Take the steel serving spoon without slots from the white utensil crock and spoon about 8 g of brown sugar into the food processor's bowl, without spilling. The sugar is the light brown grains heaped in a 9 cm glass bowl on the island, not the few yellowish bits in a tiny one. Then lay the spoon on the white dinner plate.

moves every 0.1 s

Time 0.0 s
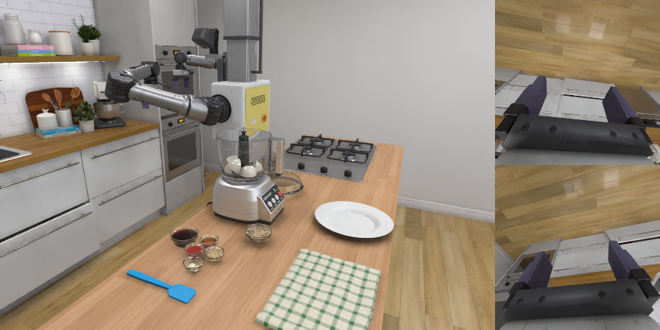C519 R393555773500600500453500412094e472523785 L378567656500600500453500412094e369534576

hold
R500498500 L500498500
R500494500e500494500 L500494500e500494500
R500488500e500488500 L500488500e500488500
R500483500e500482500 L500483500e500483500
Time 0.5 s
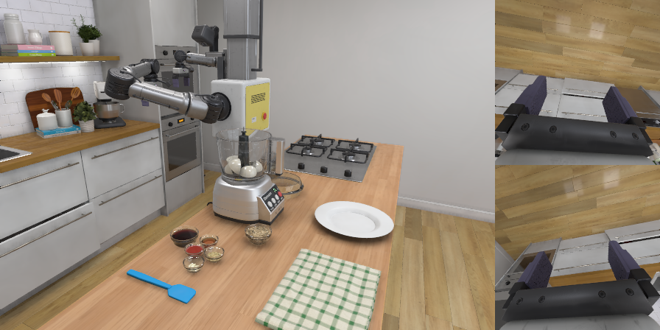C519 R393551773500600500453500412094e472520785 L378563656500600500453500412094e369531576

R500478500e500480500 L500478500e500479500
R500473500e499477499 L500474500e500476501
R500474500e499477499 L500474500e500477501
R500478500e500478499 L500478500e500479500
R500482500e500480500 L500481500e500480500
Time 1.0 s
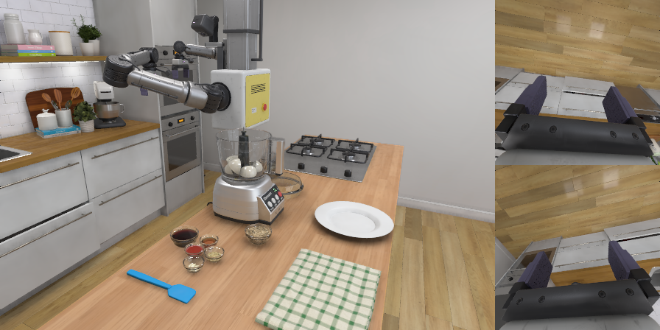C519 R393538773500600500453500412094e472508784 L378550656500600500453500412094e369519576

R500481500e500481500 L500481500e500480500
R500481500e500481500 L500481500e500481500
R500482500e500481500 L500482500e500481500
R500481500e500481500 L500481500e500481500
R500481500e500481500 L500481500e500481500
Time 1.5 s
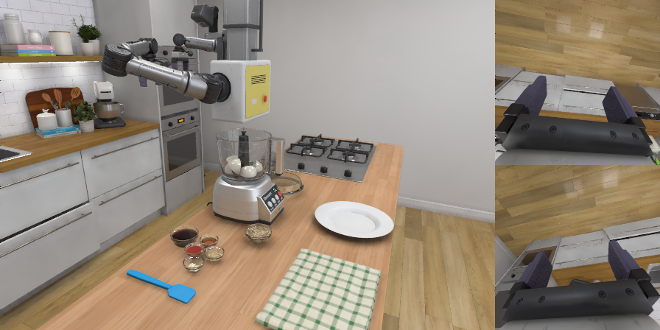C519 R393528773500600500453500412094e472498784 L378539656500600500453500412094e369509576

R500482500e500481500 L500482500e500481500
R500482500e500481500 L500482500e500481500
R500481500e500481500 L500481500e500481500
R500480501e500481500 L500480500e500481500
R500480500e500481500 L500481500e500481500
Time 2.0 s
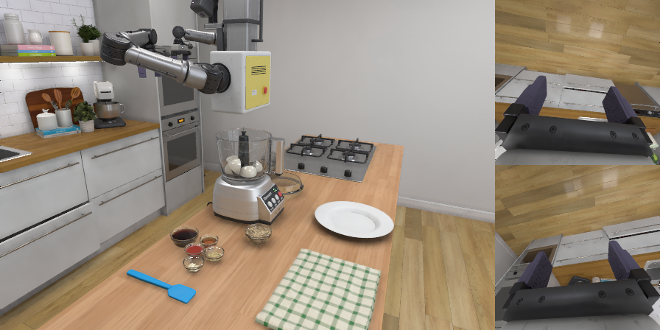C519 R393517773500600500453500412094e472487784 L378529656500600500453500412094e369498576

R500481500e500481500 L500481500e500481500
R500482500e500481501 L500482500e500481500
R500485500e500482501 L500484500e499482500
R500489500e500484502 L500488500e499485499
R500494500 Le499493500
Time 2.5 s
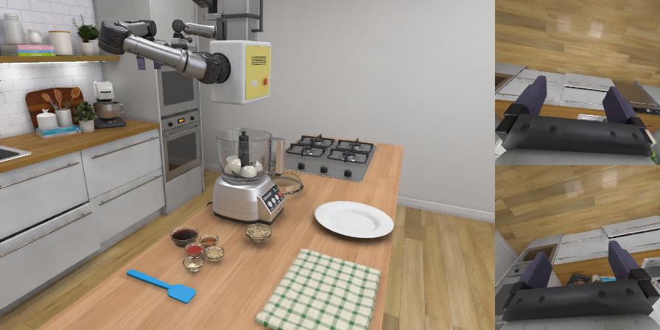C519 R393510773500600500453500412094e472478785 L378521656500600500453500412094e369489576

R500498500 L500499500
hold
hold
hold
R501500498498502499460 L492501510503503503460
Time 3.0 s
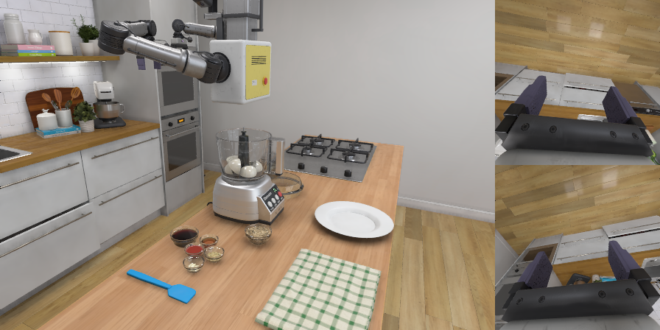C519 R393509772500600500453500412094e472477785 L378521657500600501452500412094e369488576

R503501495495504499460 L483503522507506507460
R506503492492507498460 L475506534510509511460
R508505489488509497500 L469507541513511514460e494505518
R508506487486511497460 L466507545514513516468e494506518
R508506487486512497460 L466506544513514517500e494507519
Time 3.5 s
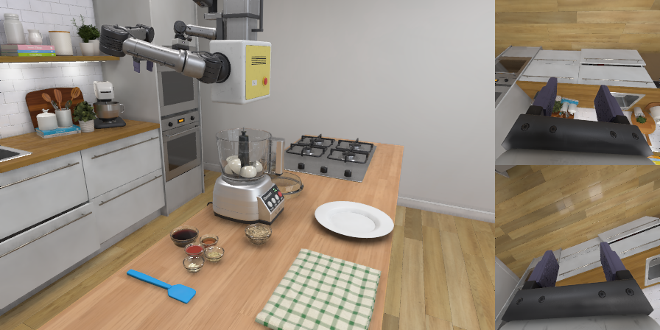C519 R396512767503598480439486422065e474480787 L362524677479595523436504424059e366491584

R509506487486512496466 L469504542511514518500
R509506486485512496500 L472502540510515519500
R509506486485512496500 L474500538509515520500
R509505487485512496500 L475500537508515520500
R508505487485512497500 L478499535506516519500
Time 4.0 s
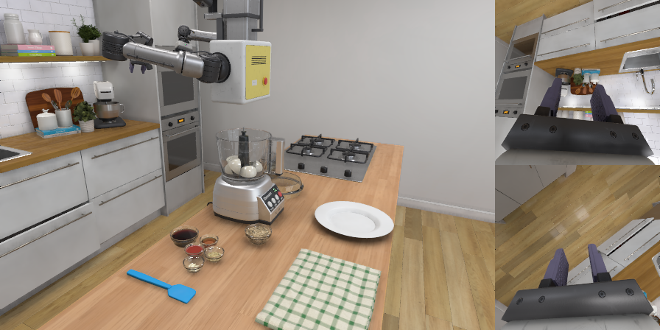C519 R401515760503589454422473444036e479486791 L348525697458578546418489444050e363496594

R508505487485512497500 L481499533505516520500e498504515
R508505487486511496500 L484498532504516520500
R508505487486512496500e515509507 L486498531503516520500
R507505487485512497500e517508507 L489499530503516520500
R508505487485512497500e517513508 L491499529502516521500
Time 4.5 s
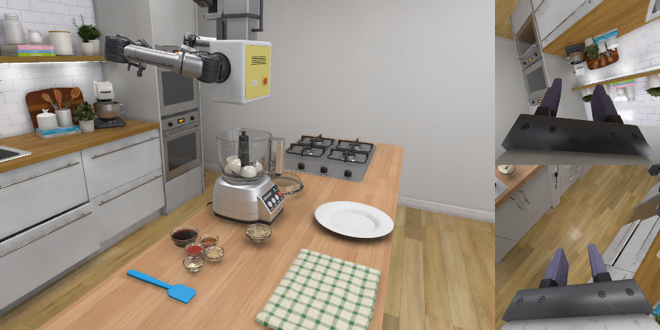C519 R406518753495573432410467471036e487492796 L340525714449558564414460468050e362499602

R508505488485512496500e518515508 L494499527501516521500
R507504488485512496500e519514507 L497500526500516520500
R507504488486512497500e519513506 L499501525500516520500
R507505488486512497500e518512505 L500500524500516520500
R507504488485512496500 L502502523499515520500
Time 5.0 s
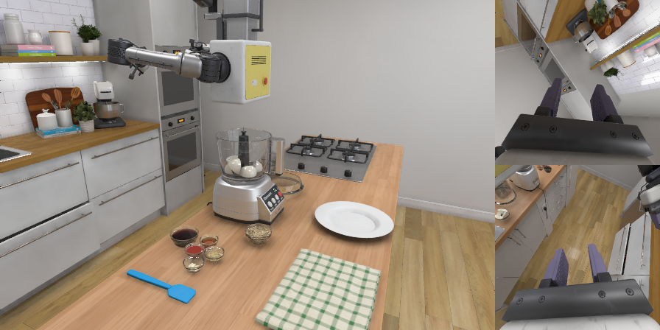C519 R410520746482553417405470501036e497499799 L339525728452539579430429493050e361502609

R507504489485512496500 L504504522498515520500
R507505489486512497500 L507505521498516520500
R507505489486512497500 L509506520498516520500
R507505489485511496500 L510507519497515520500
R507504490485511496500 L511508518497515519500
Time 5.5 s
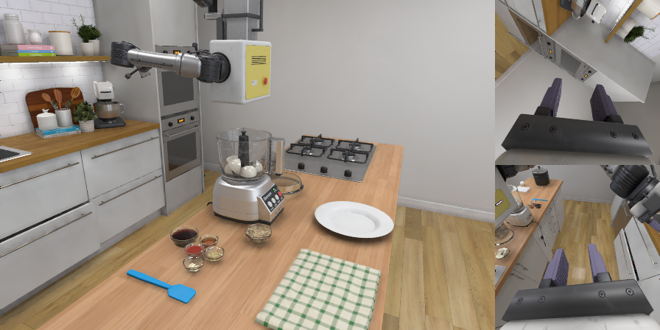C519 R413523740466531411406481530036e507506801 L343528739465528589462408513050e361504616

R507504490486512497500 L511509517497515519500
R507504490486512497500 L512512516496516519500
R507504490486512497500 L513514514495516519500
R506504491487511497500 L514514513496516520500
R505504494490508498500 L516516512496516519500
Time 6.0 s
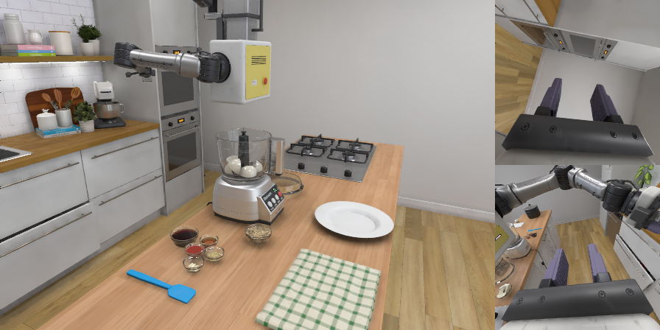C519 R417525734448512415415497552036e517513802 L350535747483525595503404526050e362505623

R503502496494505498500 L516518511495515519500
R501501498497502499500 L515517511495516519500
L514518509495516519500
L515521506495516518500
L515523505494516518500
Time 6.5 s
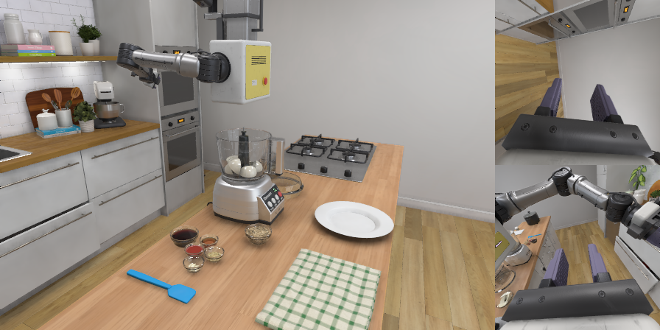C519 R417526734446509416416500554036e519515801 L358546752502532595544415528050e364506630

L515525504494516518500
L515524503494517518500
L514525502494517518500
L513525501494516518500
L512526499493516517500
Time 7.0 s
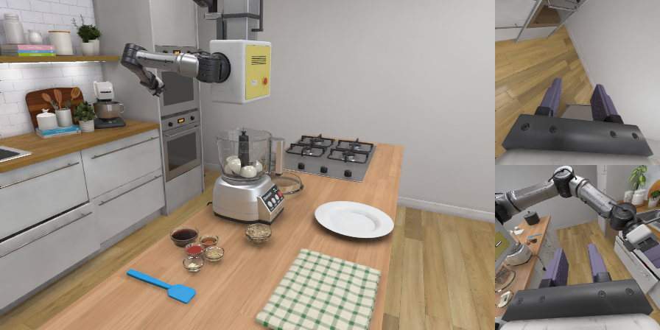C519 R417526734446509416416500554036e519515801 L366559753517546587577439517050e366507637

L510527497493517517500
L509528496493518517500
L508528494492517517500
L507527494492516516500
L506526495493516515500
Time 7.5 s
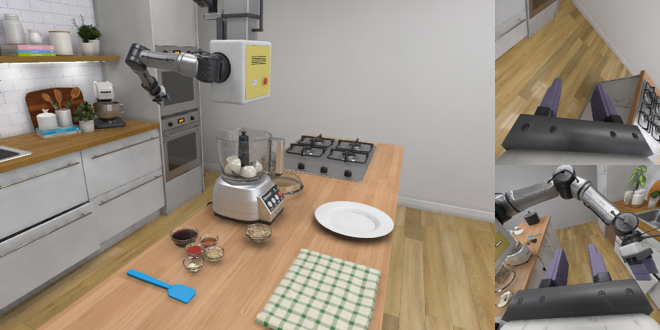C519 R417526734446509416416500554036e519515801 L370574751526564572594467496050e369507645

L506522496494513513500
L505516496496509510500
L501508498498505505500
L500502499499502501500
L500500500
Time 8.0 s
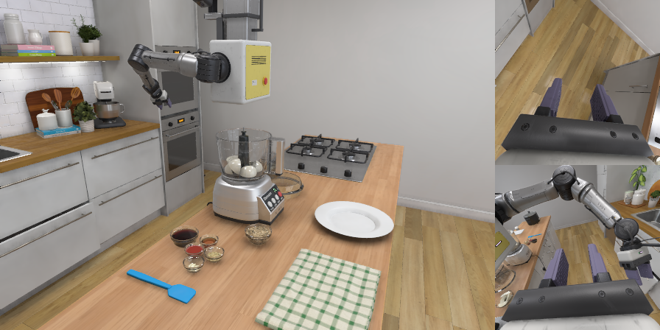C519 R417526734446509416416500554036e519515801 L372580750526571565596478485050e371508649

hold
hold
B502500500
B507500501
B513500501
B518501502
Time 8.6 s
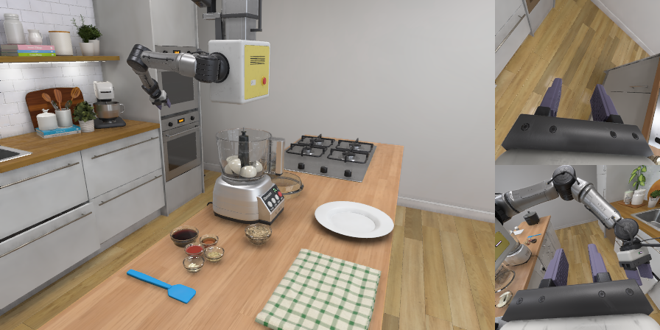C519 R415526735446509416416500554036e516515803 L369580751526571565596477486050e369508650

B522501502
B527500503
B532500504
B536501504
B541501504
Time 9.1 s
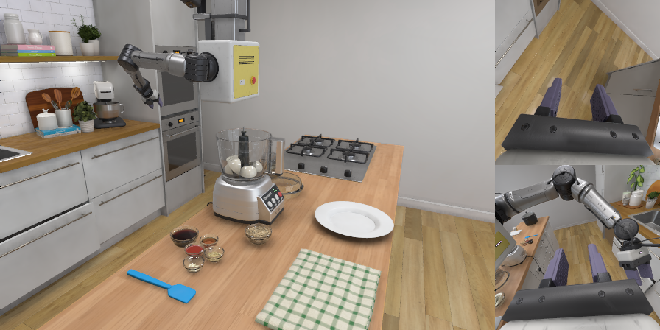C519 R400526741447509416415500553036e500515810 L354580756525571566597477487050e355508655

B545501505
B549500505
B553500506
B556500506
B559500506
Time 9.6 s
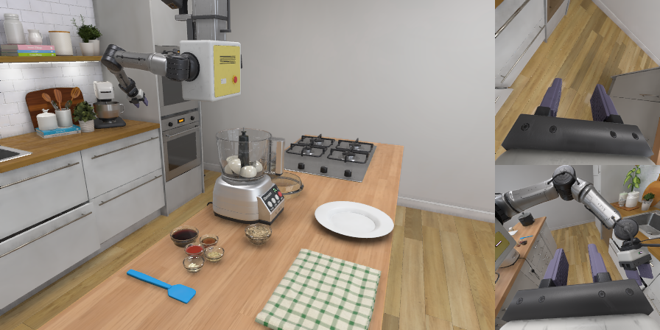C519 R374526752449509415414500551036e473515823 L328580766524571566597477489050e331508665

B563500506
B565499507
B567498508
B569498508
B572498507
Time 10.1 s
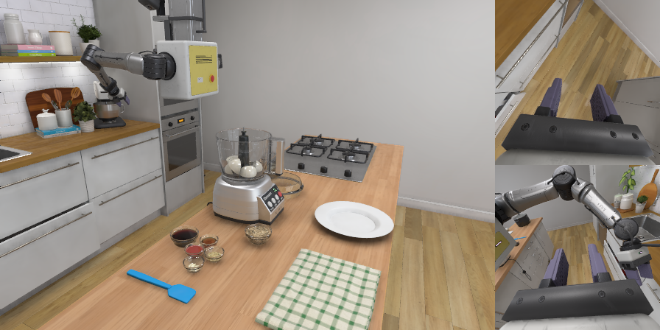C519 R340526766451509413413500549036e437515839 L294580779522571567597477492050e299508678

B573498507
B574497508
B575496508
B575496508
B575496508
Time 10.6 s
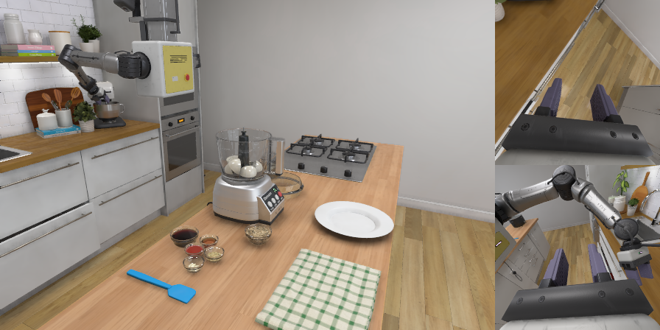C519 R302526782454509412412500547036e396515858 L255580793520571567597477494050e264508692

B574496508
B573495508
B572494508
B571494508
B570494507
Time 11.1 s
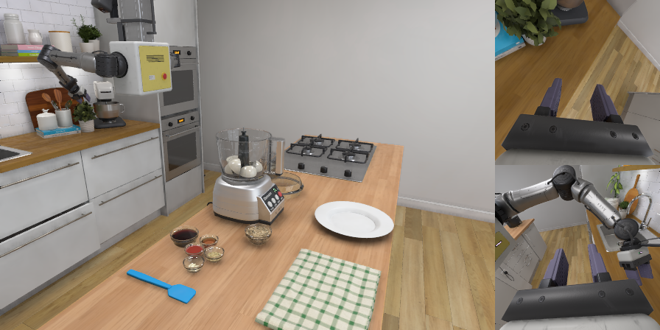C519 R264526797456509410410500544036e356515876 L217580807518571568597477497050e228508707

B568494507
B565493507
B562493507
B559494506
B556494506
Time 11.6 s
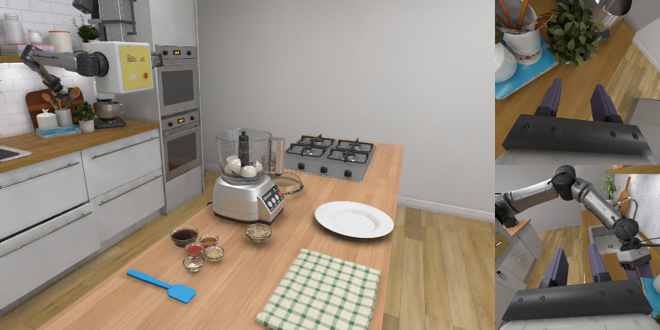C519 R231526810459509409409500542036e321515892 L183580819517571568597477500050e197508719

B553493506
B549493505
B544495504
B541495504
B537495504
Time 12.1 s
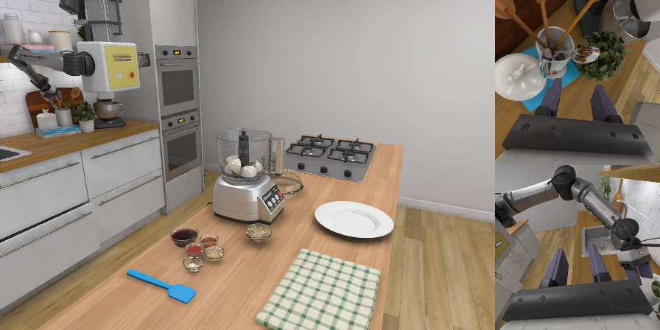C519 R206526820460509409408500540036e295515904 L158580828515571569597477502050e175508729

B532495504
B527496503
B522497502
B518497502
B513498502
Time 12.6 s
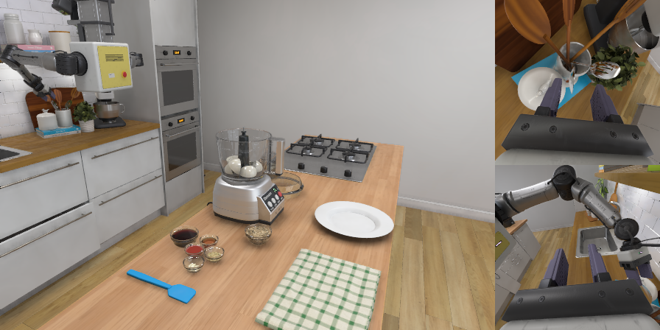C519 R193526826461509408408500539036e280515910 L145580834515571569597477503050e162508734

B508499501
hold
hold
hold
hold
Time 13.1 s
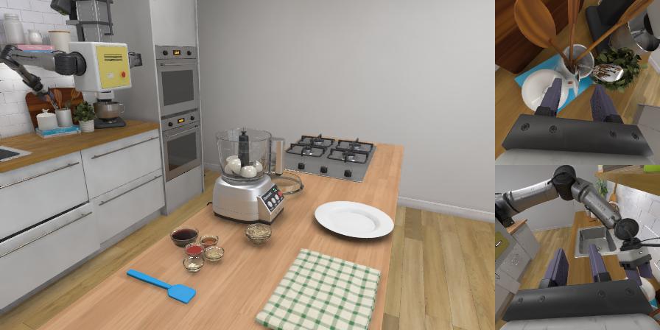C519 R191526827461509408408500539036e278515911 L143580834515571569597477503050e160508735

hold
L501505501
L503510502500499500500
L505517503500498500500
L506523505500498500500
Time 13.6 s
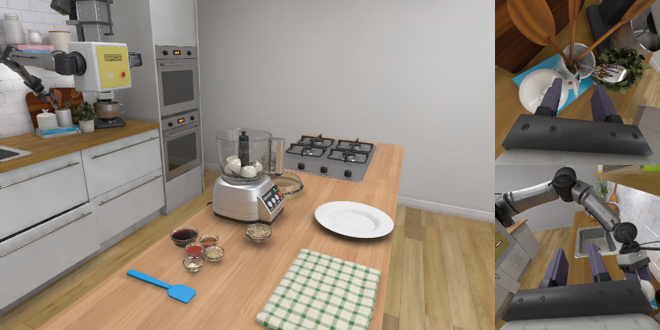C519 R191526827461509408408500539036e278515911 L144584835513571569597478504050e161510736

L505524507500498500500
L504520510
L503515511
L503513511
L502509509
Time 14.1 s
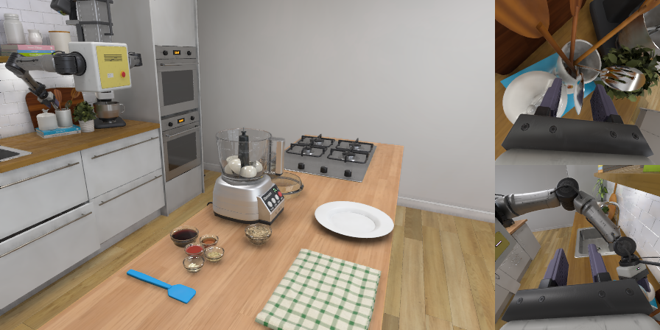C519 R191526827461509408408500539036e278515911 L146594840512571569597477506050e163519742

L501506506
hold
hold
hold
L501502501500500500460
L501504502500500500460
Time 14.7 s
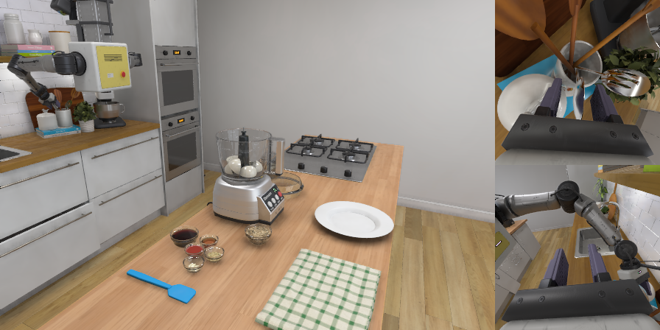C519 R191526827461509408408500539036e278515911 L147596842512571569597478506050e163521743

L501504502500500500460
hold
L500500500500500500460
L500499499500500500464
hold
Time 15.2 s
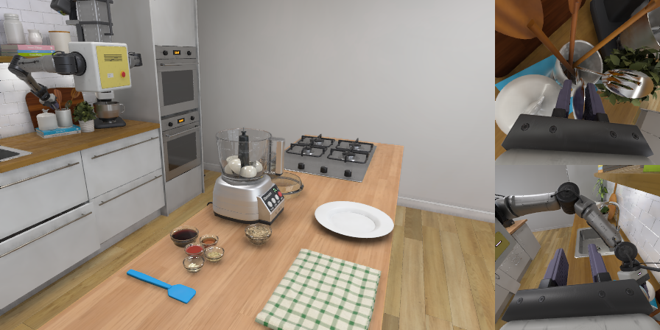C519 R191526827461509408408500539036e278515911 L147597842512571569597477506017e164522744

hold
hold
hold
hold
hold
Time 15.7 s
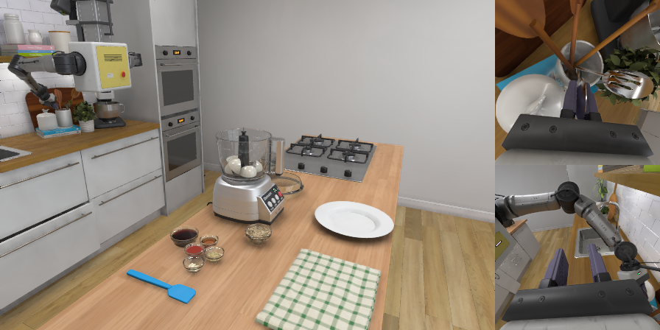C519 R191526827461509408408500539036e278515911 L147597842512571569597478506008e164521744

hold
hold
L501501500
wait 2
L501498498
L500494496
L498486492
L496479488
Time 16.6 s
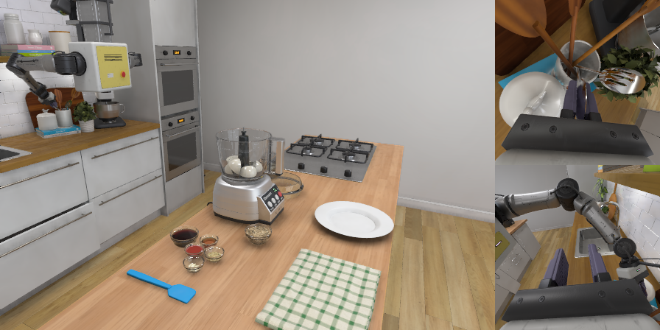C519 R191526827461509408408500539036e278515911 L147593840512571569597478506008e163519742

L494472484
L494469480501500500500
L493468475504500499500
L492470471507500498500
L491474466510500497500
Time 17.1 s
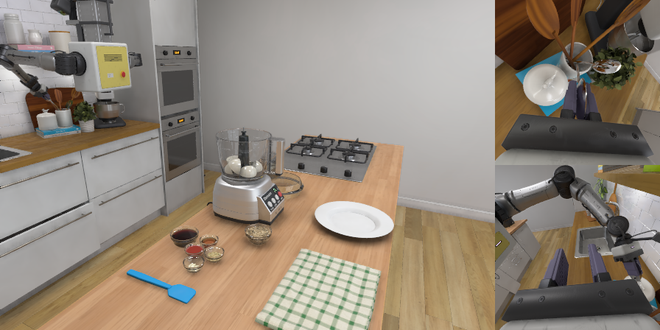C519 R191526827461509408408500539036e278515911 L143577827513566574597476505008e158507726

L492477462512500496500
L498484459513500496500
L505490457513500496500
L510496455512500496500e503525439
L513498456511500495500
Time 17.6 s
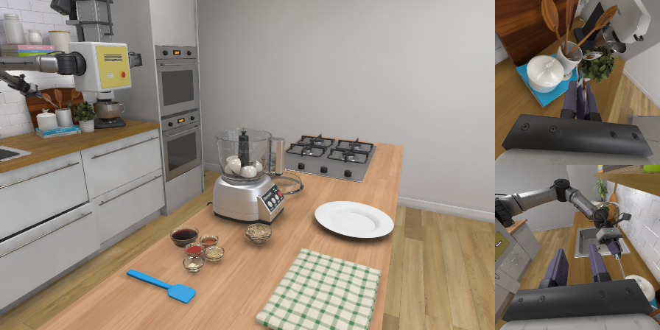C519 R191526827461509408408500539036e278515911 L145570803516546587595469499008e156517693

L514496464509499492500
L513492472507498488500
L511489480504498484500
L511487484502498482500
L512487487501497482500
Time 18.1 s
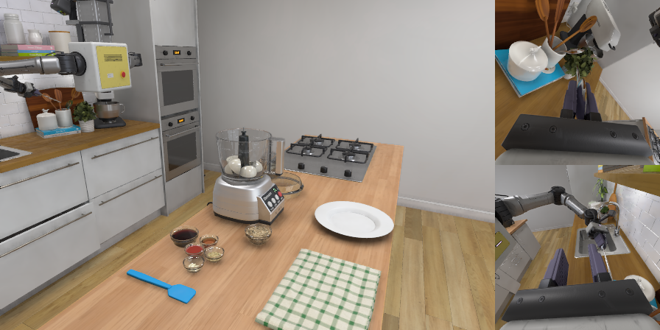C519 R191526827461509408408500539036e278515911 L152565790523533592584445499008e161524674

L512487487501497482500
L512487487502497482500
L513486487502497481500
L512484489502497481500
L510480491501497482500
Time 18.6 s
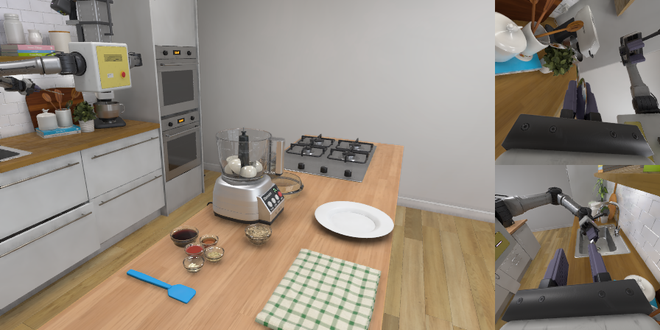C519 R191526827461509408408500539036e278515911 L158557784526521594560420501008e165525665

L508477492501497482500
L507474493502497482500
L508473493502497482500
L509473493501497482500e506490488
L510474493501497482500e506490489
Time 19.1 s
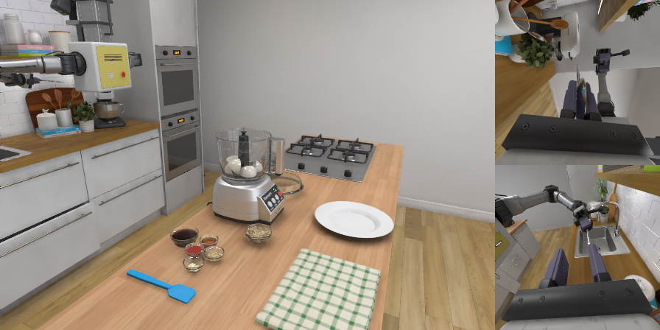C519 R191526827461509408408500539036e278515911 L163543780526510596529404502008e168521658

L511474494502497482500
L512475495502497482500
L511476495501498484500
L509481496501498488500
L506488497501499492500
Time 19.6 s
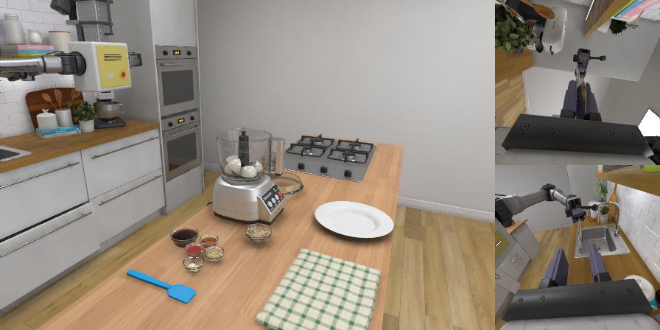C519 R191526827461509408408500539036e278515911 L168531777523501597502400500008e172518653

L503494499
hold
L500500500
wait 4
L499499500
hold
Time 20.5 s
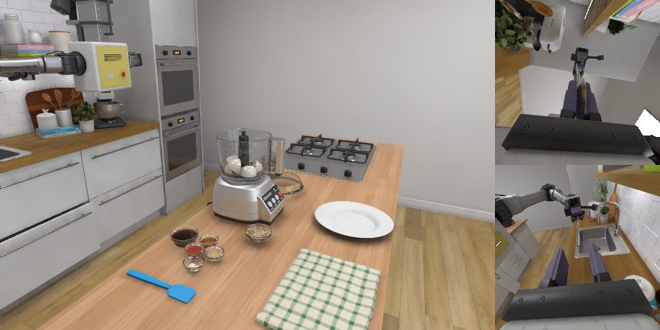C519 R191526827461509408408500539036e278515911 L169530777523500597500400500008e172518652

hold
hold
R499500497501500502500
R498501494502500505500
R497502489503500508500 L500500500
R496502485505501511500
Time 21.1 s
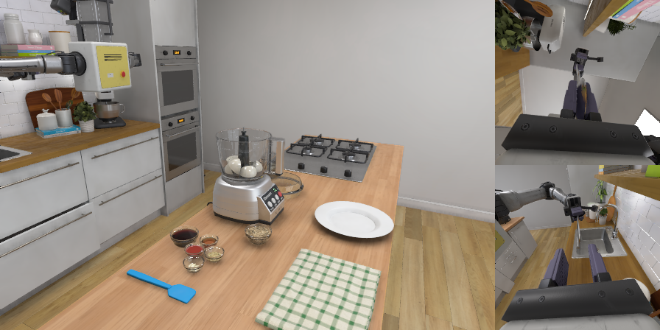C519 R190526824461509408408493539036e276516911 L169530777523500597500400500008e172518652

R495502483506501513500
R494502482505501513500
R493502481504501511500
R493502481503500508500
R492502482502500504500
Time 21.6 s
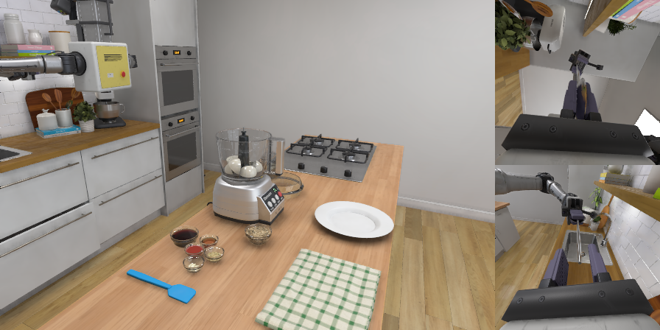C519 R187527814458508410412470538036e268519910 L169530777523500597500400500008e172518652

R492502483
R494501487
R496501492
R498500497
R500500499
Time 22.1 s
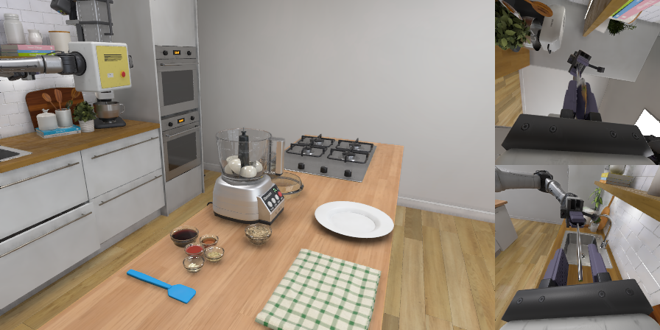C519 R184528808458508410413469538036e261519908 L169530777523500597500400500008e172518652

hold
hold
R500500500500500500464
hold
hold
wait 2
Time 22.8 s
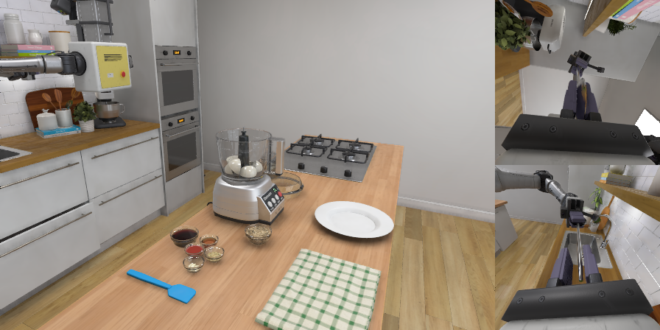C519 R184528808458508410413469538016e261519908 L169530777523500597500400500008e172518652

hold
hold
hold
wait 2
L499500500500499499524
hold
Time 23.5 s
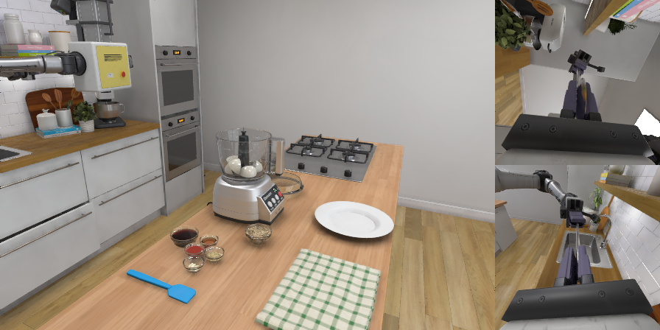C519 R184528808457508410413469539007e261519908 L169530777524500597500400500008e172518652

hold
hold
hold
hold
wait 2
L500500496500500501500
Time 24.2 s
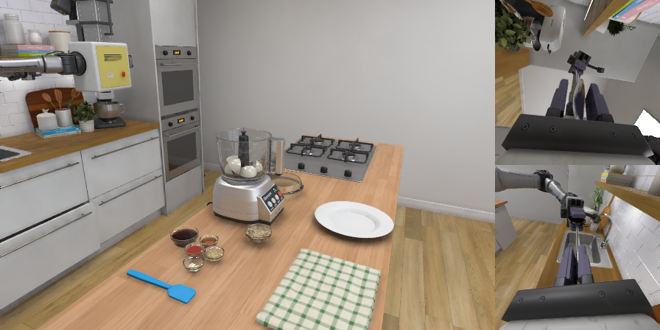C519 R184528808458508410413469538007e261518908 L168530777523500597499400500032e172518652

L499500490
L497500482
L494500476
L493499470
L492498466
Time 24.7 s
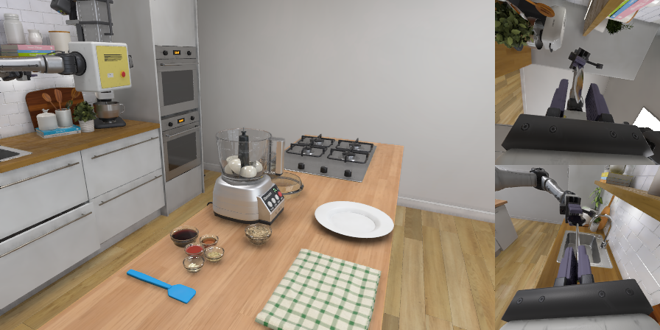C519 R184528808458508410413469538007e261518908 L166530766523500597500400500032e179517644

L491497464
L490496463
L492496470
L495497480
L498499491
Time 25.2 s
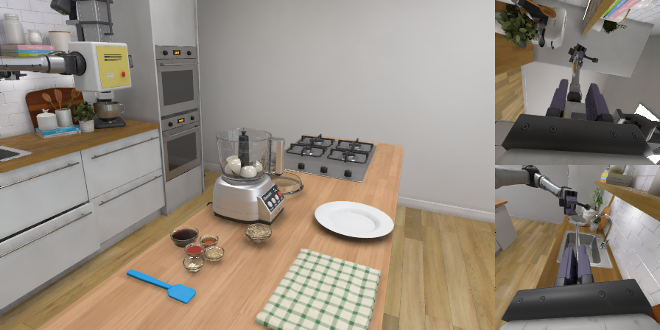C519 R184528808458508410413469538007e261518908 L162528750523500597500400500032e190515633

L499500498
hold
hold
hold
B497501501
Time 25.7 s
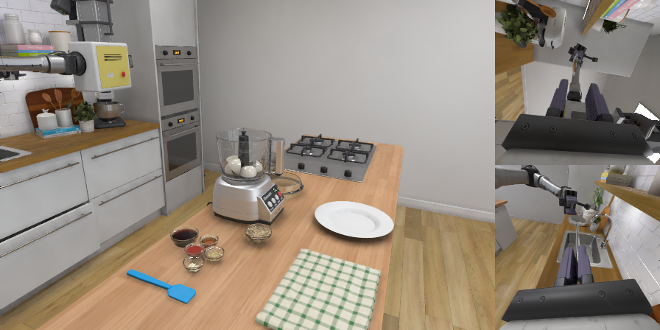C519 R184528808458508410413469538007e261518908 L162528749523500597500400500032e190515633

B493501502
B488501503
L501500500 B483503504
B479504505
B474504506
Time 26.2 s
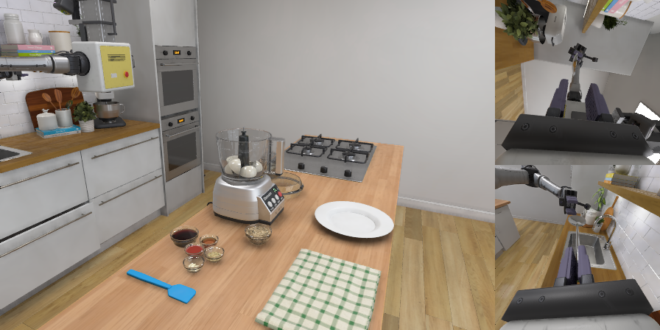C519 R191528803459508409412469537007e265518904 L170528743522500598500400500032e198515629

B469505508
B465506509
B461507510
B457508511
B452509512
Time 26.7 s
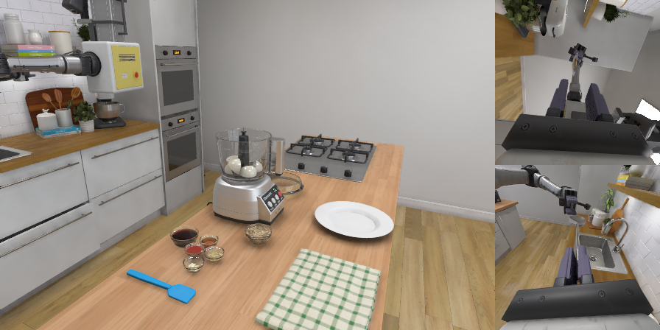C519 R208528790462508408411469533007e278518895 L189528730518500598500400500032e220515617

B449510513
B446512513
B443513514
B440513515
B437515516
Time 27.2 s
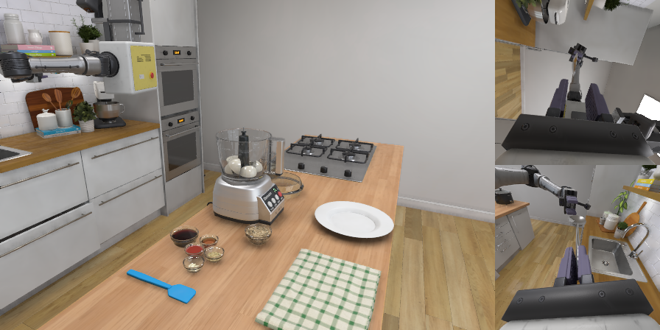C519 R234528771467508406409469529007e298518880 L219528710513500599500400500032e255515599

B436517516
B434518517
B432519518
B430521518
B429522518
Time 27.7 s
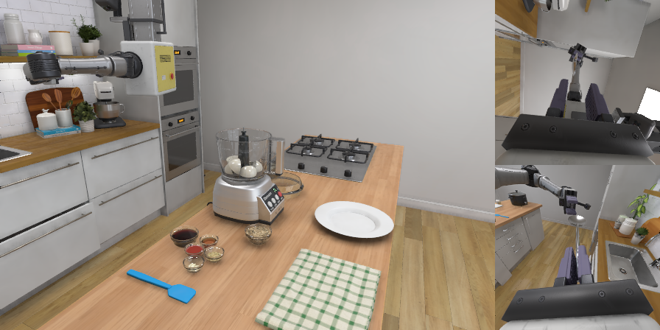C519 R266528747474508404408469523007e322518860 L255528685506500600500400500032e297515578

B429523518
B429524518
B429526518
B430527518
B431527518
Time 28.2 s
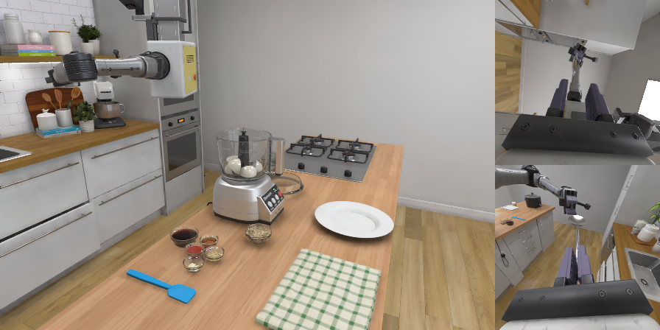C519 R301528721480508402406469516007e349518839 L293528659499500600500400500032e343515555

B432527518
B434527518
B435528518
B437529517
B440528516
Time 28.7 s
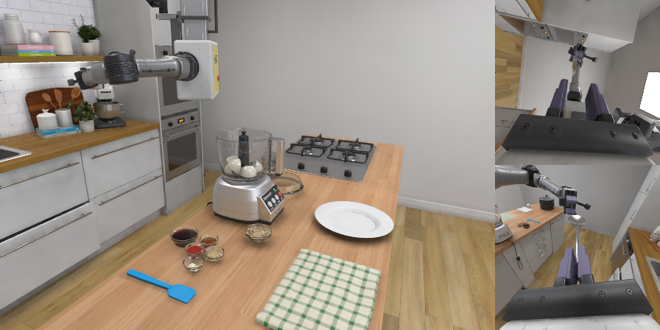C519 R334528697487508401405469510007e374518818 L331528634493500600500400500032e388515534

B443527515
B446527515
B449527514
B452526514
B456524513
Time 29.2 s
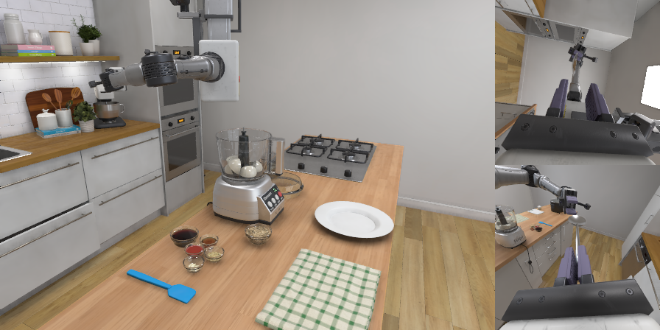C519 R361528677492508401405469505007e395518800 L361528614487500599500400500032e425515517

B460522511
B463521510
B467519510
B471517509
L499500500500500501500 B475515507
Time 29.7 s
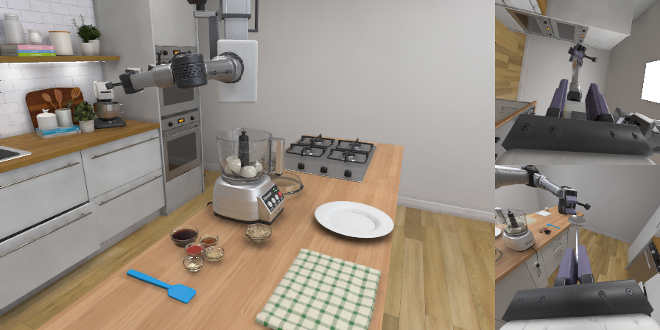C519 R379528664496508400405469501007e410518787 L382528601484500599500400500032e451515506

B478513506
B483511505
B487509504
B491505502
B495502501
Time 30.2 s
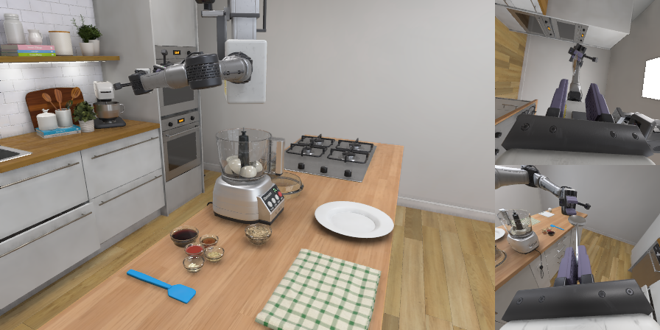C519 R387528659497508400405469500007e417518781 L391528596482500598501400500032e463515501

B498502501
B497503501
B492504502
B488507504
B484511505
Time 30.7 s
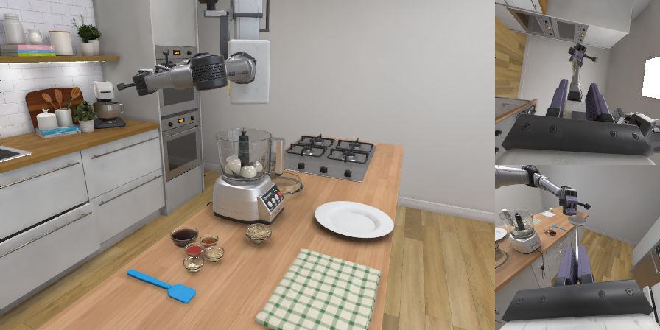C519 R391528656498508400405469499007e420518779 L395528593481500598501400500032e467515499

B479513506
B475516507
B472519508
B469521509
B466523510
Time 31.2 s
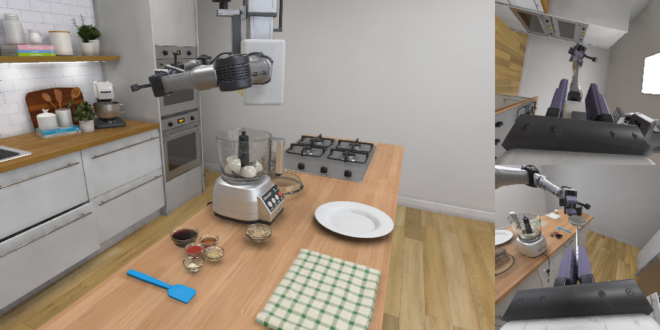C519 R407528645501508400405469496007e431518769 L413528582478500598501400500032e486515491

B462525511
B459528512
B457531513
B454533514
B452535515
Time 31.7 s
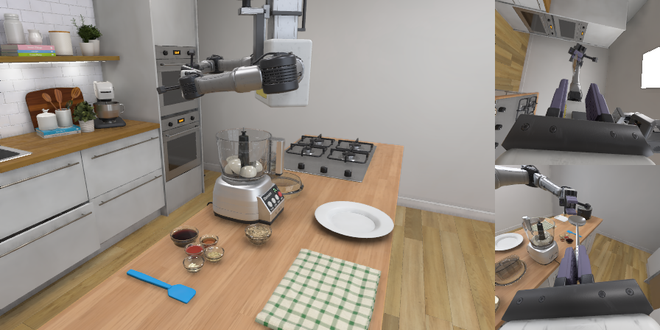C519 R432528627506508401405469492007e449518753 L441528565474500596501400500032e518515478

B450538516
L500500500 B448540516
B446542517
B445544517
B445546517
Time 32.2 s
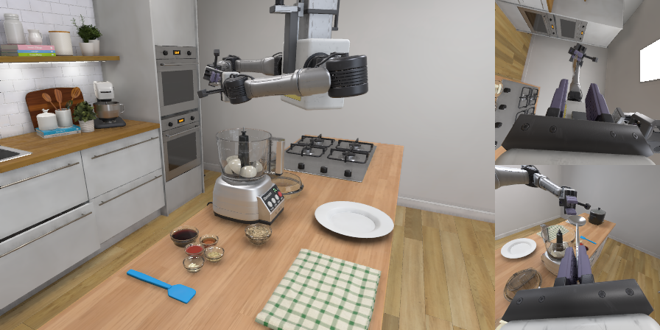C519 R465528604512508401406469486007e474518732 L478528542468500595501400500032e559515461

B445548518
B445549518
B445550518
B444551518
B445551518
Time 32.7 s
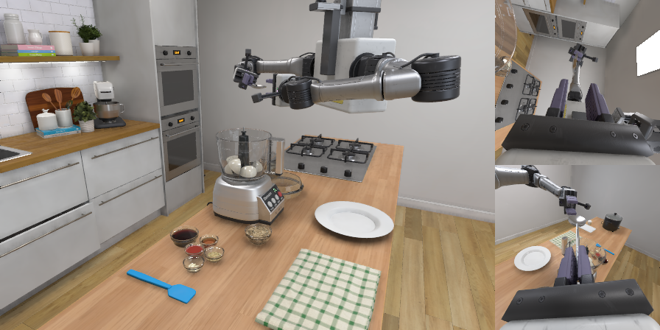C519 R502528579519508402407469479007e502518707 L520528518461500592501400501032e606515443

B447553518
B449553518
B449552518
B450552518
B453552517
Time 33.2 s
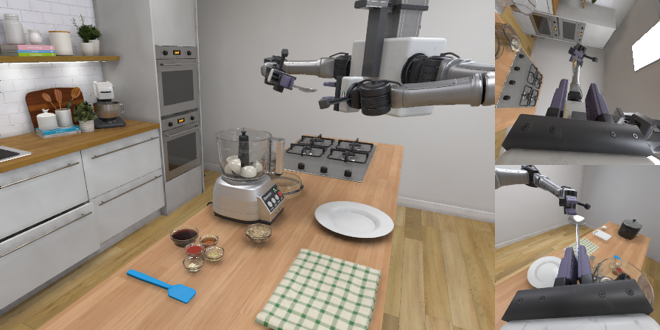C519 R539528554526508404409469473007e531518682 L561528495455500589501400501032e652515425

B455551517
B457549516
B460548515
B462547514
B464544514
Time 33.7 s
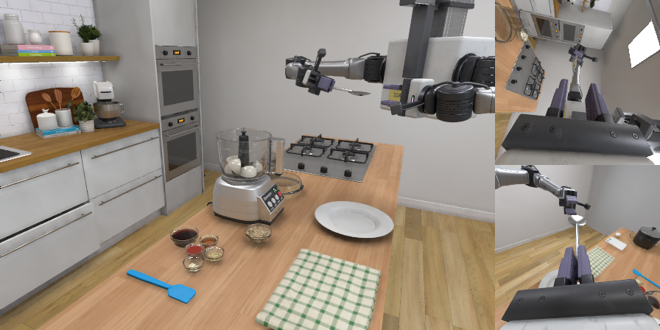C519 R571528532531508405410469468007e556518659 L596528474450500587501400501032e692515410

B467542514
B470539513
B472537511
B475534510
B478530509
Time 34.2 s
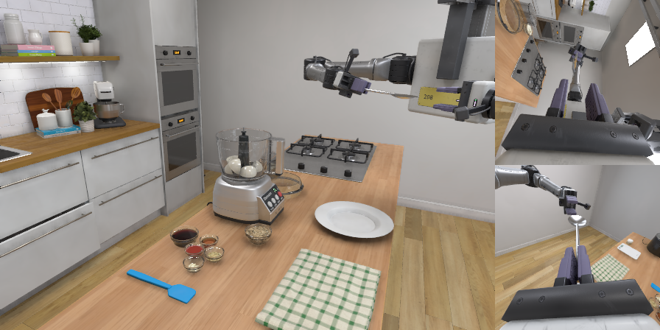C519 R596528516535508407412469464007e575518642 L623528459446500584501400501032e723515400

B481527508
B483524507
B486520506
B489516505
B492512504
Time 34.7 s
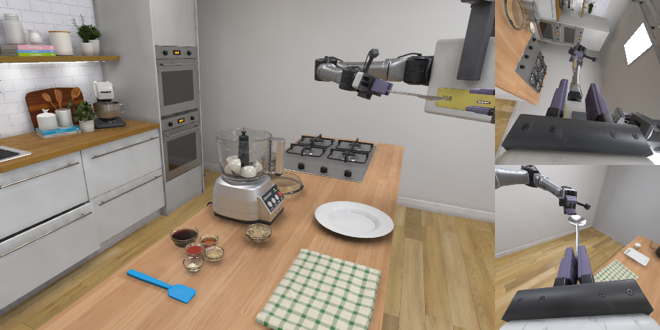C519 R608528508538508408413469462007e586518632 L637528452444500583501400501032e740515394

B495508503
B497504501
hold
hold
hold
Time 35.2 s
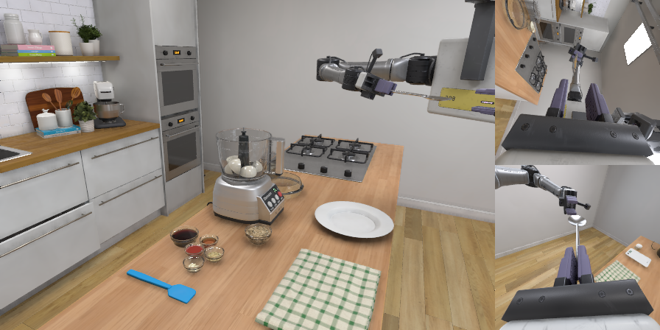C519 R610528507538508408413469462007e588518631 L639528451444500583501400501032e743515393

hold
R500500500
R496501497500502499500
R492503494501503498500
R486505489502506496500
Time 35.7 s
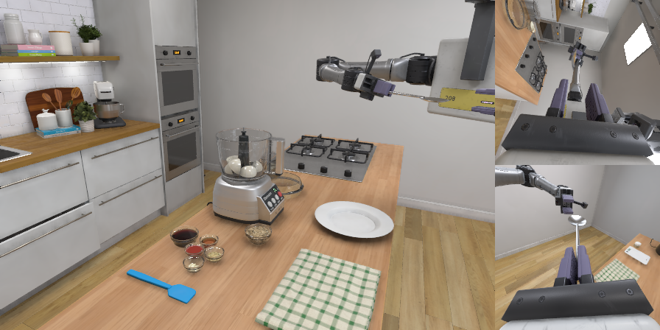C519 R608529505535509407411472464007e588519630 L639528451444500583501400501032e743515393

R480507484502508495500
R473510480503511493500
R469513476504513492500
R466515475504515492500
R464517476505516492500
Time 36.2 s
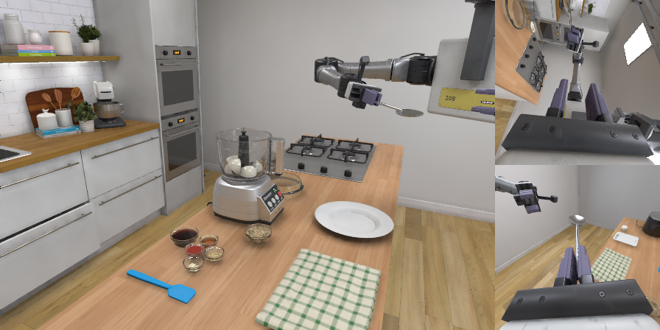C519 R592535493514512402402486484007e584519620 L639528451444500583501400501032e743515393

R465519477505516492500
R465520478506516492500
R466523480506516492500
R467523482506516493500
R468524483507517494500e494498475
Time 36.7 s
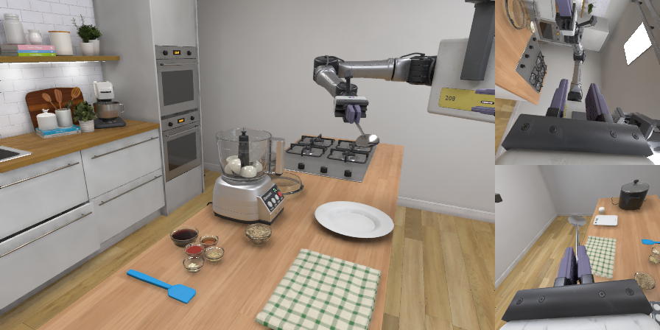C519 R574547482487524404401501513007e580518607 L639528451444500583501400501032e743515393

R470523485507516494500
R471524487507516495500
R472524489508516495500
R473525491508516495500
R474524492508516496500
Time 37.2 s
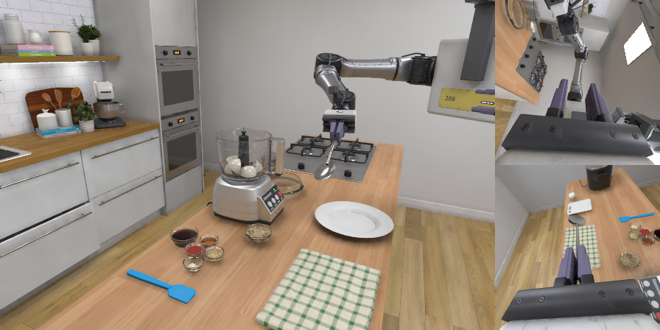C519 R558561475462540416410506543007e578515592 L639528451444500583501400501032e743516393

R476524494508517497500
R478523495508517497500
R479523497508516497500
R481522499508516498500
R482520500509516498500
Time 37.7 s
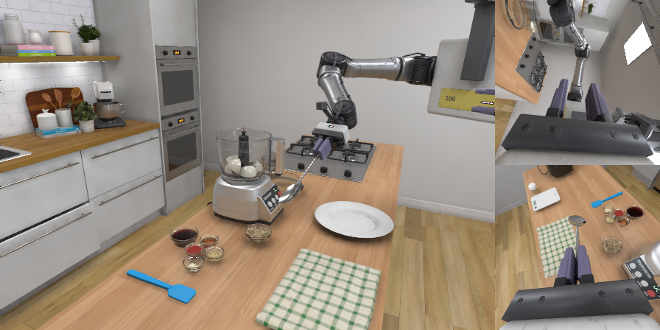C519 R547573473442554439428501569007e579515577 L639528451444500583501400501032e743516393

R484519501509516498500
R486517502509516499500
R488516504509516500500
R489514505509516500500
R491512505509516500500
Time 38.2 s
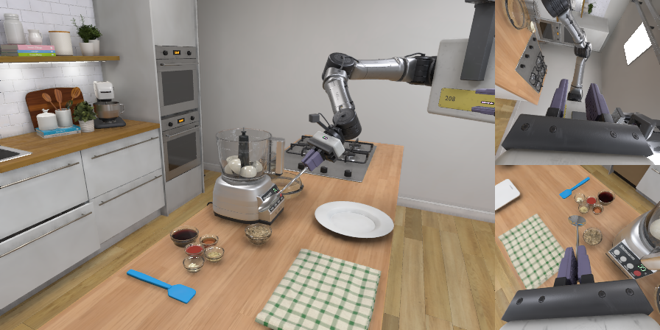C519 R539582475429563469452488587007e581516563 L639528451444500583501400501032e743516393

R493510505508516500500
R495508505508515501500
R497506505507512501500
R498504504505510501500
R498503503504507500500
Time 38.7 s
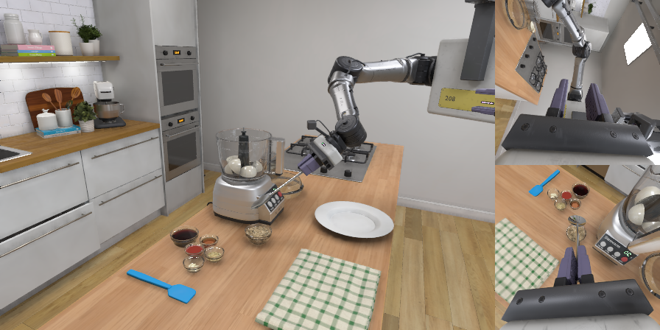C519 R537586478424565495473476593007e585519552 L639528451444500583501400501032e743516393

R499502501503504500500
R500500500501502500500
hold
hold
R499500500500500501500
hold
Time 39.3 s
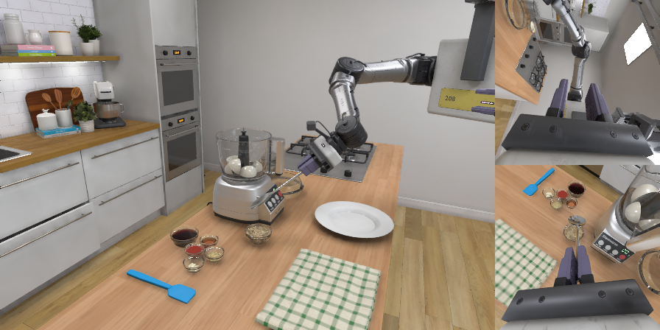C519 R537586478424565498476475594007e586520550 L639528451444500583501400501032e743516393

R501501500500500498500
R501501500500500495500
R500503499501500491500
R501506498501500488500
R500508497501500486500
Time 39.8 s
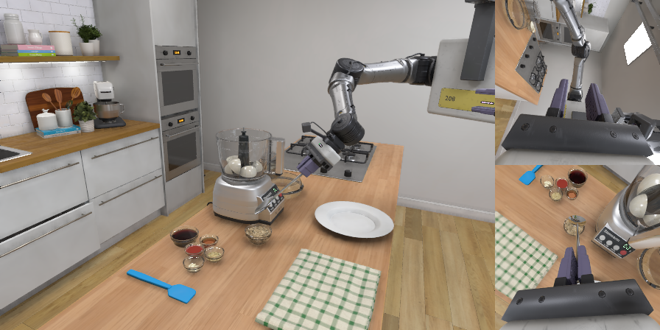C519 R537588477433574499473477593007e586521551 L639528451444500583501400501032e743516393

R499510498501500487500
R497511499500500490500
R495512500500500492500
R494512500
R494511499500500498500
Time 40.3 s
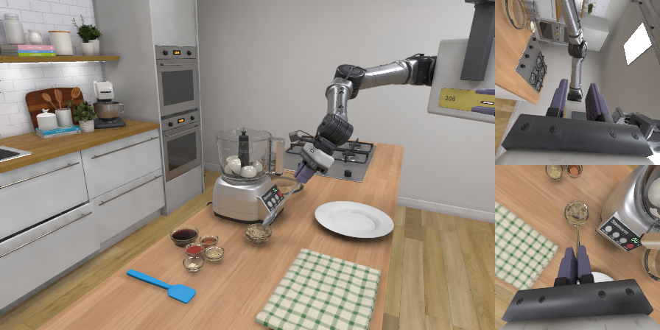C519 R535594477447585500469481593007e587526548 L639528451444500583501400501032e743516393

R496512499
R496511499500500501500
R497511500500500502500
R499512500500500503500
R500513500500500505500
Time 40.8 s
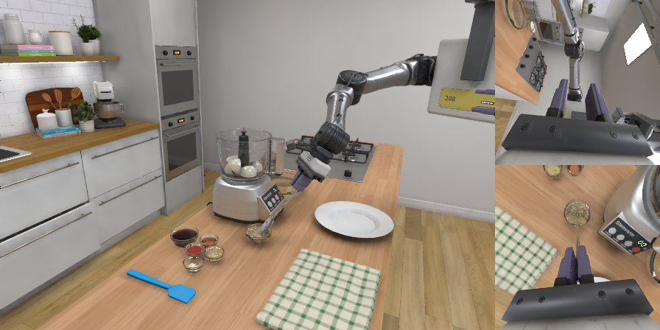C519 R534600477446584500470481593007e589531546 L639528451444500583501400501032e743516393

R501515500500500507500e503506495
R504516500500499508500e503504497
R505515500499499509500
R506515501499500511500
R508516501499500512500
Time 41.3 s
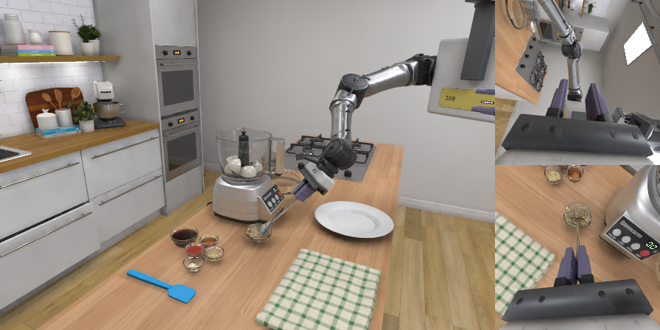C519 R535609477433574498472477593007e590535545 L639528451444500583501400501032e743515393

R508516500499500512500
R508515500499500512500e506516496
R507514500500500512500e507520498
R507514501500501512500
R507514501499501512500
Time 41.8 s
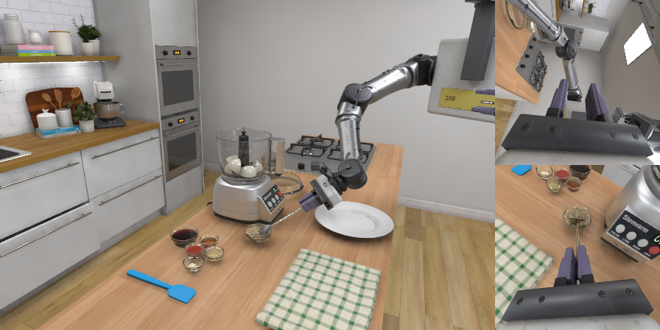C519 R540617477418557498478472594007e594544543 L639528451444500583501400501032e743515393

R507514501499500513500e510521496
R506514501500500513500e513525498
R506513501500500513500e514524496
R506511500499500512500e514523495
R506511500499500512500e516524496
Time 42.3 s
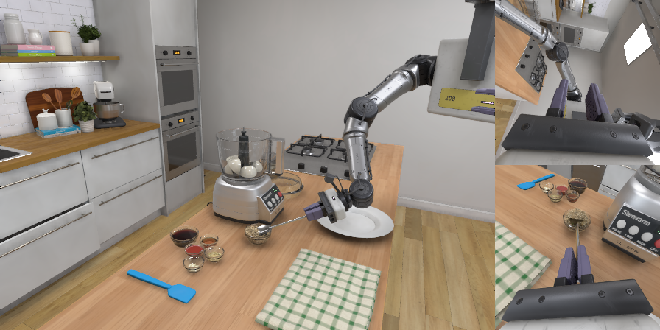C519 R543624477407537497485470594007e601556540 L639528451444500583501400501032e743516393

R505510501499500512500
R505508500499500511500
R504504500500500509500
R503501500500500508500
R503499500500500507500e508510500
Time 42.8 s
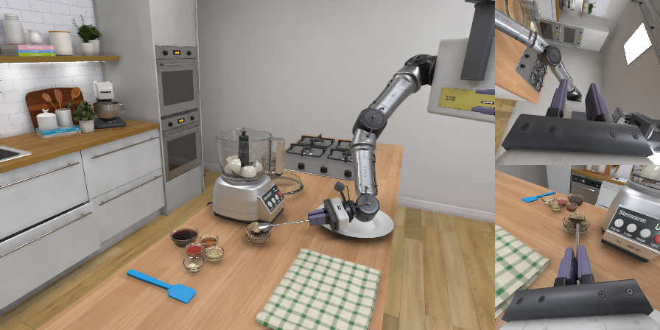C519 R546628477402519497491469594007e608564537 L639528451444500583501400501032e743515393

R503497500499500506500
R503495501499500506500
R503492500500500506500
R504490500500500506500
R504489500500500507500
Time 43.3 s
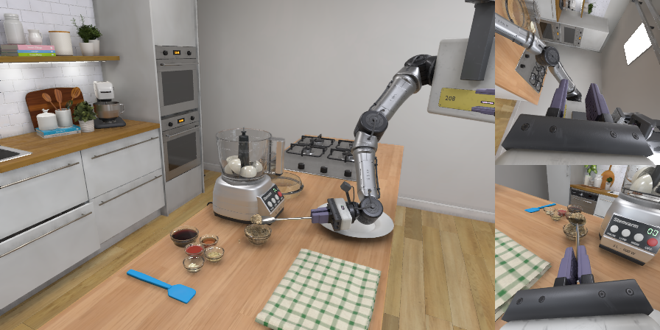C519 R548624477400508497494469595007e609566538 L639528451444500583501400501032e743515393

R503489501500500507500
R504490500499500506500
R502492500499500505500
R501495500500500503500e501503502
Re501503503
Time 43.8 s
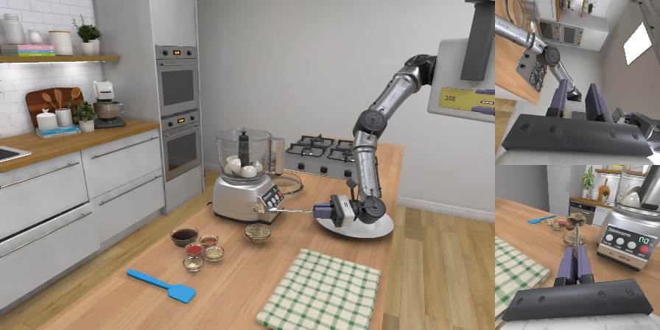C519 R549620478400499496497469595007e609565538 L639528451444500583501400501032e743515393

hold
hold
hold
hold
R501500500500500500500
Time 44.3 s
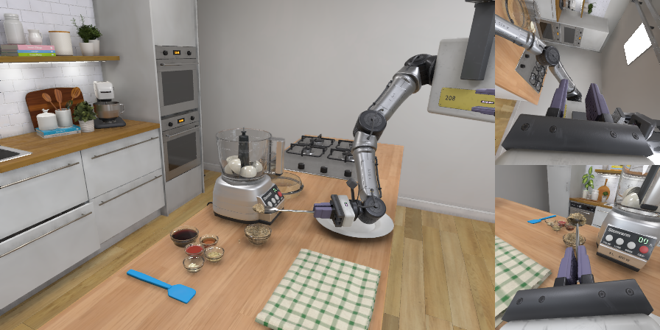C519 R549620478400499496497469595007e609566539 L639528451444500583501400501032e743515393

R501501500500500499500
R502502500500500496500
R503503500500500495500
R504504500501500494500
R504505500501500492500
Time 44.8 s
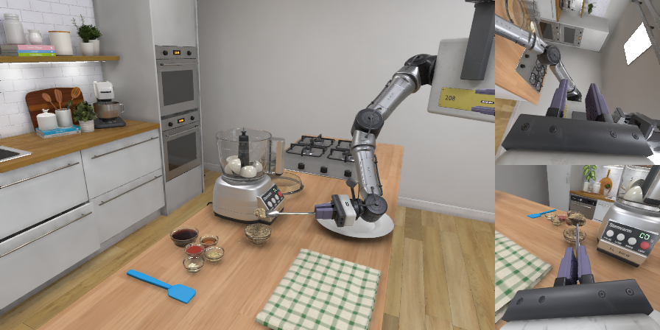C519 R551621478400507497495468595007e607565540 L639528451444500583501400501032e743515393

R503504499500500492500
R502502500500500492500
R502499500500500492500
R500496500501500492500
R498494500501500493500
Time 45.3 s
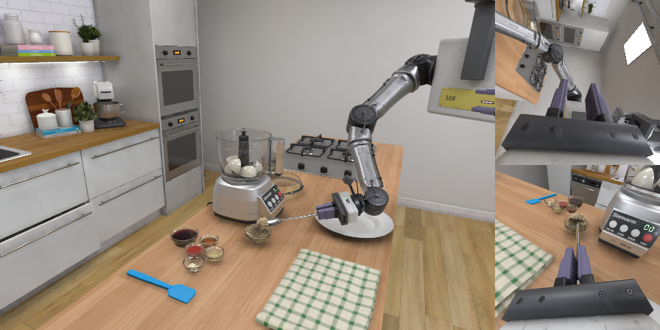C519 R552622478403523497489469594007e602561543 L639528451444500583501400501032e743515393

R498492499500500493500
R498491499500500492500
R497490500501500492500
R497491500501500494500
R497493500500500495500
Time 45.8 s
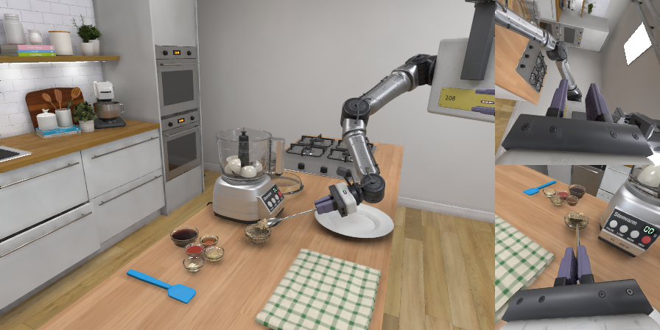C519 R551617477407537497485470594007e597555547 L639528451444500583501400501032e743515393

R498495499500500496500
R498496500500500498500
R499498500500500499500
hold
R500500500
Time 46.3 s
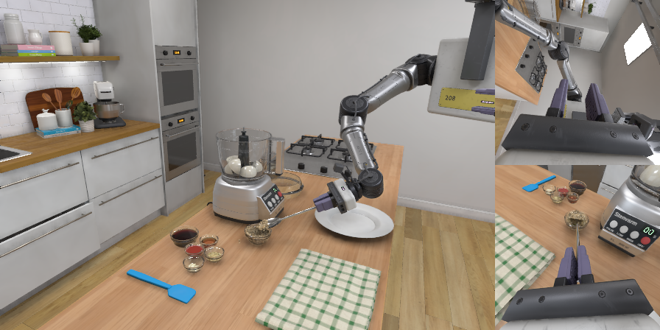C519 R550616477409541497484470594007e595554548 L639528451444500583501400501032e743515393

hold
hold
hold
hold
hold
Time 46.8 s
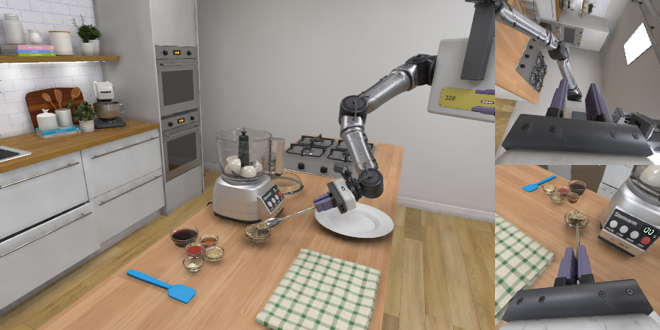C519 R550616477409541497484470594007e595554548 L639528451444500583501400501032e743515393

hold
hold
hold
hold
hold
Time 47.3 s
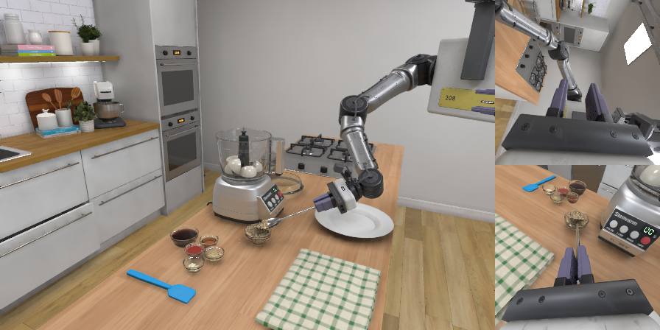C519 R550616477409541497484470594007e595554548 L639528451444500583501400501032e743515393

hold
hold
hold
hold
R500501500500500501500
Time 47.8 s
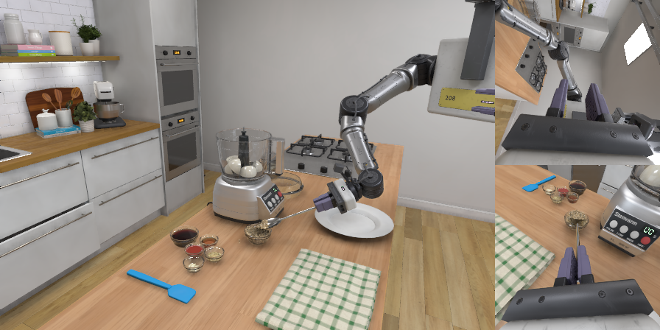C519 R550616477409541497484470594007e595554548 L639528451444500583501400501032e743515393

R500502500500500502500
R501503500500500504500
R501504500500500505500
R501506500500500506500
R501507500499500507500
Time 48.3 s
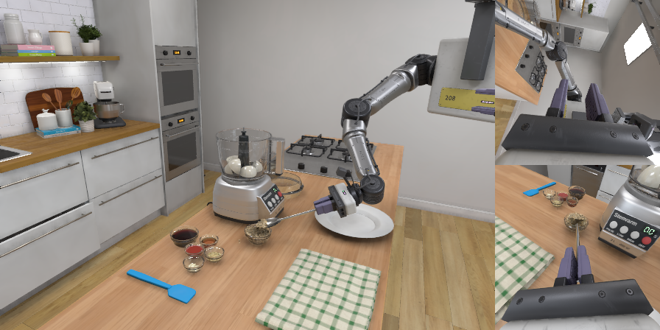C519 R550618477406533497486469594007e597556546 L639528451444500583501400501032e743515393

R501508500499500508500
R500508500500500509500
R500507500500500509500
R500505500499500509500
R500502500499500509500
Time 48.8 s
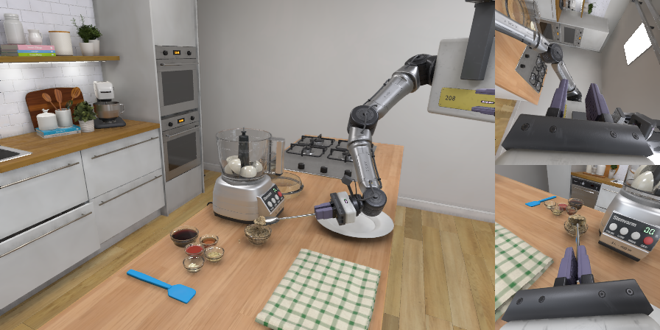C519 R550622477402517497491469595007e603562543 L639528451444500583501400501032e743515393

R500501500500500509500
R499498500500500509500
R499494500499500509500
R499490500499500508500
R499487500500500507500
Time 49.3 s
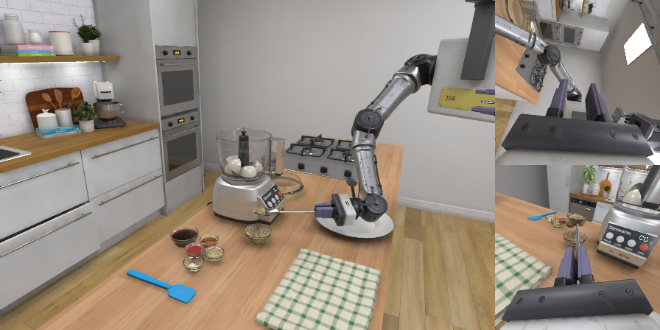C519 R550619477400502496496469595007e607565540 L639528451444500583501400501032e743515393

R498481501500500506500
R498476502500500506500e487484503
R497470502500500505500
R498466502500500504500
R499462503499500503500
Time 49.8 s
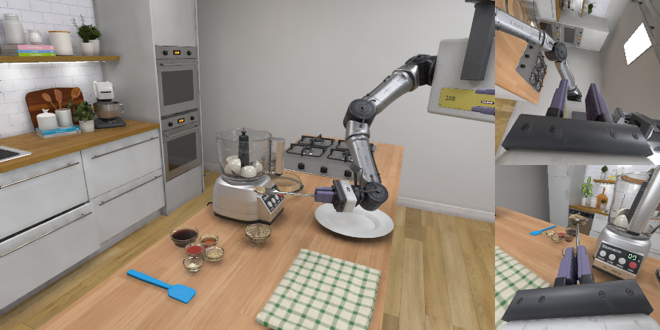C519 R549604478400494496498469595007e600556543 L639528451444500583501400501032e743515393

R499460504
R499459506500500502500
R499458507
R499460511500500502500
R499461515e484470516
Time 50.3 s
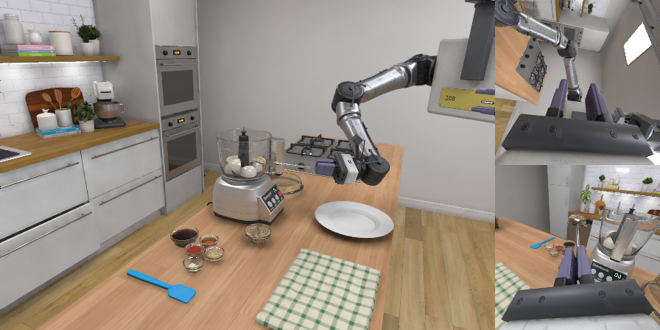C519 R549582483400492496499469595007e589541551 L639528451444500583501400501032e743515393

R499462520
R499464523
R499467528500501499500
R499471532
R499476534500500499500
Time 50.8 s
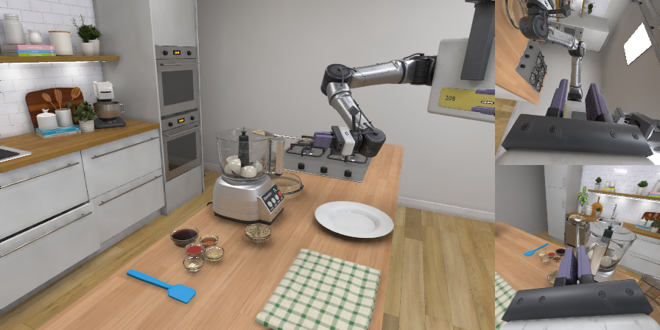C519 R549564497400493496499469595007e581526566 L639528451444500583501400501032e743515393

R499482535500500498500
R499487536500500498500
R499492536500500498500e496486534
R499497537500500498500
R499500536501501498500
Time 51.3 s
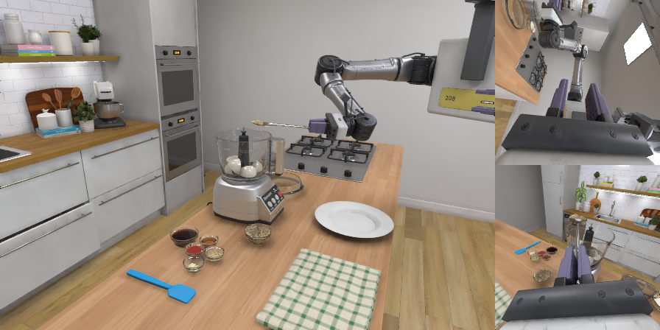C519 R548559517400498496497469595007e578518585 L639528451444500583501400501032e743515393

R499501534501501498500
R499501531500500498500
R499501525500500498500e503503528
R499501520e503506527
R499500514e503507519
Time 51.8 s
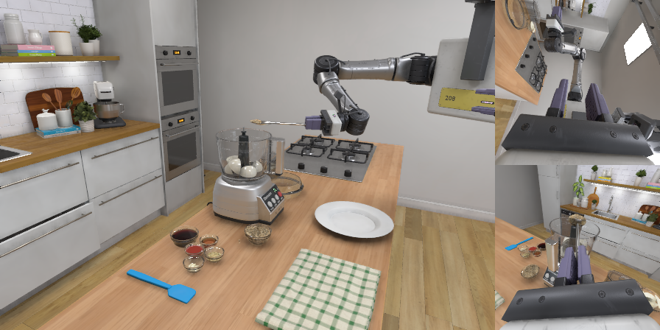C519 R548560531400502496496469595007e579519601 L639528451444500583501400501032e743515393

R500500510500500500500e502502511
hold
hold
hold
hold
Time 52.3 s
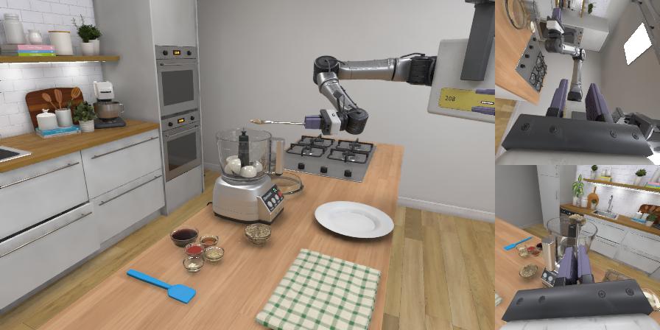C519 R548560533400502496496469595007e580519604 L639528451444500583501400501032e743516393

hold
R500499500497500498500
R500498500494500496500
R499497500491500494500
R499496500487501492500
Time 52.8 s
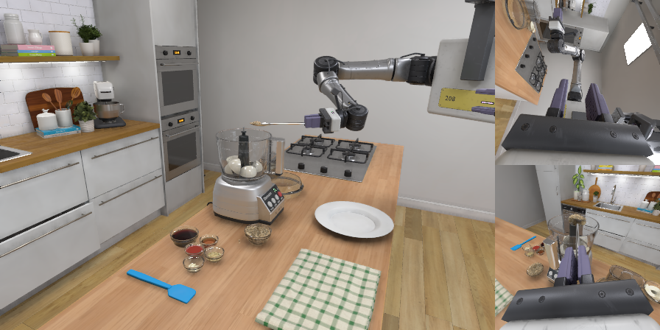C519 R548559533401509496494479598007e580519606 L639528451444500583501400501032e743516393

R499495500485501492500
R498495501485501493500
R498494500484502494500
R499494499483502494500
R499494499483502494500
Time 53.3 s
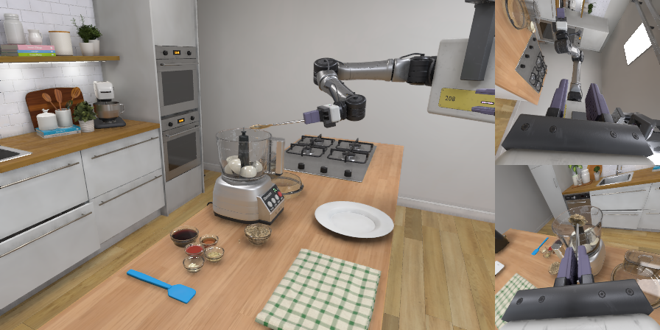C519 R547556533403522494496510599007e581520612 L639528451444500583501400501032e743516393

R498494500484503494500
R498494501484503495500
R498494502484503495500e502498507
R498495502484503495500 Le499499500
R498494502483503495500
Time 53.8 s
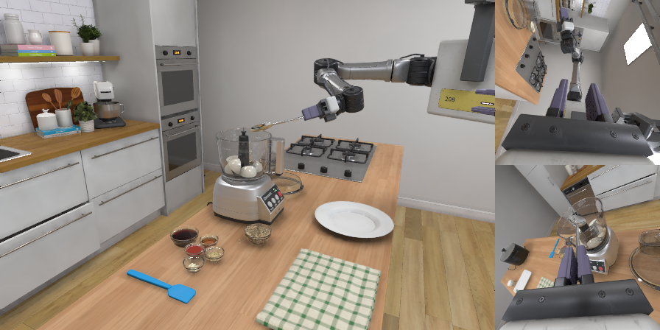C519 R546553533405530492505540592007e582520616 L639528451444500583501400501032e743516393

R498494501483503495500
R498496501484504496500
R499495501485504496500
R499493500488503497500
R501490500496501499500
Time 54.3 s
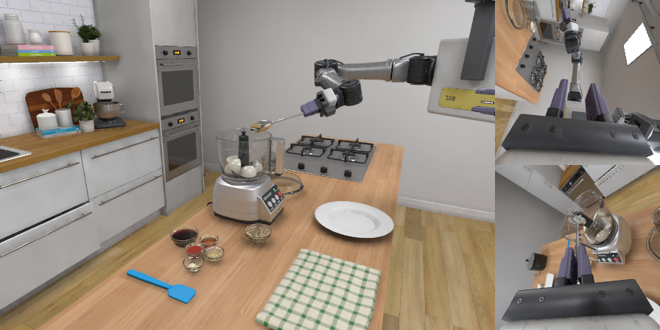C519 R545550534407535489514561578007e584521619 L639528451444500583501400501032e743515393

R503488500504499500500
R504485500511497500500
R504484500514496501500
R503487500512496501500
R503492500509497501500
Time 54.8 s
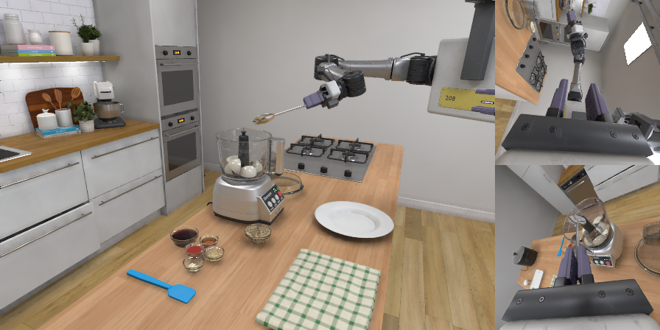C519 R547543534408537490509545589007e583516619 L639528451444500583501400501032e743515393

R502496500
hold
hold
R498496498499498502500
R495491496498497505500
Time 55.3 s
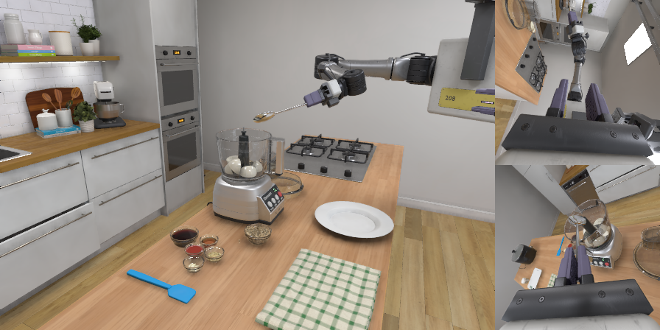C519 R547541533407535489505544590007e583515619 L639528451444500583501400501032e743515393

R492484493495495509500
R491480490493492512500
R492482489494490513500
R494485488494488513500
R497491488495487513500
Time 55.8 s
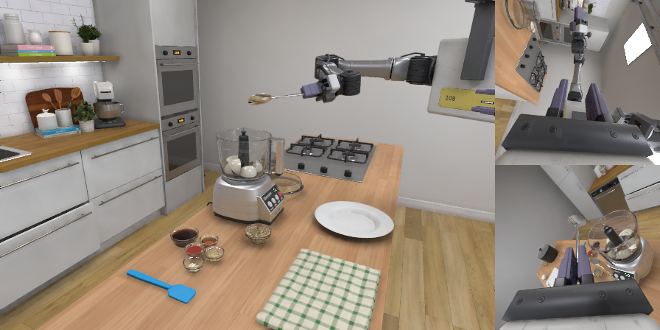C519 R543532527406512469480552583007e585516622 L639528451444500583501400501032e743515393

R500497488496487513500
R504503488498486512500
R507508489499485511500
R511515490501484510500
R514521490502484510500
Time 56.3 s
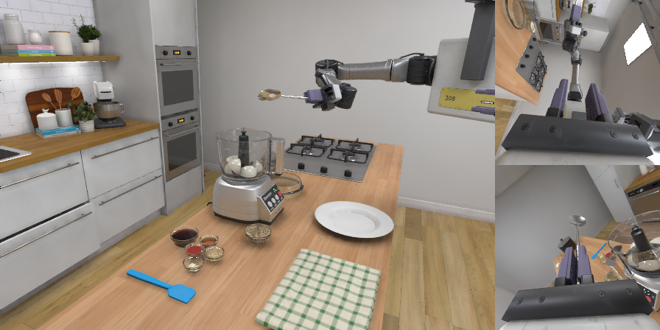C519 R547537521418493444447546571007e587522626 L639528451444500583501400501032e743515393

R516526491503484509500
R518530492504484508500e504512506
R520534494505484507500e504512505
R522537495506484507500e504513505
R523541497508484506500e505515505
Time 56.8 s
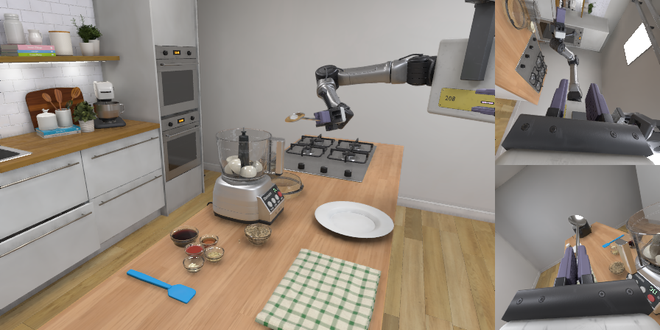C519 R558555518440489421422531555007e589529630 L639528451444500583501400501032e743515393

R524543499509484506500e504512503
R525545501509485505500
R526547503509486504500
R527548505510486504500
R526548507511486504500e502509500
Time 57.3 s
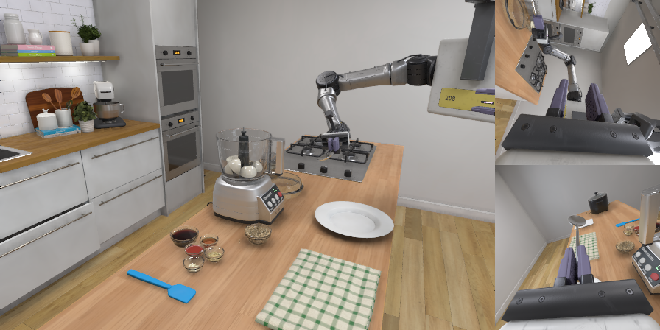C519 R572581519465501406408515535007e591536632 L639528451444500583501400501032e743515393

R525547508511487504500e501508498
R524546510511487504500e501507498
R525547513512488503500e501507498
R525546514513488503500e500506497
R523544515512489503500e499505496
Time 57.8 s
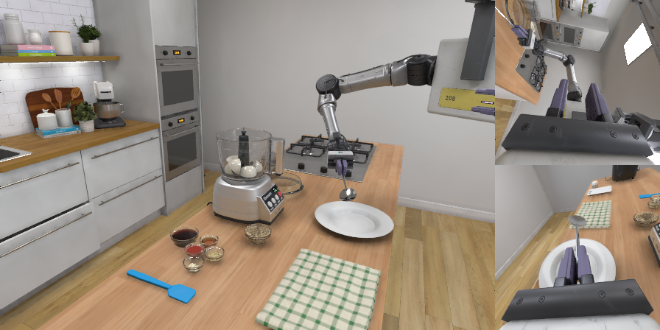C519 R585606526487521403401503514007e592540630 L639528451444500583501400501032e743515393

R521540515511490503500e500506497
R516531512508493502500e502508500
R511520508505495501500e504508503
R505509504
hold
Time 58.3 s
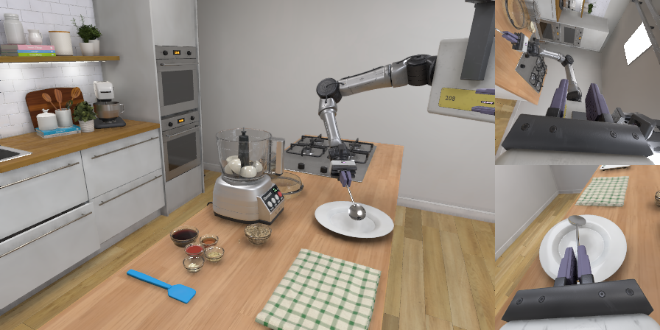C519 R592618531496532405400500504007e593544630 L639528451444500583501400501032e743515393

R499500500500500500500
hold
R500500500
R501503500499500500500
R501508500498500500500
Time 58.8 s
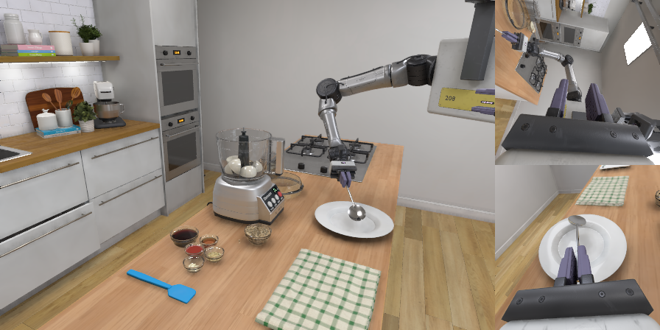C519 R592619531496531405400500504007e592544630 L639528451444500583501400501032e743515393

R502516500496500500500
R502521500495500500500
R502524501495501500500
R501523501495501501500
R501519501496500501500
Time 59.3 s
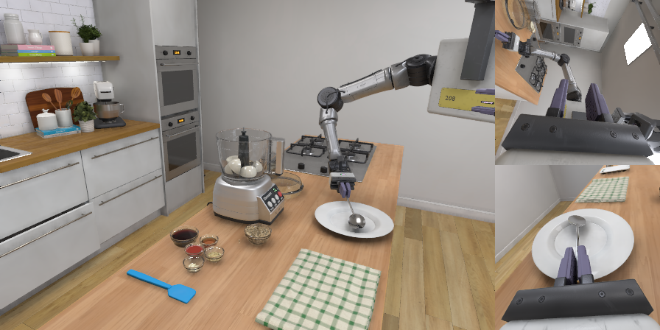C519 R593631531495523403400500505007e593553624 L639528451444500583501400501032e743515393

R500515500497500500500
R500511500498500500500
R500508500498500500500
R500505500
R500503500499500500500
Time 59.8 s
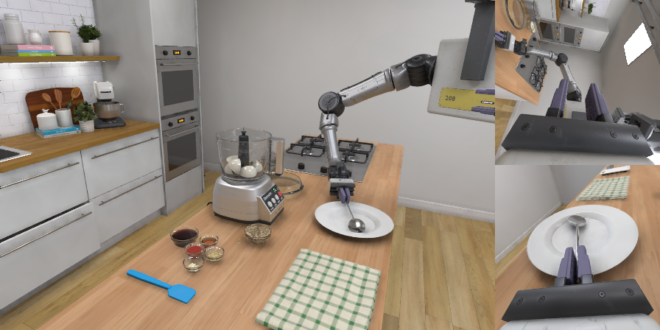C519 R593636531495520402400500505007e594558621 L639528451444500583501400501032e743515393

hold
hold
R500500500
hold
R500500500500500500533
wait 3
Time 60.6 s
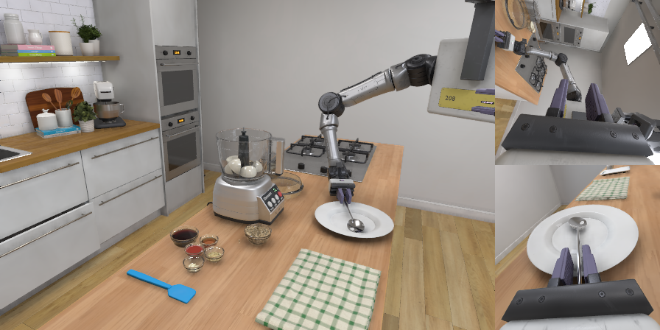C519 R593636531495519402400500505023e594558620 L639528451444500583501400501032e743515393

hold
hold
hold
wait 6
R500497501
R500493504
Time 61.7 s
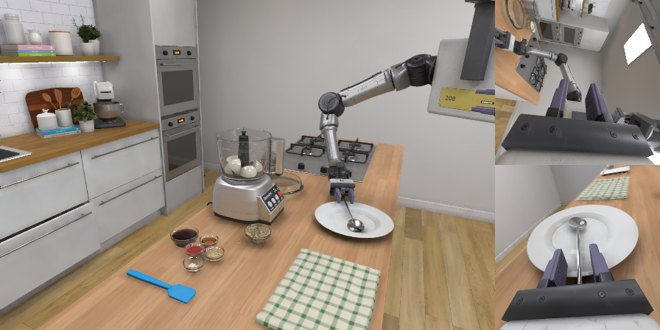C519 R593635532495519402400500505040e594558621 L639528451444500583501400501032e743515393

R500487507
R501482509
R501475511
R500469512e500475521
R500464513e504474526
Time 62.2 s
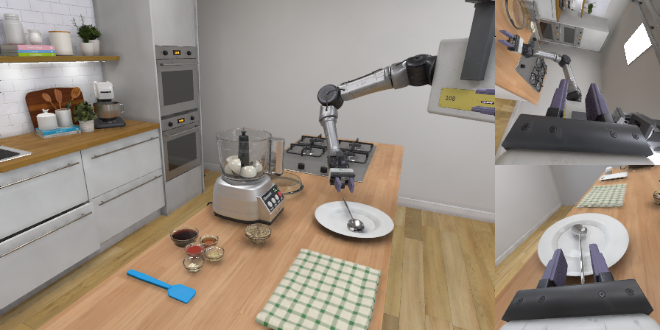C519 R593624537495520402400500505040e594549630 L639528451444500583501400501032e743515393

R501462513e510477531
R502463513e512478530
R501465512
R500473509
R500483506
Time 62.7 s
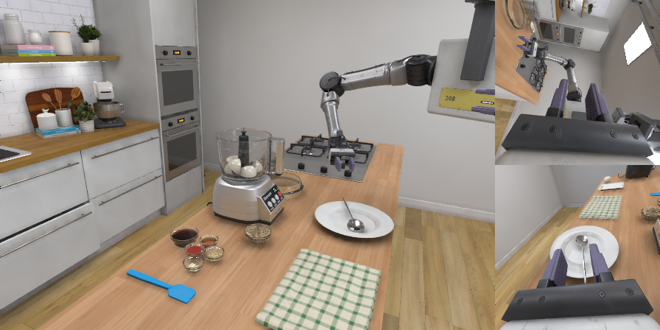C519 R593605543495520402400500505040e600537644 L639528451444500583501400501032e743515393

R500493502
R500498500
hold
hold
hold
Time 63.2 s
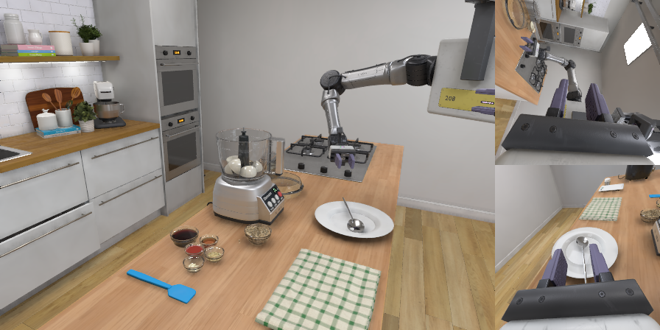C519 R593604544495519402400500505040e600536645 L639528451444500583501400501032e743515393

hold
hold
hold
hold
hold
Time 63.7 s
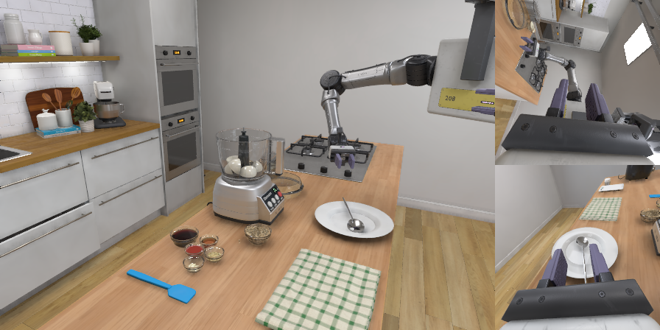C519 R593604544495519402400500505040e600536645 L639528451444500583501400501032e743515393

done
